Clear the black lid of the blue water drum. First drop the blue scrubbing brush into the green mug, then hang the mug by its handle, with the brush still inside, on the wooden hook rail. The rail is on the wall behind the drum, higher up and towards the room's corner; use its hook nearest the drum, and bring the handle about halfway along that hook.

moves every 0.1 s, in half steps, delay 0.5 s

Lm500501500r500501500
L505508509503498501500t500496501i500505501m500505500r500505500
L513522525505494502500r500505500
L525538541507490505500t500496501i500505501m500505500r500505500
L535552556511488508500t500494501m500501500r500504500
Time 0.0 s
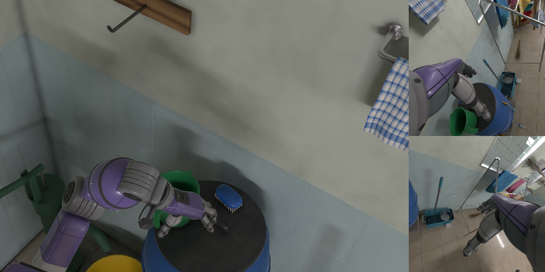C549 R531774324500600500598500520096t515488623i521606624m504606625r487607622e480782278 L507774417500600500402500479096t515512623i521394624m504394625r487393622e444782442

L542564568516484507500t500485502i500507501m500503500
L547572577518482508500t500496501i500501500m500501500
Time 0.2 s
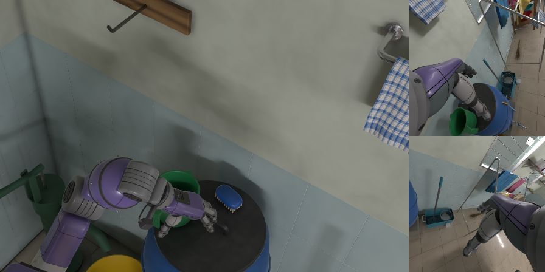C549 R531774324500600500598500520096t515488623i521606624m504606625r487607622e480782278 L507775418500600501402500479096t515511623i521396625m504396625r488395622e444782443

L548574579516482509500t500491501i500506501m500505500
L548574579516482509500t500506498i500498499m500501500
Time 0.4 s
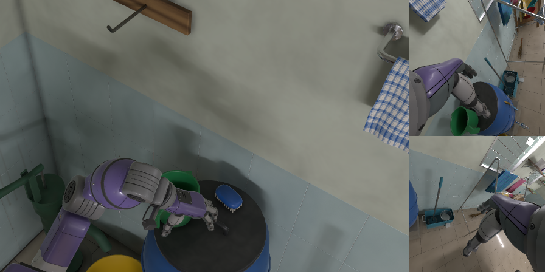C549 R531774324500600500598500520096t515488623i521606624m504606625r487607622e480782278 L509778422498600503403499476094t515508624i521400625m504399625r488399622e444784444

L549574580518480508500
L549576580518480508500t500507499
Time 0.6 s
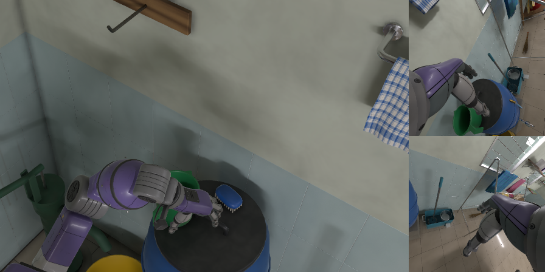C549 R531774324500600500598500520096t515488623i521606624m504606625r487607622e480782278 L513785429495600508405498470086t515502625i521402626m504400625r488401622e446787446

L548576579518482508500
L549574580518482508500t500501500
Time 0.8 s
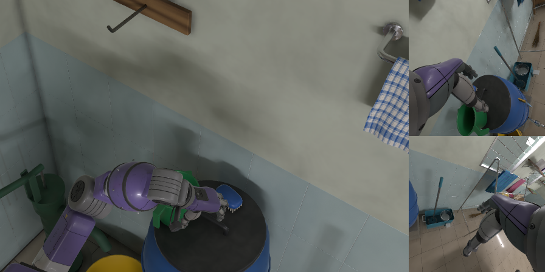C549 R531774324500600500598500520096t515488623i521606624m504606625r487607622e480782278 L519795440489598515408496462078t515497626i521405626m504403625r488401622e447790448

L549574580518482508500
L549576580518482508500
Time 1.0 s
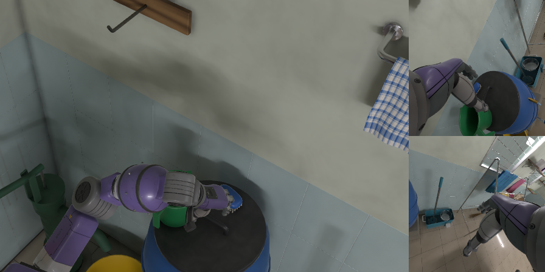C549 R531774324500600500598500520096t515488623i521606624m504606625r487607622e480782278 L523801447486597519410496457084t515502625i521403626m504402625r488401622e450794450

L548574579517482506500
L548576579517482506500
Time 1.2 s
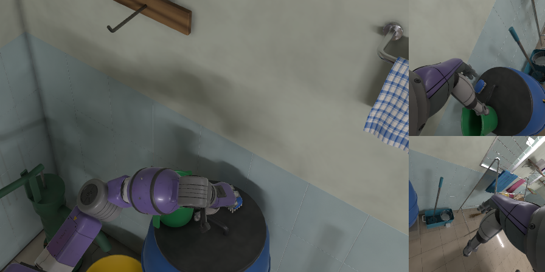C549 R531774324500600500598500520096t515488623i521606624m504606625r487607622e480782278 L529811458480595526414496449087t515505625i521402625m504402625r488401622e453797450

L542574573516486507500
L538576568512488505500
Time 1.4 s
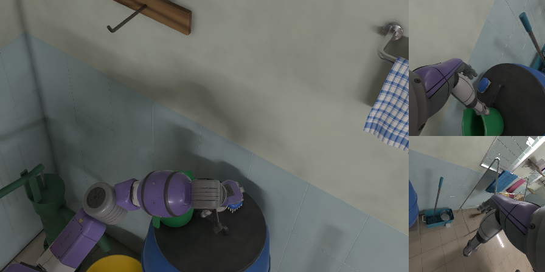C549 R531774324500600500598500520096t515488623i521606624m504606625r487607622e480782278 L533817465476593529417496444087t515504624i521402625m504402625r488401622e457800449

L530572559510492501500
L521568550507496501500
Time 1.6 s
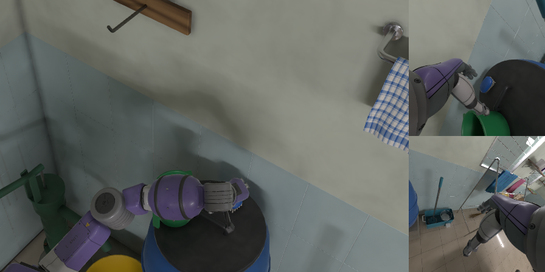C549 R531774324500600500598500520096t515488623i521606624m504606625r487607622e480782278 L539827475470589533423497437087t515505624i521402625m504402625r488401622e462804447

L514556538
L510542526
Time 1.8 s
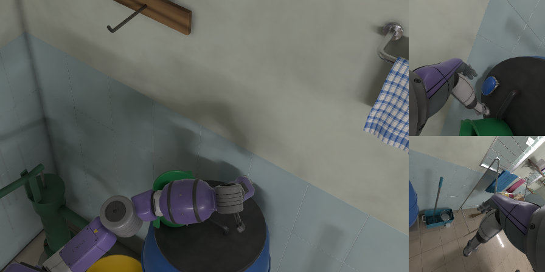C549 R531774324500600500598500520096t515488623i521606624m504606625r487607622e480782278 L543835483465586536426498433087t515505624i521402625m504402625r488401622e468808442

L506526515
hold
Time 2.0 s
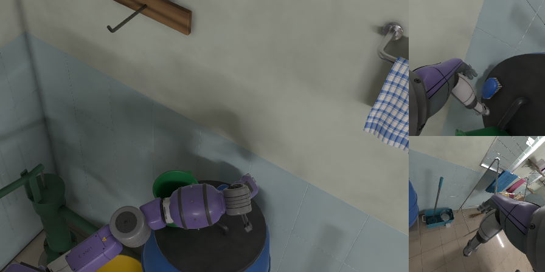C549 R531774324500600500598500520096t515488623i521606624m504606625r487607622e480782278 L545841488463585537428499431087t515505624i521402625m504402625r488401622e473813438

L501502502
hold
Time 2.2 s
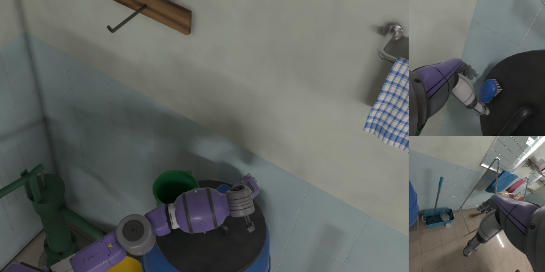C549 R531774324500600500598500520096t515488623i521606624m504606625r487607622e480782278 L546848493463585538428500430087t515505624i521402625m504402625r488401622e476818436

Lt500499500i500502500m500501500
L499504503t500493500i500507500m500506500r500506500
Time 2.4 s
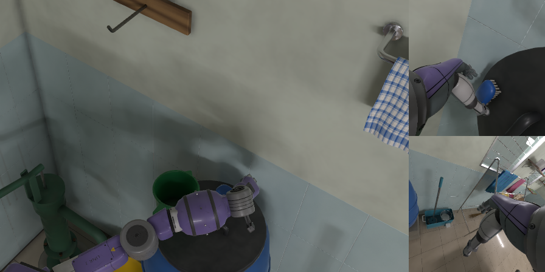C549 R531774324500600500598500520096t515488623i521606624m504606625r487607622e480782278 L547850494463585538428500431087t515505624i521402625m504402625r488401622e477820435

L499512507t500488500i500512500m500512500r500512500
L497520511t500488500i500513500m500512500r500512500
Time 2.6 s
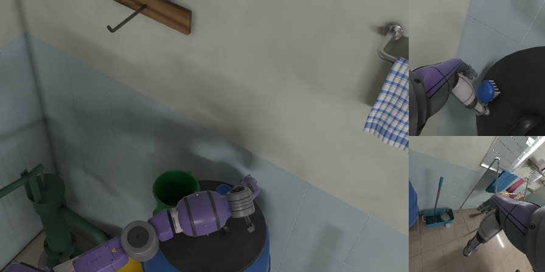C549 R531774324500600500598500520096t515488623i521606624m504606625r487607622e480782278 L547850494463585538428500431087t515505624i521402625m504402625r488401622e477820435

L495528512t500488500i500513500m500512500r500512500
L492530514t500489500i500513500m500512500r500512500
L490530515t500489500i500510500m500512500r500512500
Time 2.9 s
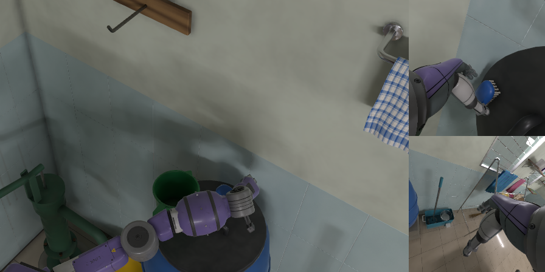C549 R531774324500600500598500520096t515488623i521606624m504606625r487607622e480782278 L547850495463585538428500431083t515502624i521405625m504404625r488403622e477820435

L491524512t500491500i500505500m500505500r500505500
L491520509t500501500i500501500m500499500r500505500
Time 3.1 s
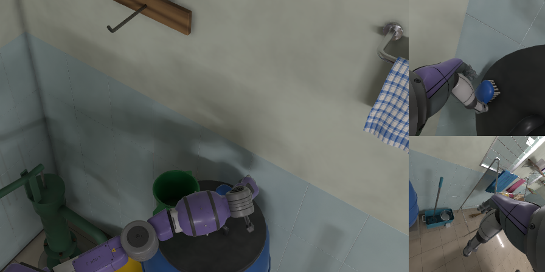C549 R531774324500600500598500520096t515488623i521606624m504606625r487607622e480782278 L547853496463585538428500431065t515494624i521414625m504413625r488412622e476821436

L495518507t502493499i500505499m500501499r500504500
Lt503484498i500510499m500506499
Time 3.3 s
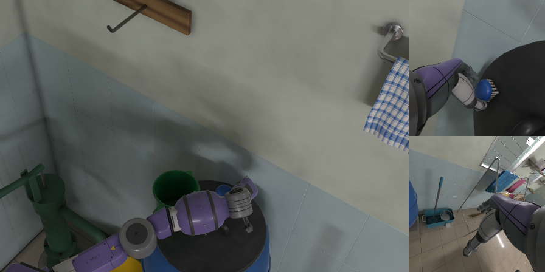C549 R531774324500600500598500520096t515488623i521606624m504606625r487607622e480782278 L546856497463585538428500431050t515487624i521422625m504420625r488420622e475822440

L499506503t503477496i500511498m500507498
Lm500506499r500503499
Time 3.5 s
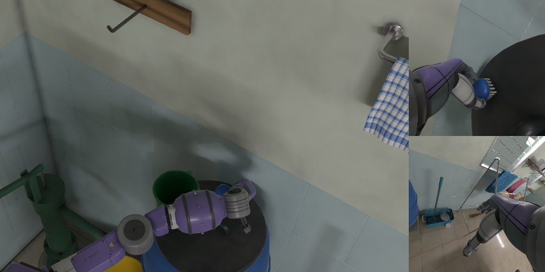C549 R531774324500600500598500520096t515488623i521606624m504606625r487607622e480782278 L545858498464585539428501431047t514486625i521424626m504424625r488425622e473822442

Lt503477496i499511498m500507499
hold
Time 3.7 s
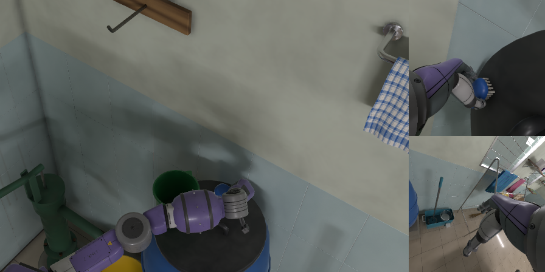C549 R531774324500600500598500520096t515488623i521606624m504606625r487607622e480782278 L544859499464585539428501431050t514488625i521424625m504423625r488427622e472823443

Lr501502500
hold
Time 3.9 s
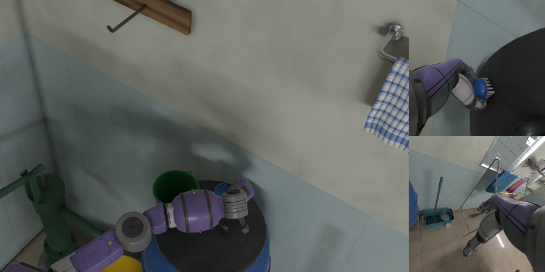C549 R531774324500600500598500520096t515488623i521606624m504606625r487607622e480782278 L544859499464585539428501431048t514487624i521425625m504424625r487428622e472823443

hold
L499488503
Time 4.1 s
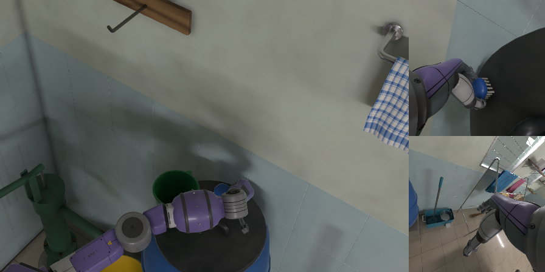C549 R531774324500600500598500520096t515488623i521606624m504606625r487607622e480782278 L544859499464585539428501431048t515487624i521425625m504424625r487428621e472823443

L499468503497500499500
L495440498493500495500
L486418496488502491500t500478497i500513498
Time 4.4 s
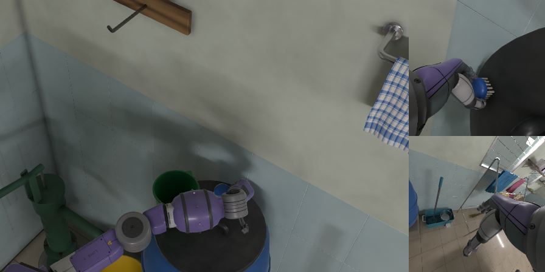C549 R531774324500600500598500520096t515488623i521606624m504606625r487607622e480782278 L544859499463585539428500431048t515487624i521425625m504424625r488427621e472823443

L473400497480504481500
L463392495470506475500
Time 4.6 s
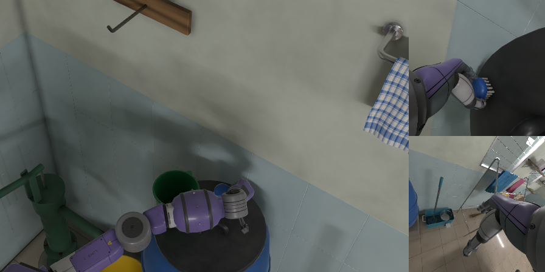C549 R531774324500600500598500520096t515488623i521606624m504606625r487607622e480782278 L544859499463585539428500431048t516487624i521424625m504424625r488428622e472823443

L452386497462506468500
L446390493458506466500t499478496
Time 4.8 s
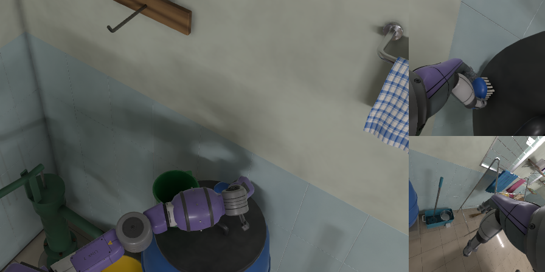C549 R531774324500600500598500520096t515488623i521606624m504606625r487607622e480782278 L544853499465586537428500431047t517486624i521424625m504424626r488428622e472820442

L435402490458506466500
L428426485462508468500
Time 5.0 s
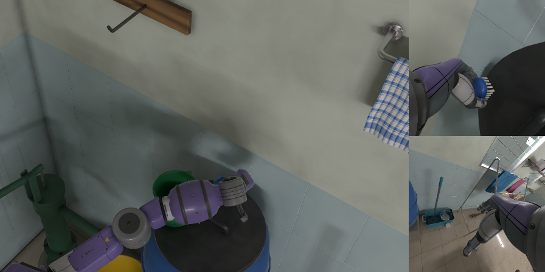C549 R531774324500600500598500520096t515488623i521606624m504606625r487607622e480782278 L542843498470590531427500432047t516486625i521424626m504424626r488428622e468815445

L412454482467506473500
L402478479471504477500
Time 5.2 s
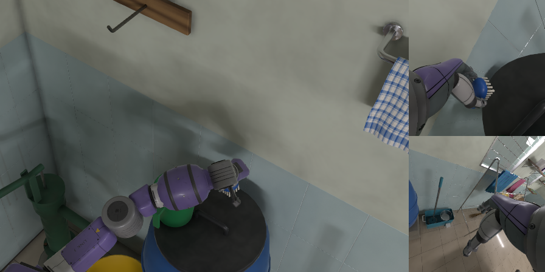C549 R531774324500600500598500520096t515488623i521606624m504606625r487607622e480782278 L538831497481596520425499434047t516486625i521424626m504424626r488428622e461809450

L396496477476504481500
L402504476479504487500
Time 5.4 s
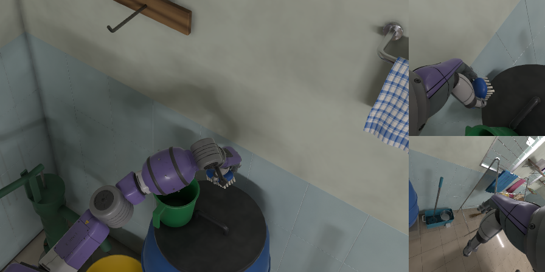C549 R531774324500600500598500520096t515488623i521606624m504606625r487607622e480782278 L532821496494600505423499436047t515486625i521424626m504424626r488428622e453806455

L419508478483502489500
L441508484487502493500
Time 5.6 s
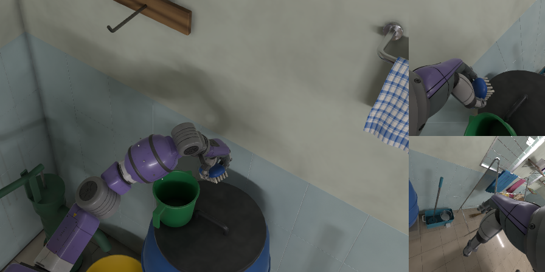C549 R531774324500600500598500520096t515488623i521606624m504606625r487607622e480782278 L523815493505600493422500438047t515486625i521424626m504423626r488428622e442807463

L470504491494502497500
L492502498
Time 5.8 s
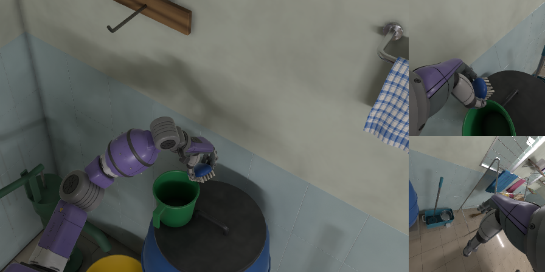C549 R531774324500600500598500520096t515488623i521606624m504606625r487607622e480782278 L510814490514598483421501439047t515486624i521424626m504423626r488428622e429812469

L502502499498500501500
hold
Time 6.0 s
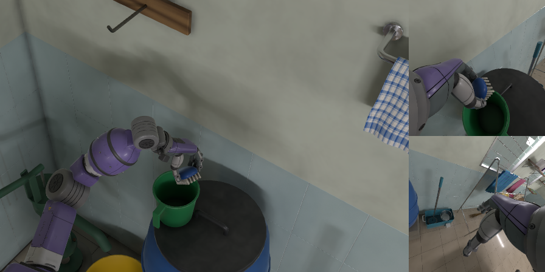C549 R531774324500600500598500520096t515488623i521606624m504606625r487607622e480782278 L502815487518596478420501440047t515486624i521424626m504423626r488428622e420817472

L500502500
L499508498
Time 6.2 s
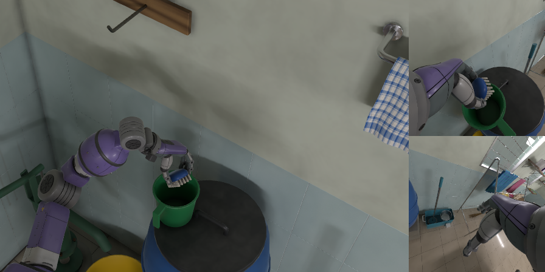C549 R531774324500600500598500520096t515488623i521606624m504606625r487607622e480782278 L500815487519595476420501440047t515486624i521424626m504423626r488428622e417820473

L501520497m501508498r500502500
L501532497
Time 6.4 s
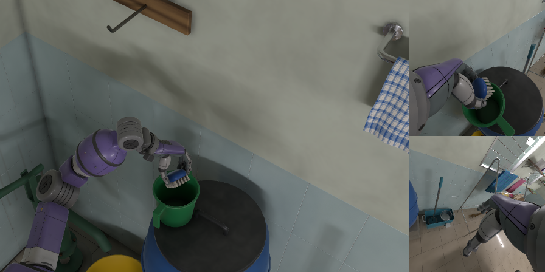C549 R531774324500600500598500520096t515488623i521606624m504606625r487607622e480782278 L500815487519595476420500440047t515486624i521424626m504423626r488428622e417820473

L501540497
L500544496
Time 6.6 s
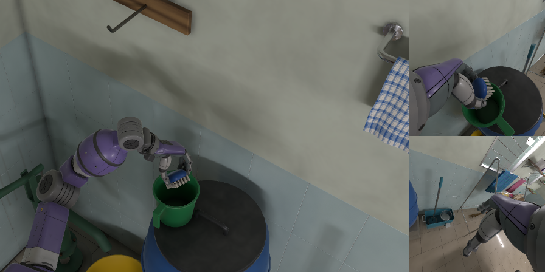C549 R531774324500600500598500520096t515488623i521606624m504606625r487607622e480782278 L500815487519595475420500440047t515486624i521424626m504423626r488428622e417820473

L501544497
L500534500
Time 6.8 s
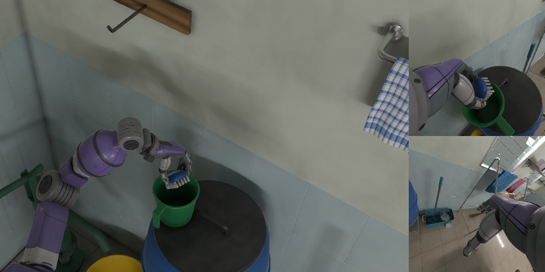C549 R531774324500600500598500520096t515488623i521606624m504606625r487607622e480782278 L500817486518595475420500440047t515486624i521424626m504423626r488428622e416821474

L500524500
L500514500
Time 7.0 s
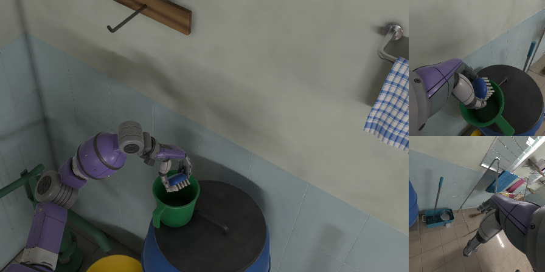C549 R531774324500600500598500520096t515488623i521606624m504606625r487607622e480782278 L500821486518595475420500440047t515486624i521424626m504423626r488428622e414823474

hold
hold
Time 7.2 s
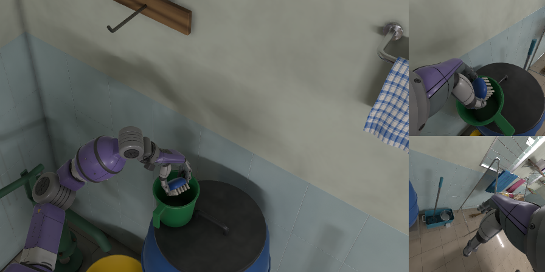C549 R531774324500600500598500520096t515488623i521606624m504606625r487607622e480782278 L500827486518595475420500440047t515486624i521424626m504423626r488428622e412825474

hold
Lt500489499i500506499m500504499
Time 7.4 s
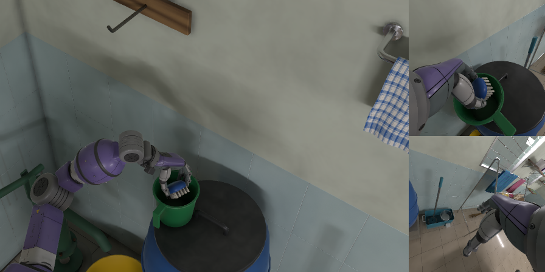C549 R531774324500600500598500520096t515488623i521606624m504606625r487607622e480782278 L500828486519595475420500440047t515486624i521424626m504423626r488428622e411826475

Lt500501500i500501500m500501500r500501500
Li500499500m500499500r500499500
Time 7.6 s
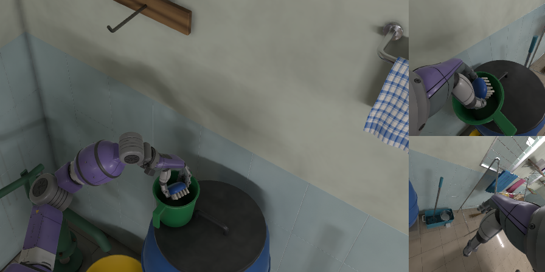C549 R531774324500600500598500520096t515488623i521606624m504606625r487607622e480782278 L500829486518595475420500440047t515486624i521424626m504423626r488428622e410827475

Lt500501500i500498500m500498500r500497500
Lt500501500i500497500m500497500r500496500
Lt500503500i500495500m500495500r500494500
Lt500505500i500492500m500492500r500488500
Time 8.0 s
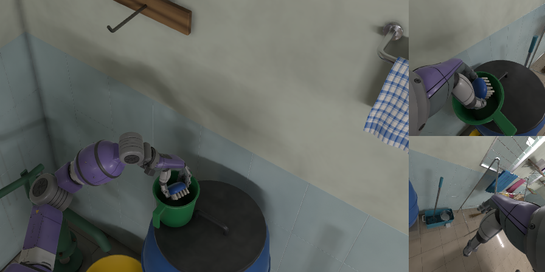C549 R531774324500600500598500520096t515488623i521606624m504606625r487607622e480782278 L500829486518595475420500440049t515488625i521424626m504423626r488428622e410827475

Lt500503500
hold
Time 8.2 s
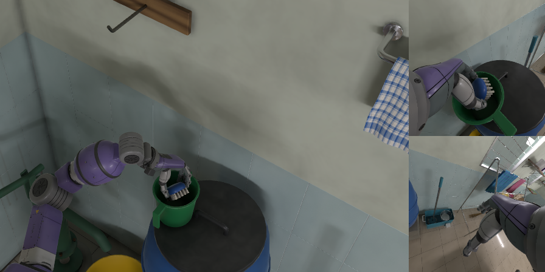C549 R531774324500600500598500520096t515488623i521606624m504606625r487607622e480782278 L500829486518595475420500440051t515489625i521423626m504422626r488427622e410827475

hold
hold
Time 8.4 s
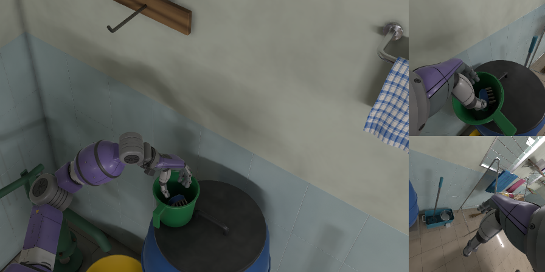C549 R531774324500600500598500520096t515488623i521606624m504606625r487607622e480782278 L500829486518595475420500440055t515490625i521421626m504420626r488424622e410827475

hold
hold
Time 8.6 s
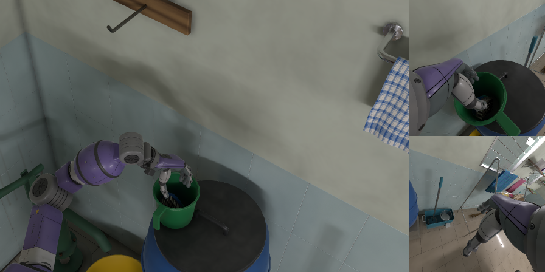C549 R531774324500600500598500520096t515488623i521606624m504606625r487607622e480782278 L500829486518595475420500440063t515493625i521415626m504415626r488415622e410827475

hold
L498494501
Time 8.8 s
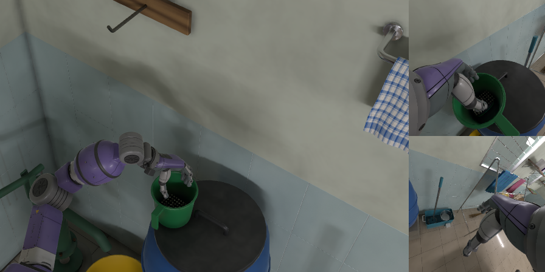C549 R531774324500600500598500520096t515488623i521606624m504606625r487607622e480782278 L500829486518595475420500440064t515493625i521414626m504414626r488414622e410827475

L498482501
L494472510496500497500
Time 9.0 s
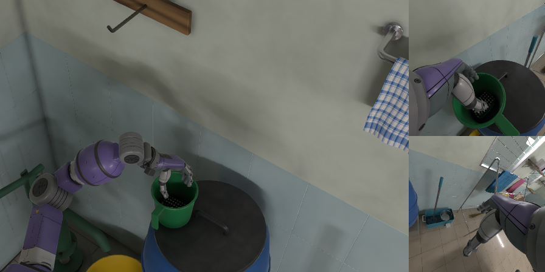C549 R531774324500600500598500520096t515488623i521606624m504606625r487607622e480782278 L500829486518595475420500440064t515493625i521414626m504414626r488414622e410827475

L488468525490502494500
L476472547483504489500
L464478568475504484500
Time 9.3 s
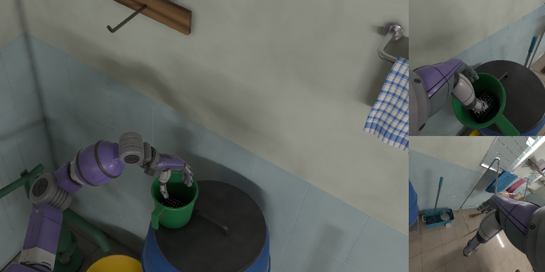C549 R531774324500600500598500520096t515488623i521606624m504606625r487607622e480782278 L500829486518595475420500440064t515493625i521414626m504414626r488414622e410826475

L455490584466504480500
L453504590460506477500
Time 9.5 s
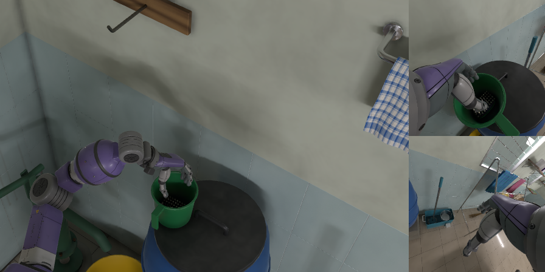C549 R531774324500600500598500520096t515488623i521606624m504606625r487607622e480782278 L500827486519595475420500440064t515493625i521414626m504414626r488414622e411826475

L459524579456508474500
L469542560456506474500
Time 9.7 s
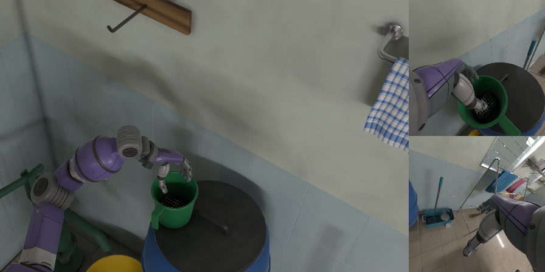C549 R531774324500600500598500520096t515488623i521606624m504606625r487607622e480782278 L498823489521593471419499441064t515493625i521414626m504414626r488414622e411825475

L481544540462504477500
L490536519472502483500
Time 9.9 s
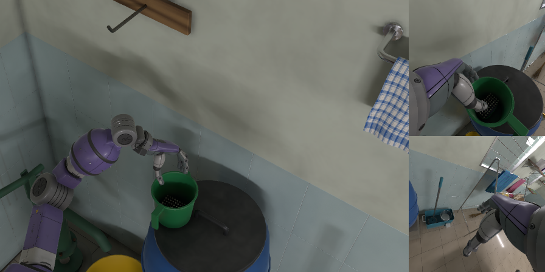C549 R531774324500600500598500520096t515488623i521606624m504606625r487607622e480782278 L494821496526588461418499442064t515493625i521414626m504414626r488414622e410826475

Re500500500 L499526503483502489500e504528503
Re500500500 L500526500486502492500e508536502
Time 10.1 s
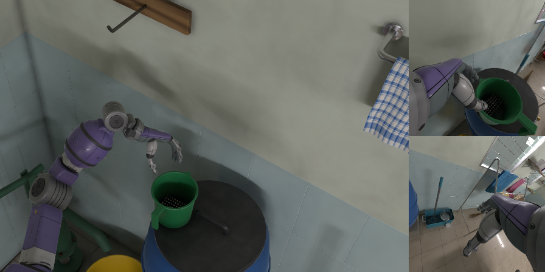C549 R531774324500600500598500520096t515488623i521606624m504606625r487607622e480782277 L490822505533578447417497445064t515493625i521414626m504414626r488414622e411826475

L499530503484502493500e513538499
L499530503484502491500e514536501
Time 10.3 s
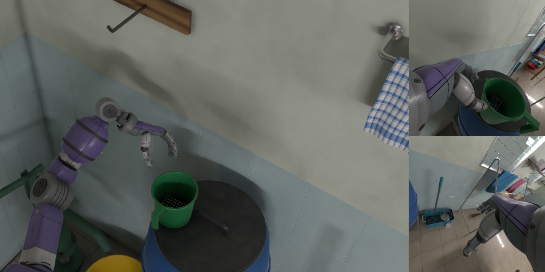C549 R531774324500600500598500520096t515488623i521606624m504606625r487607622e480782278 L487826510538565434415496447064t515493625i521414626m504414626r488414622e411828475

L500532500482504487500e513540499
L501540497475504484500e514550497
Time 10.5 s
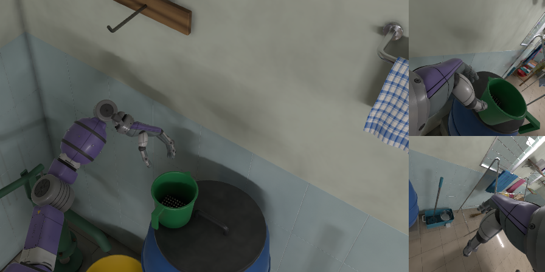C549 R531774324500600500598500520096t515488623i521606624m504606625r487607622e480782278 L486829511541557429414497449064t515493625i521414626m504414626r488414622e411830475

L503552494467504482500e518564495
L505556493463506479500e520562491
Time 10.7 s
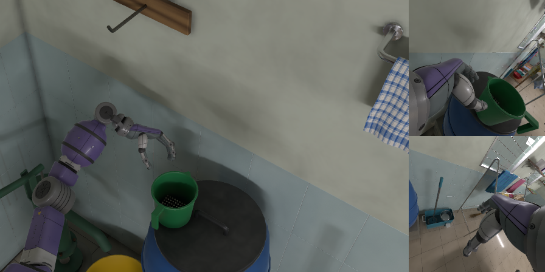C549 R531774324500600500598500520096t515488623i521606624m504606625r487607622e480782278 L486831511542552426414497450064t515493625i521414626m504414626r488414622e412834475

L506556490463506479500e519560489
L505548488466506480500
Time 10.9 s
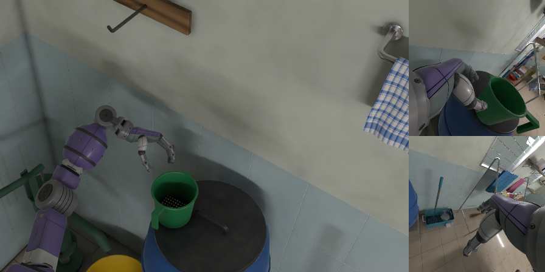C549 R531774324500600500598500520096t515488623i521606624m504606625r487607622e480782278 L487834511543546422413497451064t515493625i521414626m504414626r488414622e414838475

L504536486472504483500
L504522491483504489500
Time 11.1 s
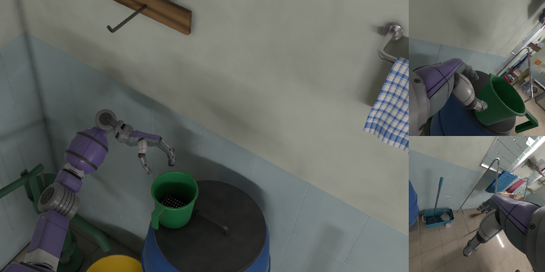C549 R531774324500600500598500520096t515488623i521606624m504606625r487607622e480782277 L487838511544535418412498452064t515493625i521414626m504414626r488414622e416845475

hold
hold
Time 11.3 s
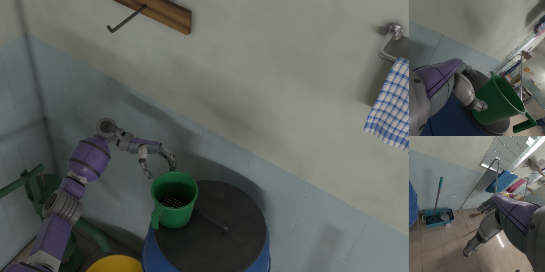C549 R531774324500600500598500520096t515488623i521606624m504606625r487607622e480782278 L487844510545520413411498454064t515493625i521414626m504414626r488414622e418851474

L499500498500500500500
hold
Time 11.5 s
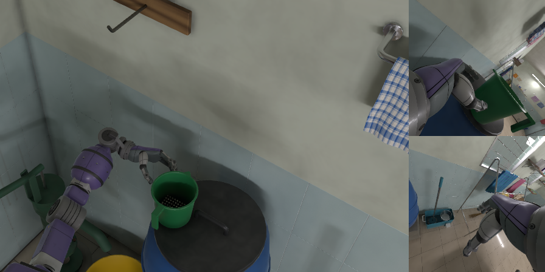C549 R531774324500600500598500520096t515488623i521606624m504606625r487607622e480782278 L488848508544507410410499456064t515493625i521414626m504414626r488414622e419856472

hold
hold
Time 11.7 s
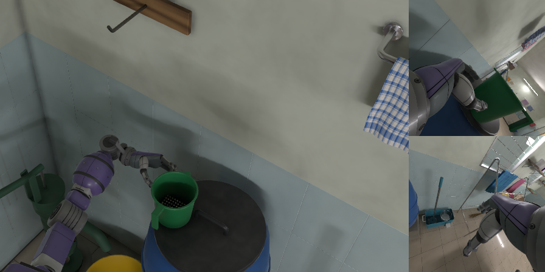C549 R531774324500600500598500520096t515488623i521606624m504606625r487607622e480782278 L488850508543500410410500457064t515493625i521414626m504414626r488414622e420857472

Lt500501500i500497499
Lt500511500i500486497m500493499r500497499
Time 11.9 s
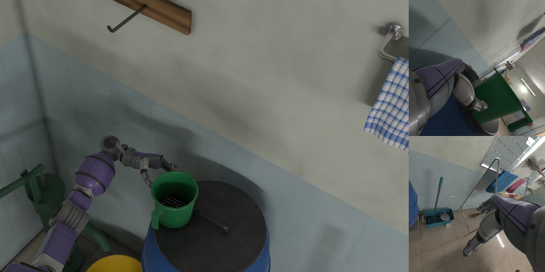C549 R531774324500600500598500520096t515488623i521606624m504606625r487607622e480782278 L488850507543500410410500457064t515493625i521414626m504414626r488414622e420857472

Lt500527495i500473492m500481496r500487498
Lt500536486i500466486m500465487r500473493
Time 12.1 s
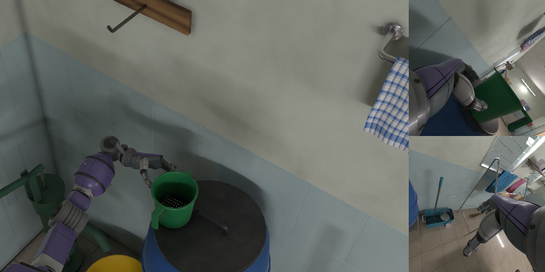C549 R531774324500600500598500520096t515488623i521606624m504606625r487607622e480782278 L488850507543500410410500457064t515493625i521414626m504414626r488414622e419857472

Lt501530484i500471485m500466485r500464486
Lt499516487m500479489
Lt500506494m500490493
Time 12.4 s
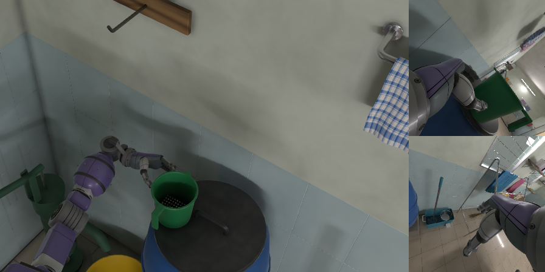C549 R531774324500600500598500520096t515488623i521606624m504606625r487607622e480782278 L488850507543500410410500457066t515494625i521412625m504413626r488413622e419857472

Lt500502497m500496497r500493495
hold
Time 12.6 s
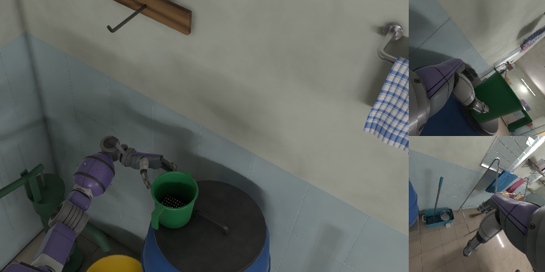C549 R531774324500600500598500520096t515488623i521606624m504606625r487607622e480782278 L488850507543500410410500457096t515512623i521393620m504400623r488405621e419857472

L503502494
L508504482t500501499
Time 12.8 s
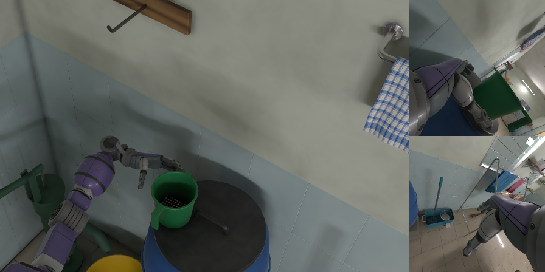C549 R531774324500600500598500520096t515488623i521606624m504606625r487607622e480782278 L488850507543500410410500457096t515534609i521372609m504374611r488376610e419857472

L511506466
L516508455
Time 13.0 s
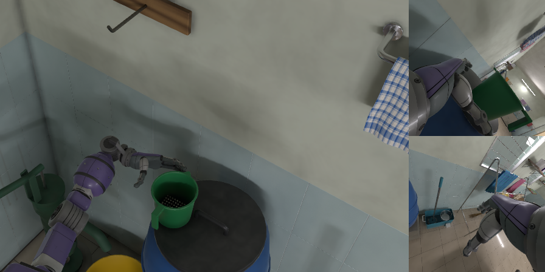C549 R531774324500600500598500520096t515488623i521606624m504606625r487607622e480782278 L488850507543500410410500457096t515535608i521371608m504371609r488373607e419857472

L520508445
L522506440
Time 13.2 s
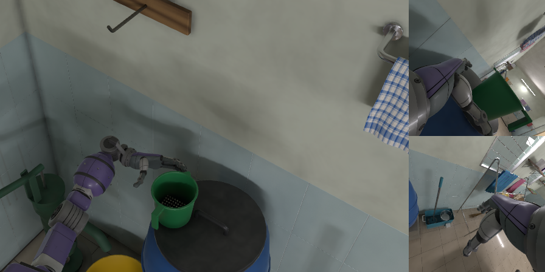C549 R531774324500600500598500520096t515488623i521606624m504606625r487607622e480782278 L488850507543500410410500457096t515536607i521371608m504370608r488370605e419858472

L521504443
L521502452
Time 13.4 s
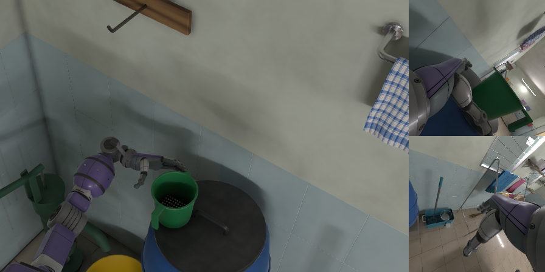C549 R531774324500600500598500520096t515488623i521606624m504606625r487607622e480782278 L490850504543500410410500457096t515536606i521371607m504370608r488370605e415862471

L516500464
L512500475500498500500
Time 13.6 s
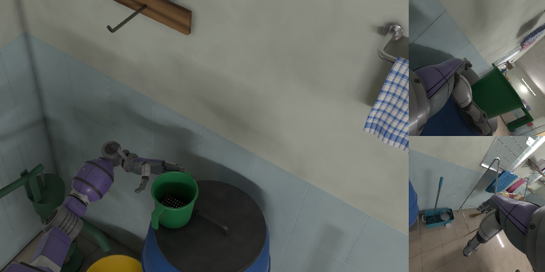C549 R531774324500600500598500520096t515488623i521606624m504606625r487607622e480782278 L491851500543500410410500457096t515536606i521371607m504370608r488370605e412867469

L507500484
hold
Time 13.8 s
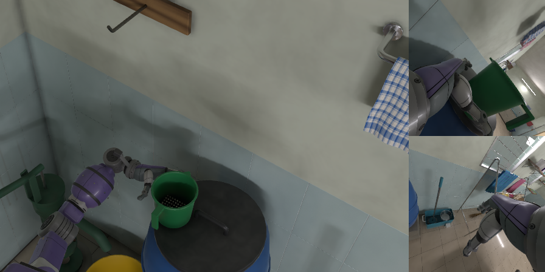C549 R531774324500600500598500520096t515488623i521606624m504606625r487607622e480782278 L493852493543500410410500457096t515536606i521371607m504370608r488370605e409871467

hold
hold
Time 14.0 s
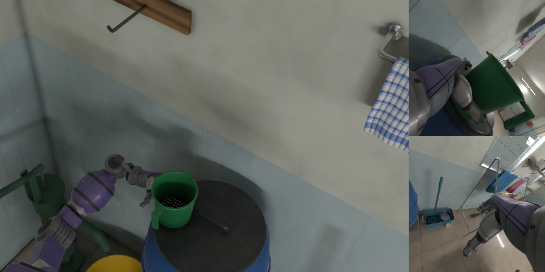C549 R531774324500600500598500520096t515488623i521606624m504606625r487607622e480782278 L496852488543500410410500457096t515536606i521371607m504370608r488370605e408874466

Lt500495505i500505504m500505504r500505504
L500500500
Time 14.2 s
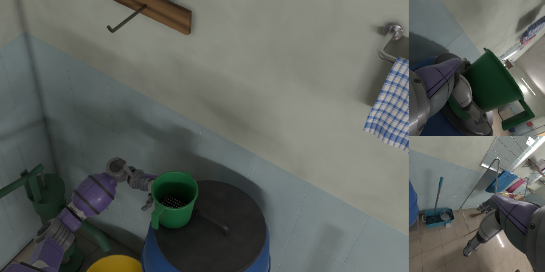C549 R531774324500600500598500520096t515488623i521606624m504606625r487607622e480782278 L497852486544500410410500456096t515536606i521371607m504370608r488370605e407875465

Li500505504m500505504r500505504
Lt500497503i500504504m500504504r500504504
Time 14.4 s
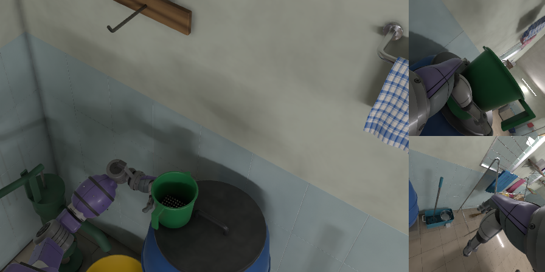C549 R531774324500600500598500520096t515488623i521606624m504606625r487607622e480782278 L497852486544500410410500456096t515536606i521371607m504370608r488370605e407875465

Li500504504m500504504r500504504
Lt500497502i500505504m500505504r500504504
Lt500497502i500507505m500505504r500505504
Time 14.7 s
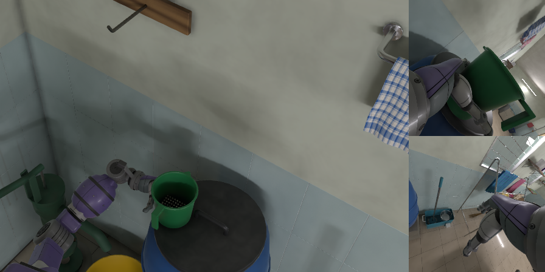C549 R531774324500600500598500520096t515488623i521606624m504606625r487607622e480782278 L497852486544500410410500456096t515532610i521375611m504374612r488374608e407875465

Lt500497502i500502501m500505504r500506504
Lt500497502m500505504r500507504
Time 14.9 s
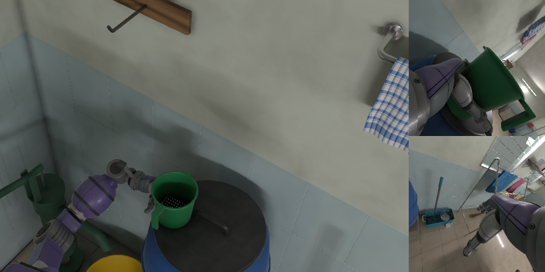C549 R531774324500600500598500520096t515488623i521606624m504606625r487607622e480782278 L497852486544500410410500456096t515531611i521377613m504376613r488376610e407875465

Lt500497502m500506504r500506504
Lt500496502m500506503r500505503
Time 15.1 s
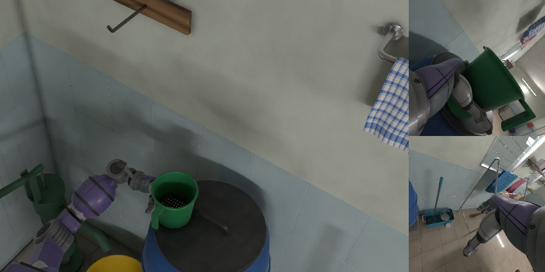C549 R531774324500600500598500520096t515488623i521606624m504606625r487607622e480782278 L497852486544500410410500456096t515530613i521379615m504379616r488378613e407875465

Lt500496502m500507503r500505503
Lt500495503m500506503r500506503
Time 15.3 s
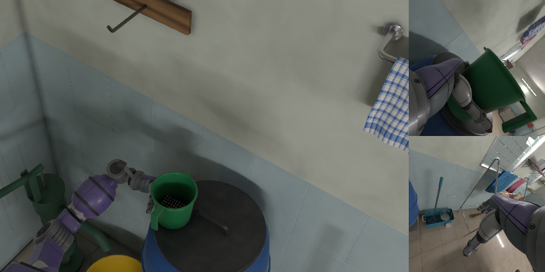C549 R531774324500600500598500520096t515488623i521606624m504606625r487607622e480782278 L497852486544500410410500456096t515527614i521383618m504382619r488382615e407875465

Lm500501500r500506502
Lt500493503i499505502m500503500r499500500
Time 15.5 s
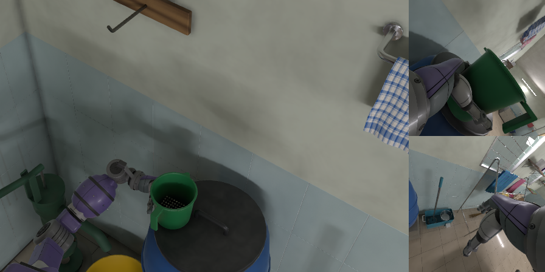C549 R531774324500600500598500520096t515488623i521606624m504606625r487607622e480782278 L497852486544500410410500456096t515525616i521382616m504385621r488386618e407875465

Lt501483505i499511504m500506500
Lt501474506i499515505m500510501r500502501
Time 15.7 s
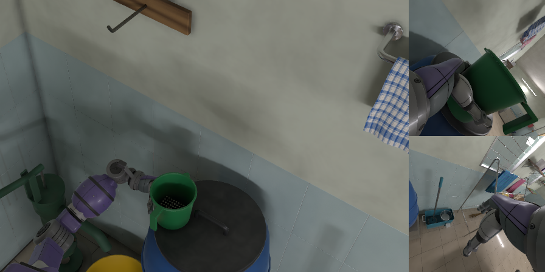C549 R531774324500600500598500520096t515488623i521606624m504606625r487607622e480782278 L497852486544500410410500456096t515522617i521381616m504389623r488389620e407875465

Lt500478505m500511502r501505501
Lt500478504i500511504m500514502r501508502
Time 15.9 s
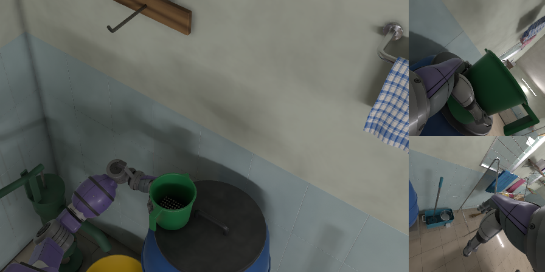C549 R531774324500600500598500520096t515488623i521606624m504606625r487607622e480782278 L497852486544500410410500456096t515521618i521381616m504390624r488392621e407875465

hold
Lt499478504i500511504m500514502
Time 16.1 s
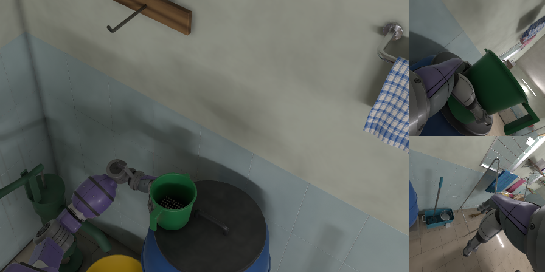C549 R531774324500600500598500520096t515488623i521606624m504606625r487607622e480782278 L497852486544500410410500456096t515517620i521387618m504390623r487391620e407875465

hold
hold
L499488503
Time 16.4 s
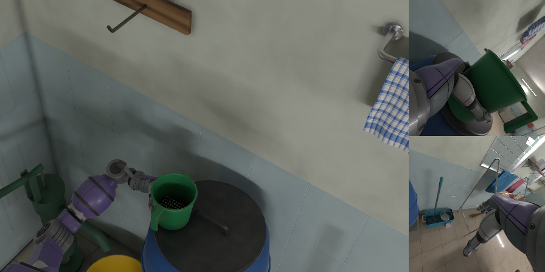C549 R531774324500600500598500520096t515488623i521606624m504606625r487607622e480782278 L497852486544500410410500456096t515515621i520389619m504390624r488392621e407875465

L497472504
L493456508500498500500
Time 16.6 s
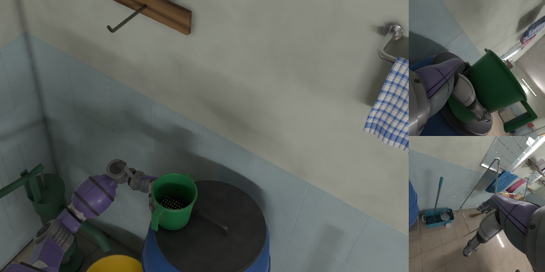C549 R531774324500600500598500520096t515488623i521606624m504606625r487607622e480782278 L497852486544500410410500456096t516514621i521390620m504392624r488393621e407875465

L484446513498494501500t499478503i500511503m501514502r500508502
L471436525496486500500
L458434535493476499500
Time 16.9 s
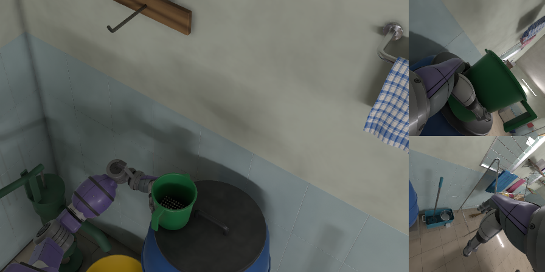C549 R531774324500600500598500520096t515488623i521606624m504606625r487607622e480782278 L497852486544500410410500456096t516514621i521390620m504392624r488393621e407875465

L442436543492468498500
L429438548491462496500
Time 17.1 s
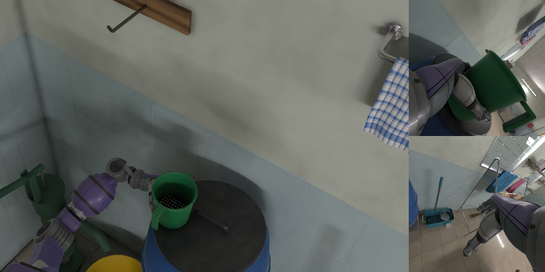C549 R531774324500600500598500520096t515488623i521606624m504606625r487607622e480782278 L497848486544500410410500456096t515513621i520391621m503392624r488394621e407873466

L422440554489458497500t498479503i500510503
L421438555487454498500
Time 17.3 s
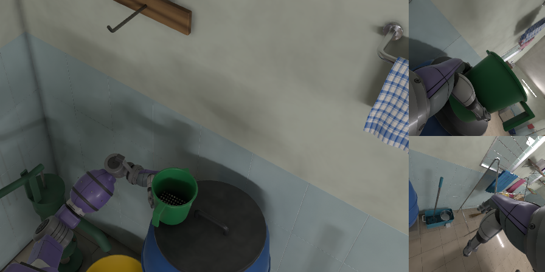C549 R531774324500600500598500520096t515488623i521606624m504606625r487607622e480782278 L494840489548499413413499452096t515513621i520391621m503393625r487395622e404870467

L421438555487454498500
L421436555488454495500
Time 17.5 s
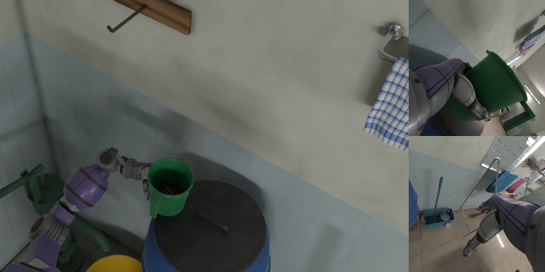C549 R531774324500600500598500520096t515488623i521606624m504606625r487607622e480782278 L490835493556497417417499444096t515513621i520391621m503393625r487395622e399870467

L421436555488454495500
L422438554489456497500
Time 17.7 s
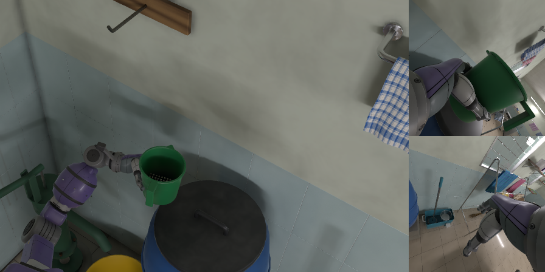C549 R531774324500600500598500520096t515488623i521606624m504606625r487607622e480782278 L482828499567494426426497433096t515513621i520391621m503393625r487395622e394871465

L423438556489456497500
L427438554489454497500e489478506
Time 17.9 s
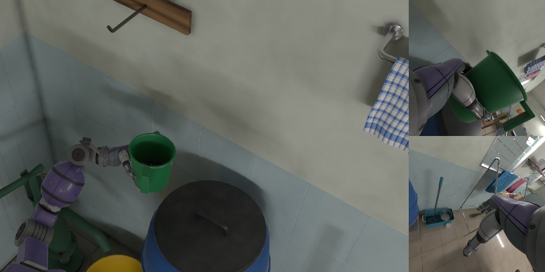C549 R531774324500600500598500520096t515488623i521606624m504606625r487607622e480782278 L474822505579490439439494421096t515513621i520392621m503393625r487395622e389871464

L425436555489452497500
L425436555488454495500t498480503
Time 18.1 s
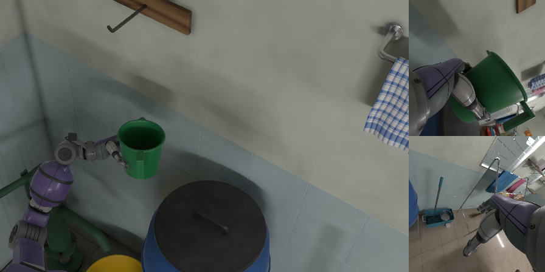C549 R531774324500600500598500520096t515488623i521606624m504606625r487607622e480782278 L466815512588487454453492412096t515513621i520392621m503393625r487395622e385871463

L427438554486456496500
L427438554487454498500
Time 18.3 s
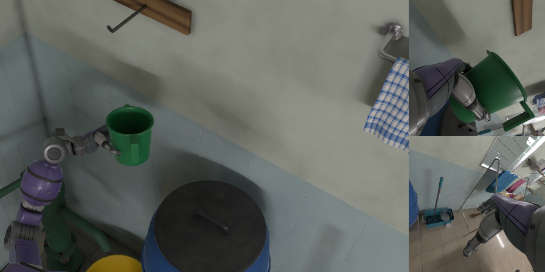C549 R531774324500600500598500520096t515488623i521606624m504606625r487607622e480782278 L458808518594485470468489406096t515514621i520392621m503393625r487395622e383868463

L437444551490456499500
L441446546490460499500
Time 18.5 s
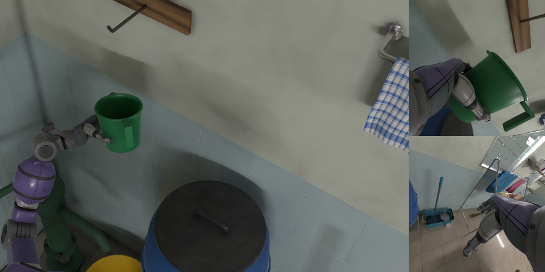C549 R531774324500600500598500520096t515488623i521606624m504606625r487607622e480782277 L450801525598483487485485402096t515514621i520392621m503393625r487395622e382866464

L454458537492470498500
L467470527495478498500
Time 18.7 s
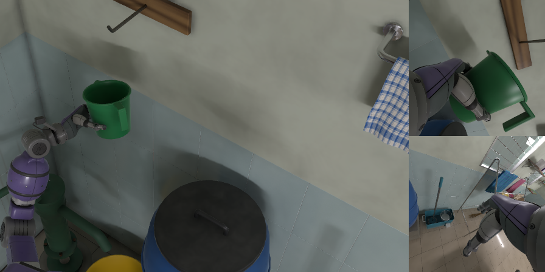C549 R531774324500600500598500520096t515488623i521606624m504606625r487607622e480782277 L442794531598481504501481402096t515514621i520392621m503393625r487395622e382861466

L484486516496486500500
L497494506497494499500
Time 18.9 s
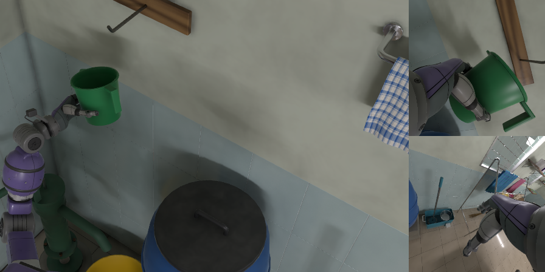C549 R531774324500600500598500520096t515488623i521606624m504606625r487607622e480782277 L434788537596481521517477404096t515514621i520392621m503393625r487395622e382856467

Lt498481503i500509503m502514502r501508502
hold
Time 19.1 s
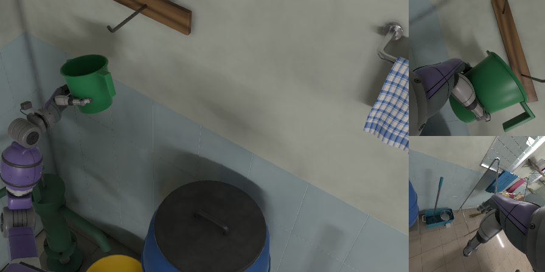C549 R531774324500600500598500520096t515488623i521606624m504606625r487607622e480782277 L428782542592481534529474408096t515514621i520392621m503393625r487395622e384852469

L500498500
L504484498500500496500
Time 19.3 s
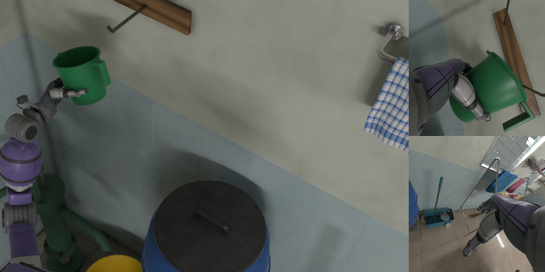C549 R531774324500600500598500520096t515488623i521606624m504606625r487607622e480782277 L425780545589481541535472411096t515514621i520392621m503393625r487395622e385850470

L508466498497500490500
L513448499496500484500
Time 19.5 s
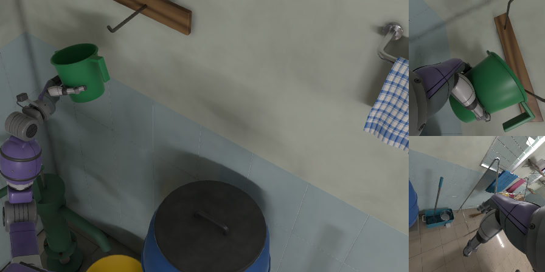C549 R531774324500600500598500520096t515488623i521606624m504606625r487607622e480782277 L424780545589481542536471411096t515514621i520392621m503393625r487395622e385850470

L518436499494500481500
L520430498494500481500
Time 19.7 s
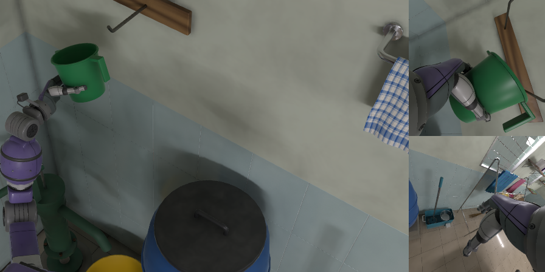C549 R531774324500600500598500520096t515488623i521606624m504606625r487607622e480782277 L424780546589481542536471411096t515514621i521392622m504393625r488395622e385850470

L519430501494500481500
L519446510495500482500
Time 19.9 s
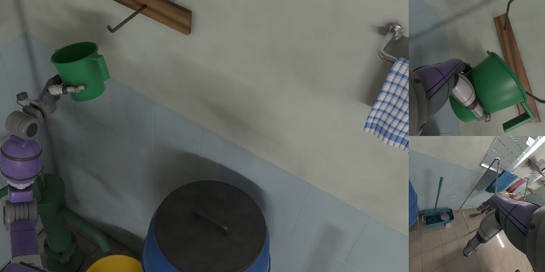C549 R531774324500600500598500520096t515488623i521606624m504606625r487607622e480782277 L425776545588479542535469412096t515514621i521392622m504393625r488395622e386847471

L524462519498500488500
L525480529499500494500
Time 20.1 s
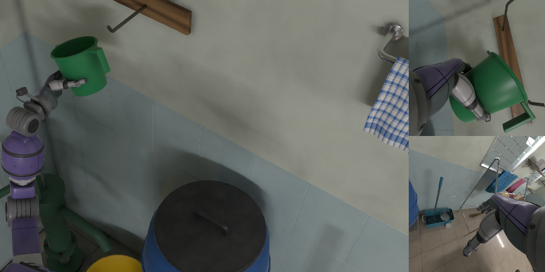C549 R531774324500600500598500520096t515488623i521606624m504606625r487607622e480782277 L427770545586474543533465412096t515514621i521392622m504393625r488395622e389843472

L527494537
L529502541499500498500
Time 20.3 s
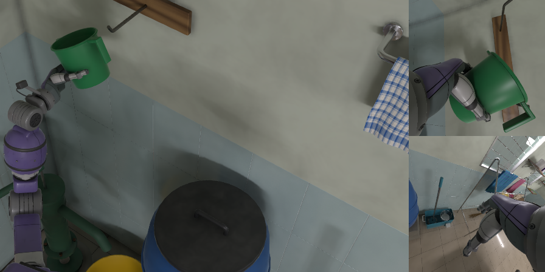C549 R531774324500600500598500520096t515488623i521606624m504606625r487607622e480782277 L429762546585469543530461413096t515514621i521392622m504393625r488395622e392837473

L529502541498500496500
L527504537497498495500
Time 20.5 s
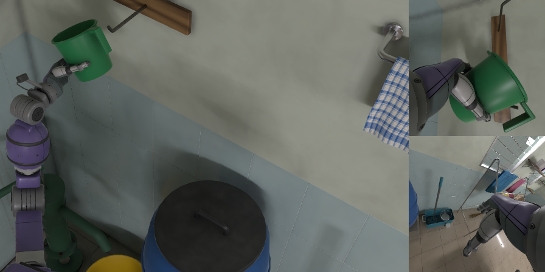C549 R531774324500600500598500520096t515488623i521606624m504606625r487607622e480782277 L432757548583464543527458413096t515514621i521392622m504393625r488395622e394833473

L530508534496498493500t499481503i499507502m501514501r500508502
L533514527491500489500
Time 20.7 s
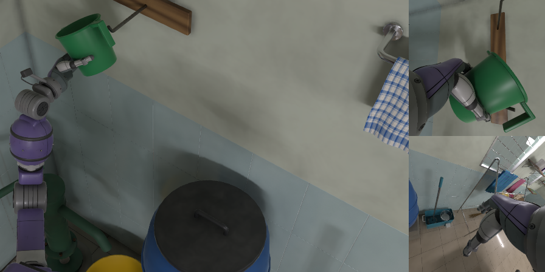C549 R531774324500600500598500520096t515488623i521606624m504606625r487607622e480782277 L434757551583464543527458413096t515514621i521392622m504393625r488395622e395830474

L538518520489500483500
L540522515487500480500
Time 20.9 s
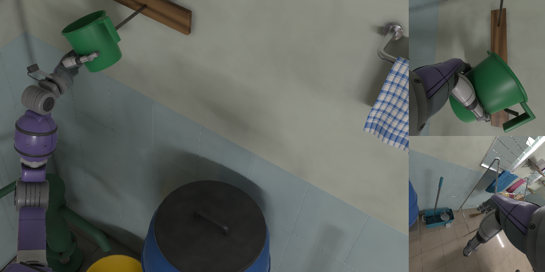C549 R531774324500600500598500520096t515488623i521606624m504606625r487607622e480782277 L437757556583464543527457414096t514514621i521392622m504394625r488395622e397828474

L540524510485500476500
L539524508485500476500
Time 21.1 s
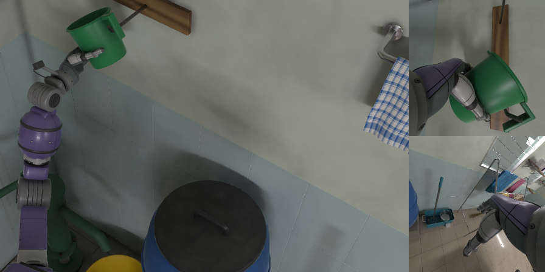C549 R531774324500600500598500520096t515488623i521606624m504606625r487607622e480782277 L440758560581462544526455414096t515514621i521392622m504394625r488395622e399826474

L536524508486500478500
L532522505488500482500
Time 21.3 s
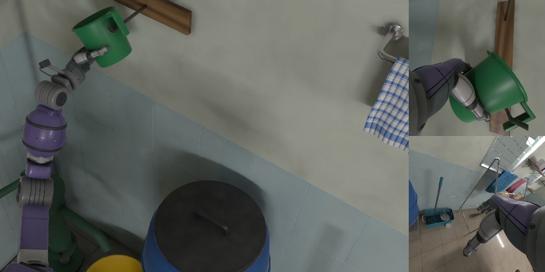C549 R531774324500600500598500520096t515488623i521606624m504606625r487607622e480782277 L444759562579460546523451416096t515514621i520392622m504394625r488396622e400825474

L524518503491500487500
L520514498492500490500
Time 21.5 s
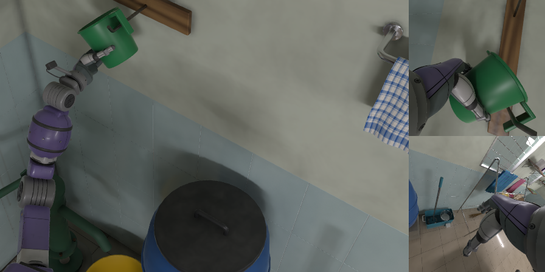C549 R531774324500600500598500520096t515488623i521606624m504606625r487607622e480782277 L448762563576456548519444419096t515514621i520392622m504394625r488396622e400826474

L514512497494500494500
L508512498
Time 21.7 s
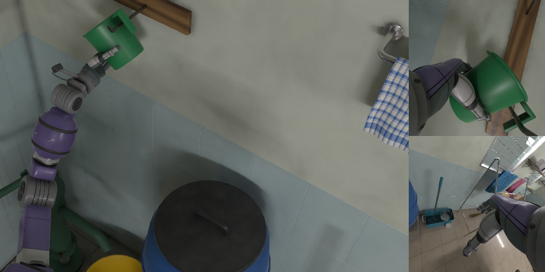C549 R531774324500600500598500520096t515488623i521606624m504606625r487607622e480782277 L452764564572452551514439422096t515514621i520392622m504394625r488396622e400827474

L504510500498500496500
L503508501
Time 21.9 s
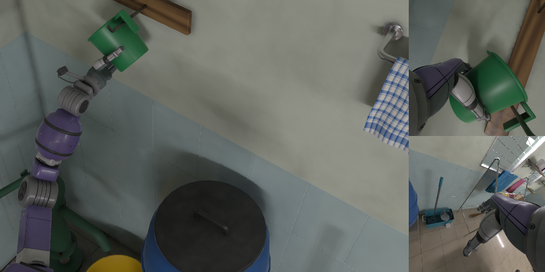C549 R531774324500600500598500520096t515488623i521606624m504606625r487607622e480782277 L455766565569450552511435424096t515514621i520392622m504394625r488396622e401827474

hold
hold
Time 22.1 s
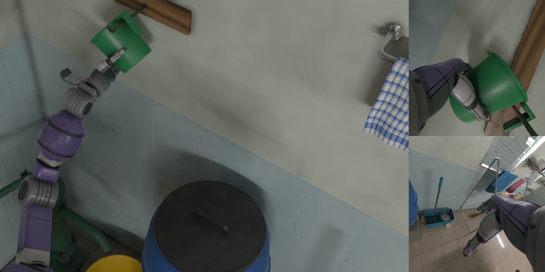C549 R531774324500600500598500520096t515488623i521606624m504606625r487607622e480782277 L457767564568449553509434426096t515514621i520392622m504394625r488396622e401828474

hold
L501500502
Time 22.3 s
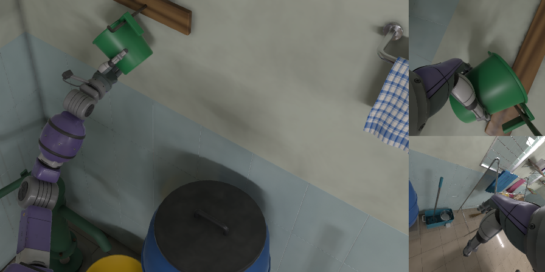C549 R531774324500600500598500520096t515488623i521606624m504606625r487607622e480782277 L457768564567449553508433426096t515514621i520393622m504394625r488396622e400828474

Li500505501m500513501r499508502
L498500501
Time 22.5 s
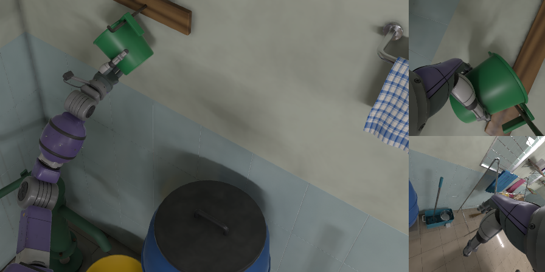C549 R531774324500600500598500520096t515488623i521606624m504606625r487607622e480782277 L458768564567448554508433426096t515515621i520393622m504394626r488396623e400828474

hold
L500500500
hold
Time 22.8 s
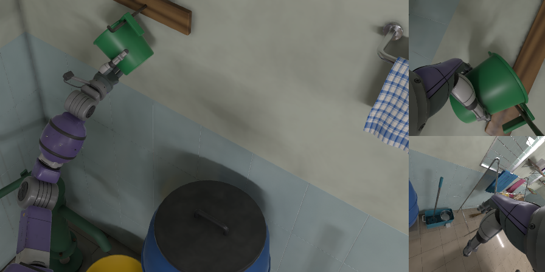C549 R531774324500600500598500520096t515488623i521606624m504606625r487607622e480782277 L458768564567449554508433426096t515515621i520393622m504394625r488396623e401828474

hold
hold
hold
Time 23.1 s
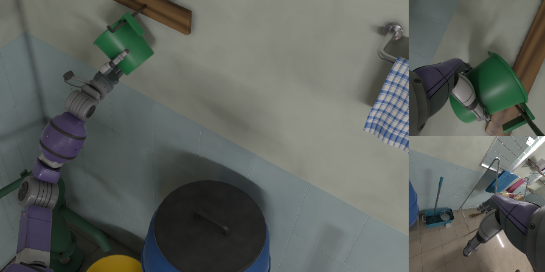C549 R531774324500600500598500520096t515488623i521606624m504606625r487607622e480782277 L458768564567449554508433426096t515515621i520393622m504394625r487396623e401828474

Lt499490502i500503501m501507501r500504501
Lt500499500i500501500m500501500r500501500
Lt500501499i500499499m500499499r500499500
Lt500501499i500498499m500499499r500498499
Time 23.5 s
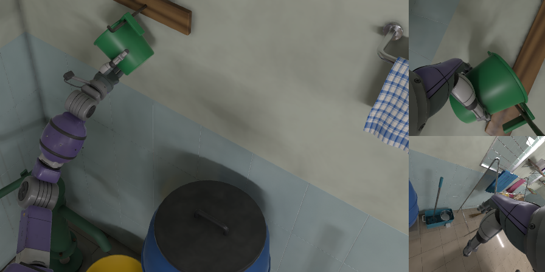C549 R531774324500600500598500520096t515488623i521606624m504606625r487607622e480782277 L458768564567449554508433426096t515515621i520393622m504394625r487396623e401828474

Lt500501499i500498499m500498499r500498499
Lt500502499i500497499m500498499r500498498
L500500500t500507496i500489493m500490493r500491494
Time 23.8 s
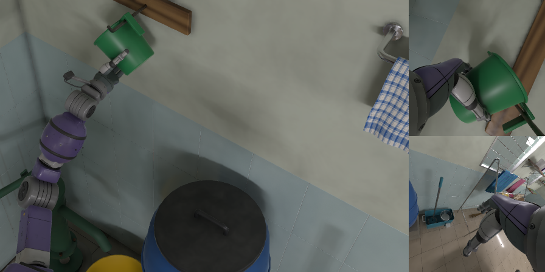C549 R531774324500600500598500520096t515488623i521606624m504606625r487607622e480782277 L458768564567449554508433426096t515515621i520392621m504393625r487395622e401828474

Lt501514491i501485489m500482486r500482488
Lt500516488i501485489m501482486r501481487
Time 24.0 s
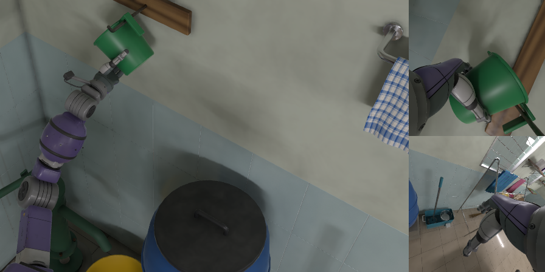C549 R531774324500600500598500520096t515488623i521606624m504606625r487607622e480782277 L458768564567449554508433426096t515517620i520391620m503392624r487394622e401828474

Lt500509492r501489492
Lt499504496r500493494
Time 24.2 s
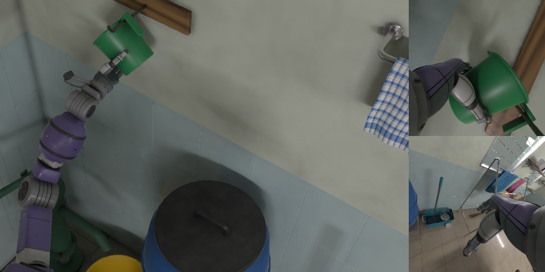C549 R531774324500600500598500520096t515488623i521606624m504606625r487607622e480782277 L458768564567449554508433426096t515518619i520389620m503390624r487392621e401828474

Lt500501498
hold
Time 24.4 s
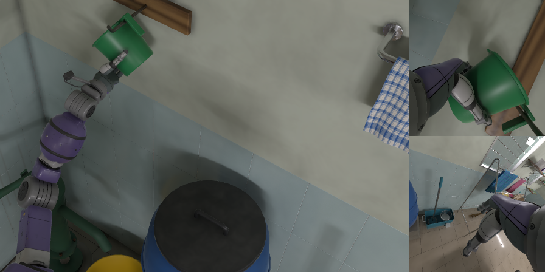C549 R531774324500600500598500520096t515488623i521606624m504606625r487607622e480782277 L458768564567449554508433426096t516526615i520380614m503381617r487383615e401828474

Li500499500
L497502499
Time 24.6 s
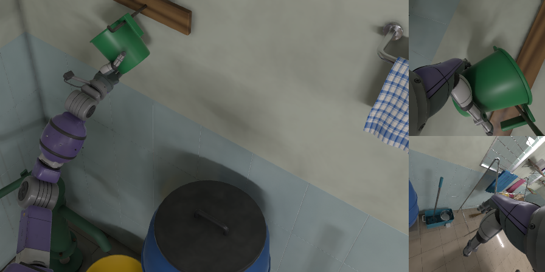C549 R531774324500600500598500520096t515488623i521606624m504606625r487607622e480782277 L458768564567449554508433426096t516535608i521372608m504371609r488373608e401828474

L495504498
L490508499
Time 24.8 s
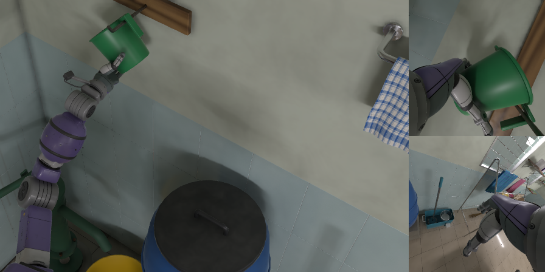C549 R531774324500600500598500520096t515488623i521606624m504606625r487607622e480782277 L458768564567449554508433426096t515536606i521371607m504370608r487370605e401828474

L488508495
L488510491
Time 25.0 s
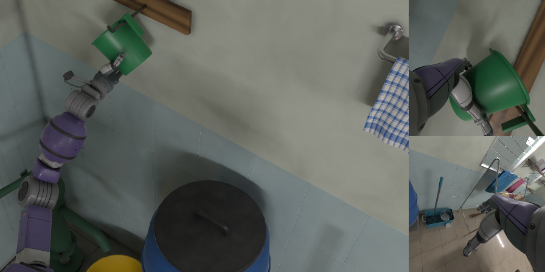C549 R531774324500600500598500520096t515488623i521606624m504606625r487607622e480782277 L458768564567449554508433426096t516536606i521371607m504370608r487369604e401828474

L482512485
L474522478
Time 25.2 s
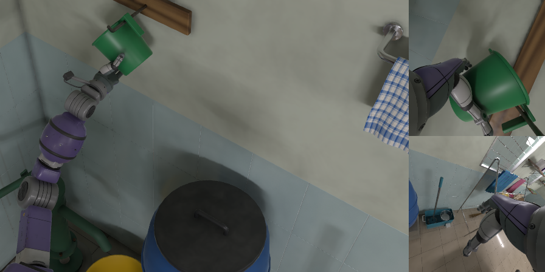C549 R531774324500600500598500520096t515488623i521606624m504606625r487607622e480782277 L457769564567449554508433426096t516536606i521370607m504370608r487369604e400829474

L465530474
L458542469
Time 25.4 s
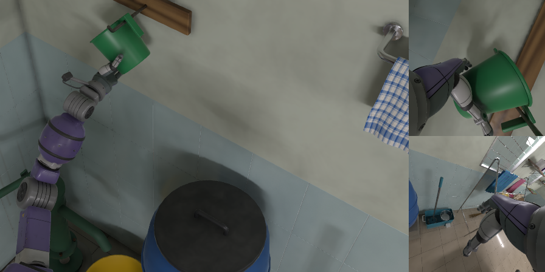C549 R531774324500600500598500520096t515488623i521606624m504606625r487607622e480782277 L456770563567449554508433426096t516536606i521370607m504370608r487369604e399830474

L452552463
L447560458
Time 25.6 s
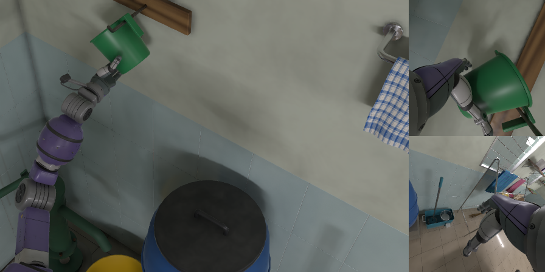C549 R531774324500600500598500520096t515488623i521606624m504606625r487607622e480782277 L454771562567449554508433426096t516536606i521370607m504370608r487369604e397832474

L447566458
L452562463
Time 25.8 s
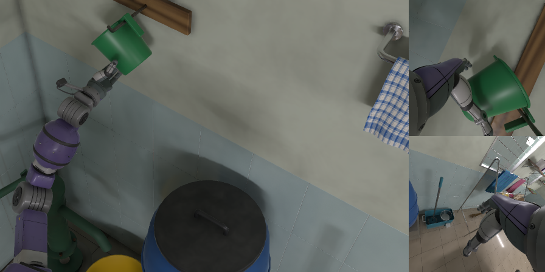C549 R531774324500600500598500520096t515488623i521606624m504606625r487607622e480782277 L450775558567449554508433426096t516536606i521370607m504370608r487369604e393837473

L463550470e461548471
L476532481
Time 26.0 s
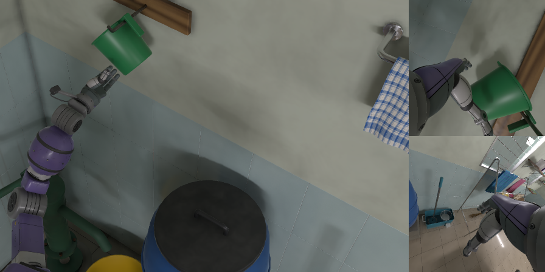C549 R531774324500600500598500520096t515488623i521606624m504606625r487607622e480782277 L446779555567449554508433426096t516536606i521370607m504370608r487369604e388844472

L491514491
L499502498
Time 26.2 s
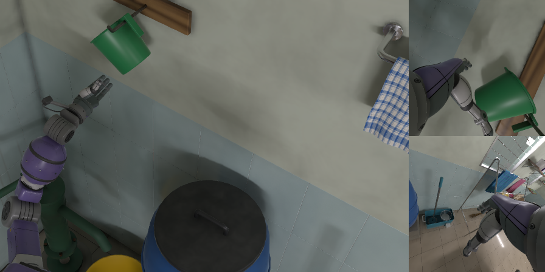C549 R531774324500600500598500520096t515488623i521606624m504606625r487607622e480782277 L440786550567449554508433426096t516536606i521370607m504370608r487369604e383852469

hold
hold
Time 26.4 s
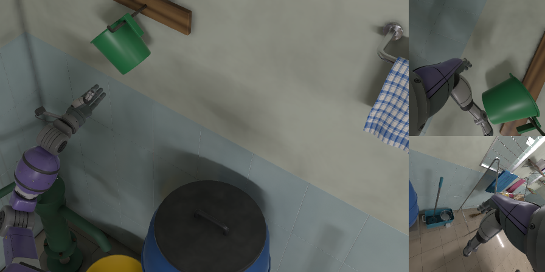C549 R531774324500600500598500520096t515488623i521606624m504606625r487607622e480782277 L436792547567449554508433426096t516536606i521370607m504370608r487369604e379858466

hold
hold
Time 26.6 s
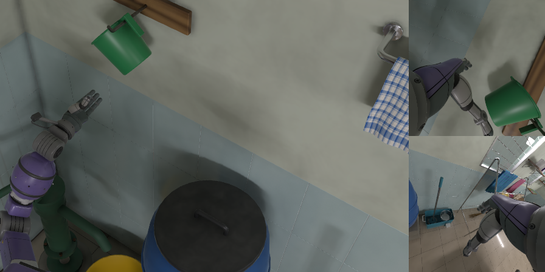C549 R531774324500600500598500520096t515488623i521606624m504606625r487607622e480782277 L434793546567449554508433426096t516536606i521370607m504370608r487369604e378859464

hold
hold
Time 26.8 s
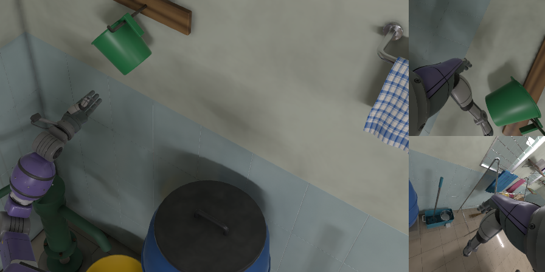C549 R531774324500600500598500520096t515488623i521606624m504606625r487607622e480782277 L435793546567449554508433426096t516536606i521370607m504370608r487369604e378859464

hold
hold
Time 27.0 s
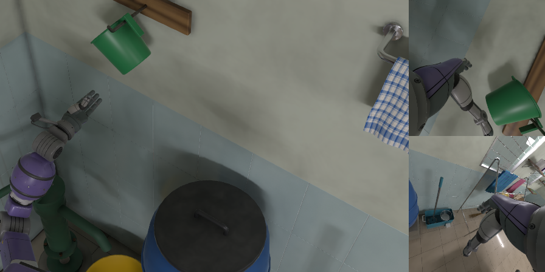C549 R531774324500600500598500520096t515488623i521606624m504606625r487607622e480782277 L435793546567449554508433426096t516536606i521370607m504370608r487369604e378859464

hold
hold
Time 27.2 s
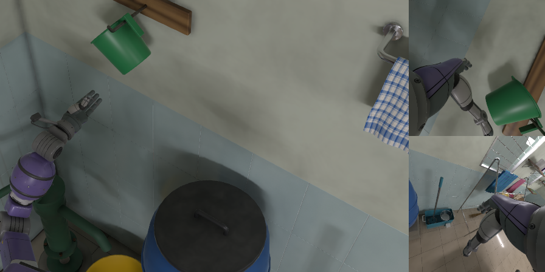C549 R531774324500600500598500520096t515488623i521606624m504606625r487607622e480782277 L435793546567449554508433426096t516536606i521370607m504370608r487369604e378859464

hold
hold
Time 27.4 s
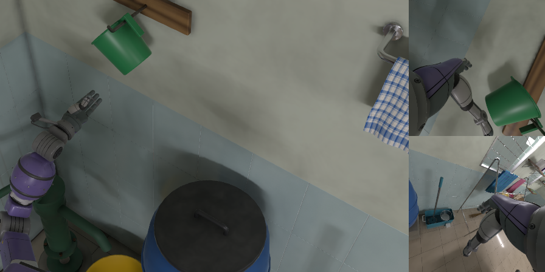C549 R531774324500600500598500520096t515488623i521606624m504606625r487607622e480782277 L435793546567449554508433426096t516536606i521370607m504370608r487369604e378859464

hold
hold
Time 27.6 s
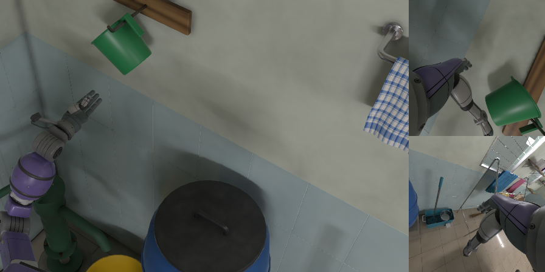C549 R531774324500600500598500520096t515488623i521606624m504606625r487607622e480782277 L435793546567449554508433426096t516536606i521370607m504370608r487369604e378859464

hold
hold
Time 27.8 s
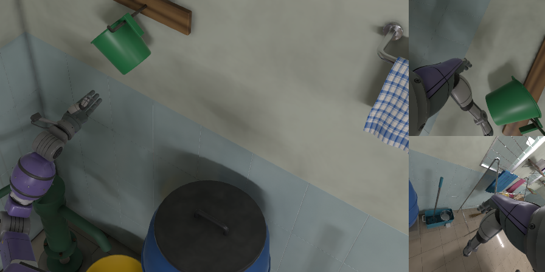C549 R531774324500600500598500520096t515488623i521606624m504606625r487607622e480782277 L435793546567449554508433426096t516536606i521370607m504370608r487369604e378859464

hold
hold
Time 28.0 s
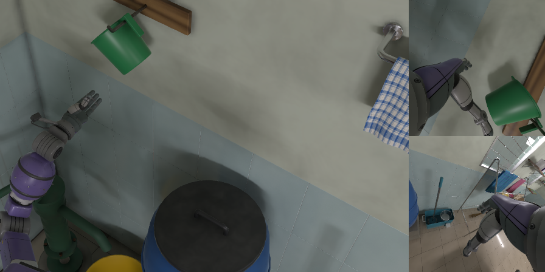C549 R531774324500600500598500520096t515488623i521606624m504606625r487607622e480782277 L435793546567449554508433426096t516536606i521370607m504370608r487369604e378859464

hold
hold
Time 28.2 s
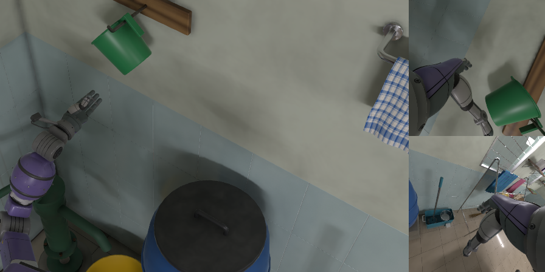C549 R531774324500600500598500520096t515488623i521606624m504606625r487607622e480782277 L435793546567449554508433426096t516536606i521370607m504370608r487369604e378859464

hold
hold
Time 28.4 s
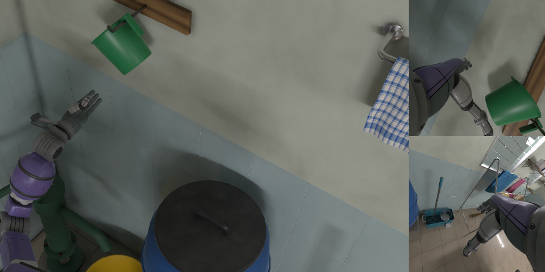C549 R531774324500600500598500520096t515488623i521606624m504606625r487607622e480782277 L435793546567449554508433426096t516536606i521370607m504370608r487369604e378859464

hold
hold
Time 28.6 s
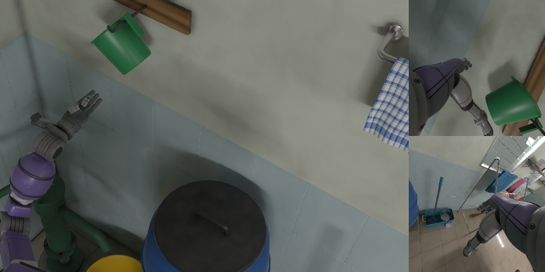C549 R531774324500600500598500520096t515488623i521606624m504606625r487607622e480782277 L435793546567449554508433426096t516536606i521370607m504370608r487369604e378859464

done
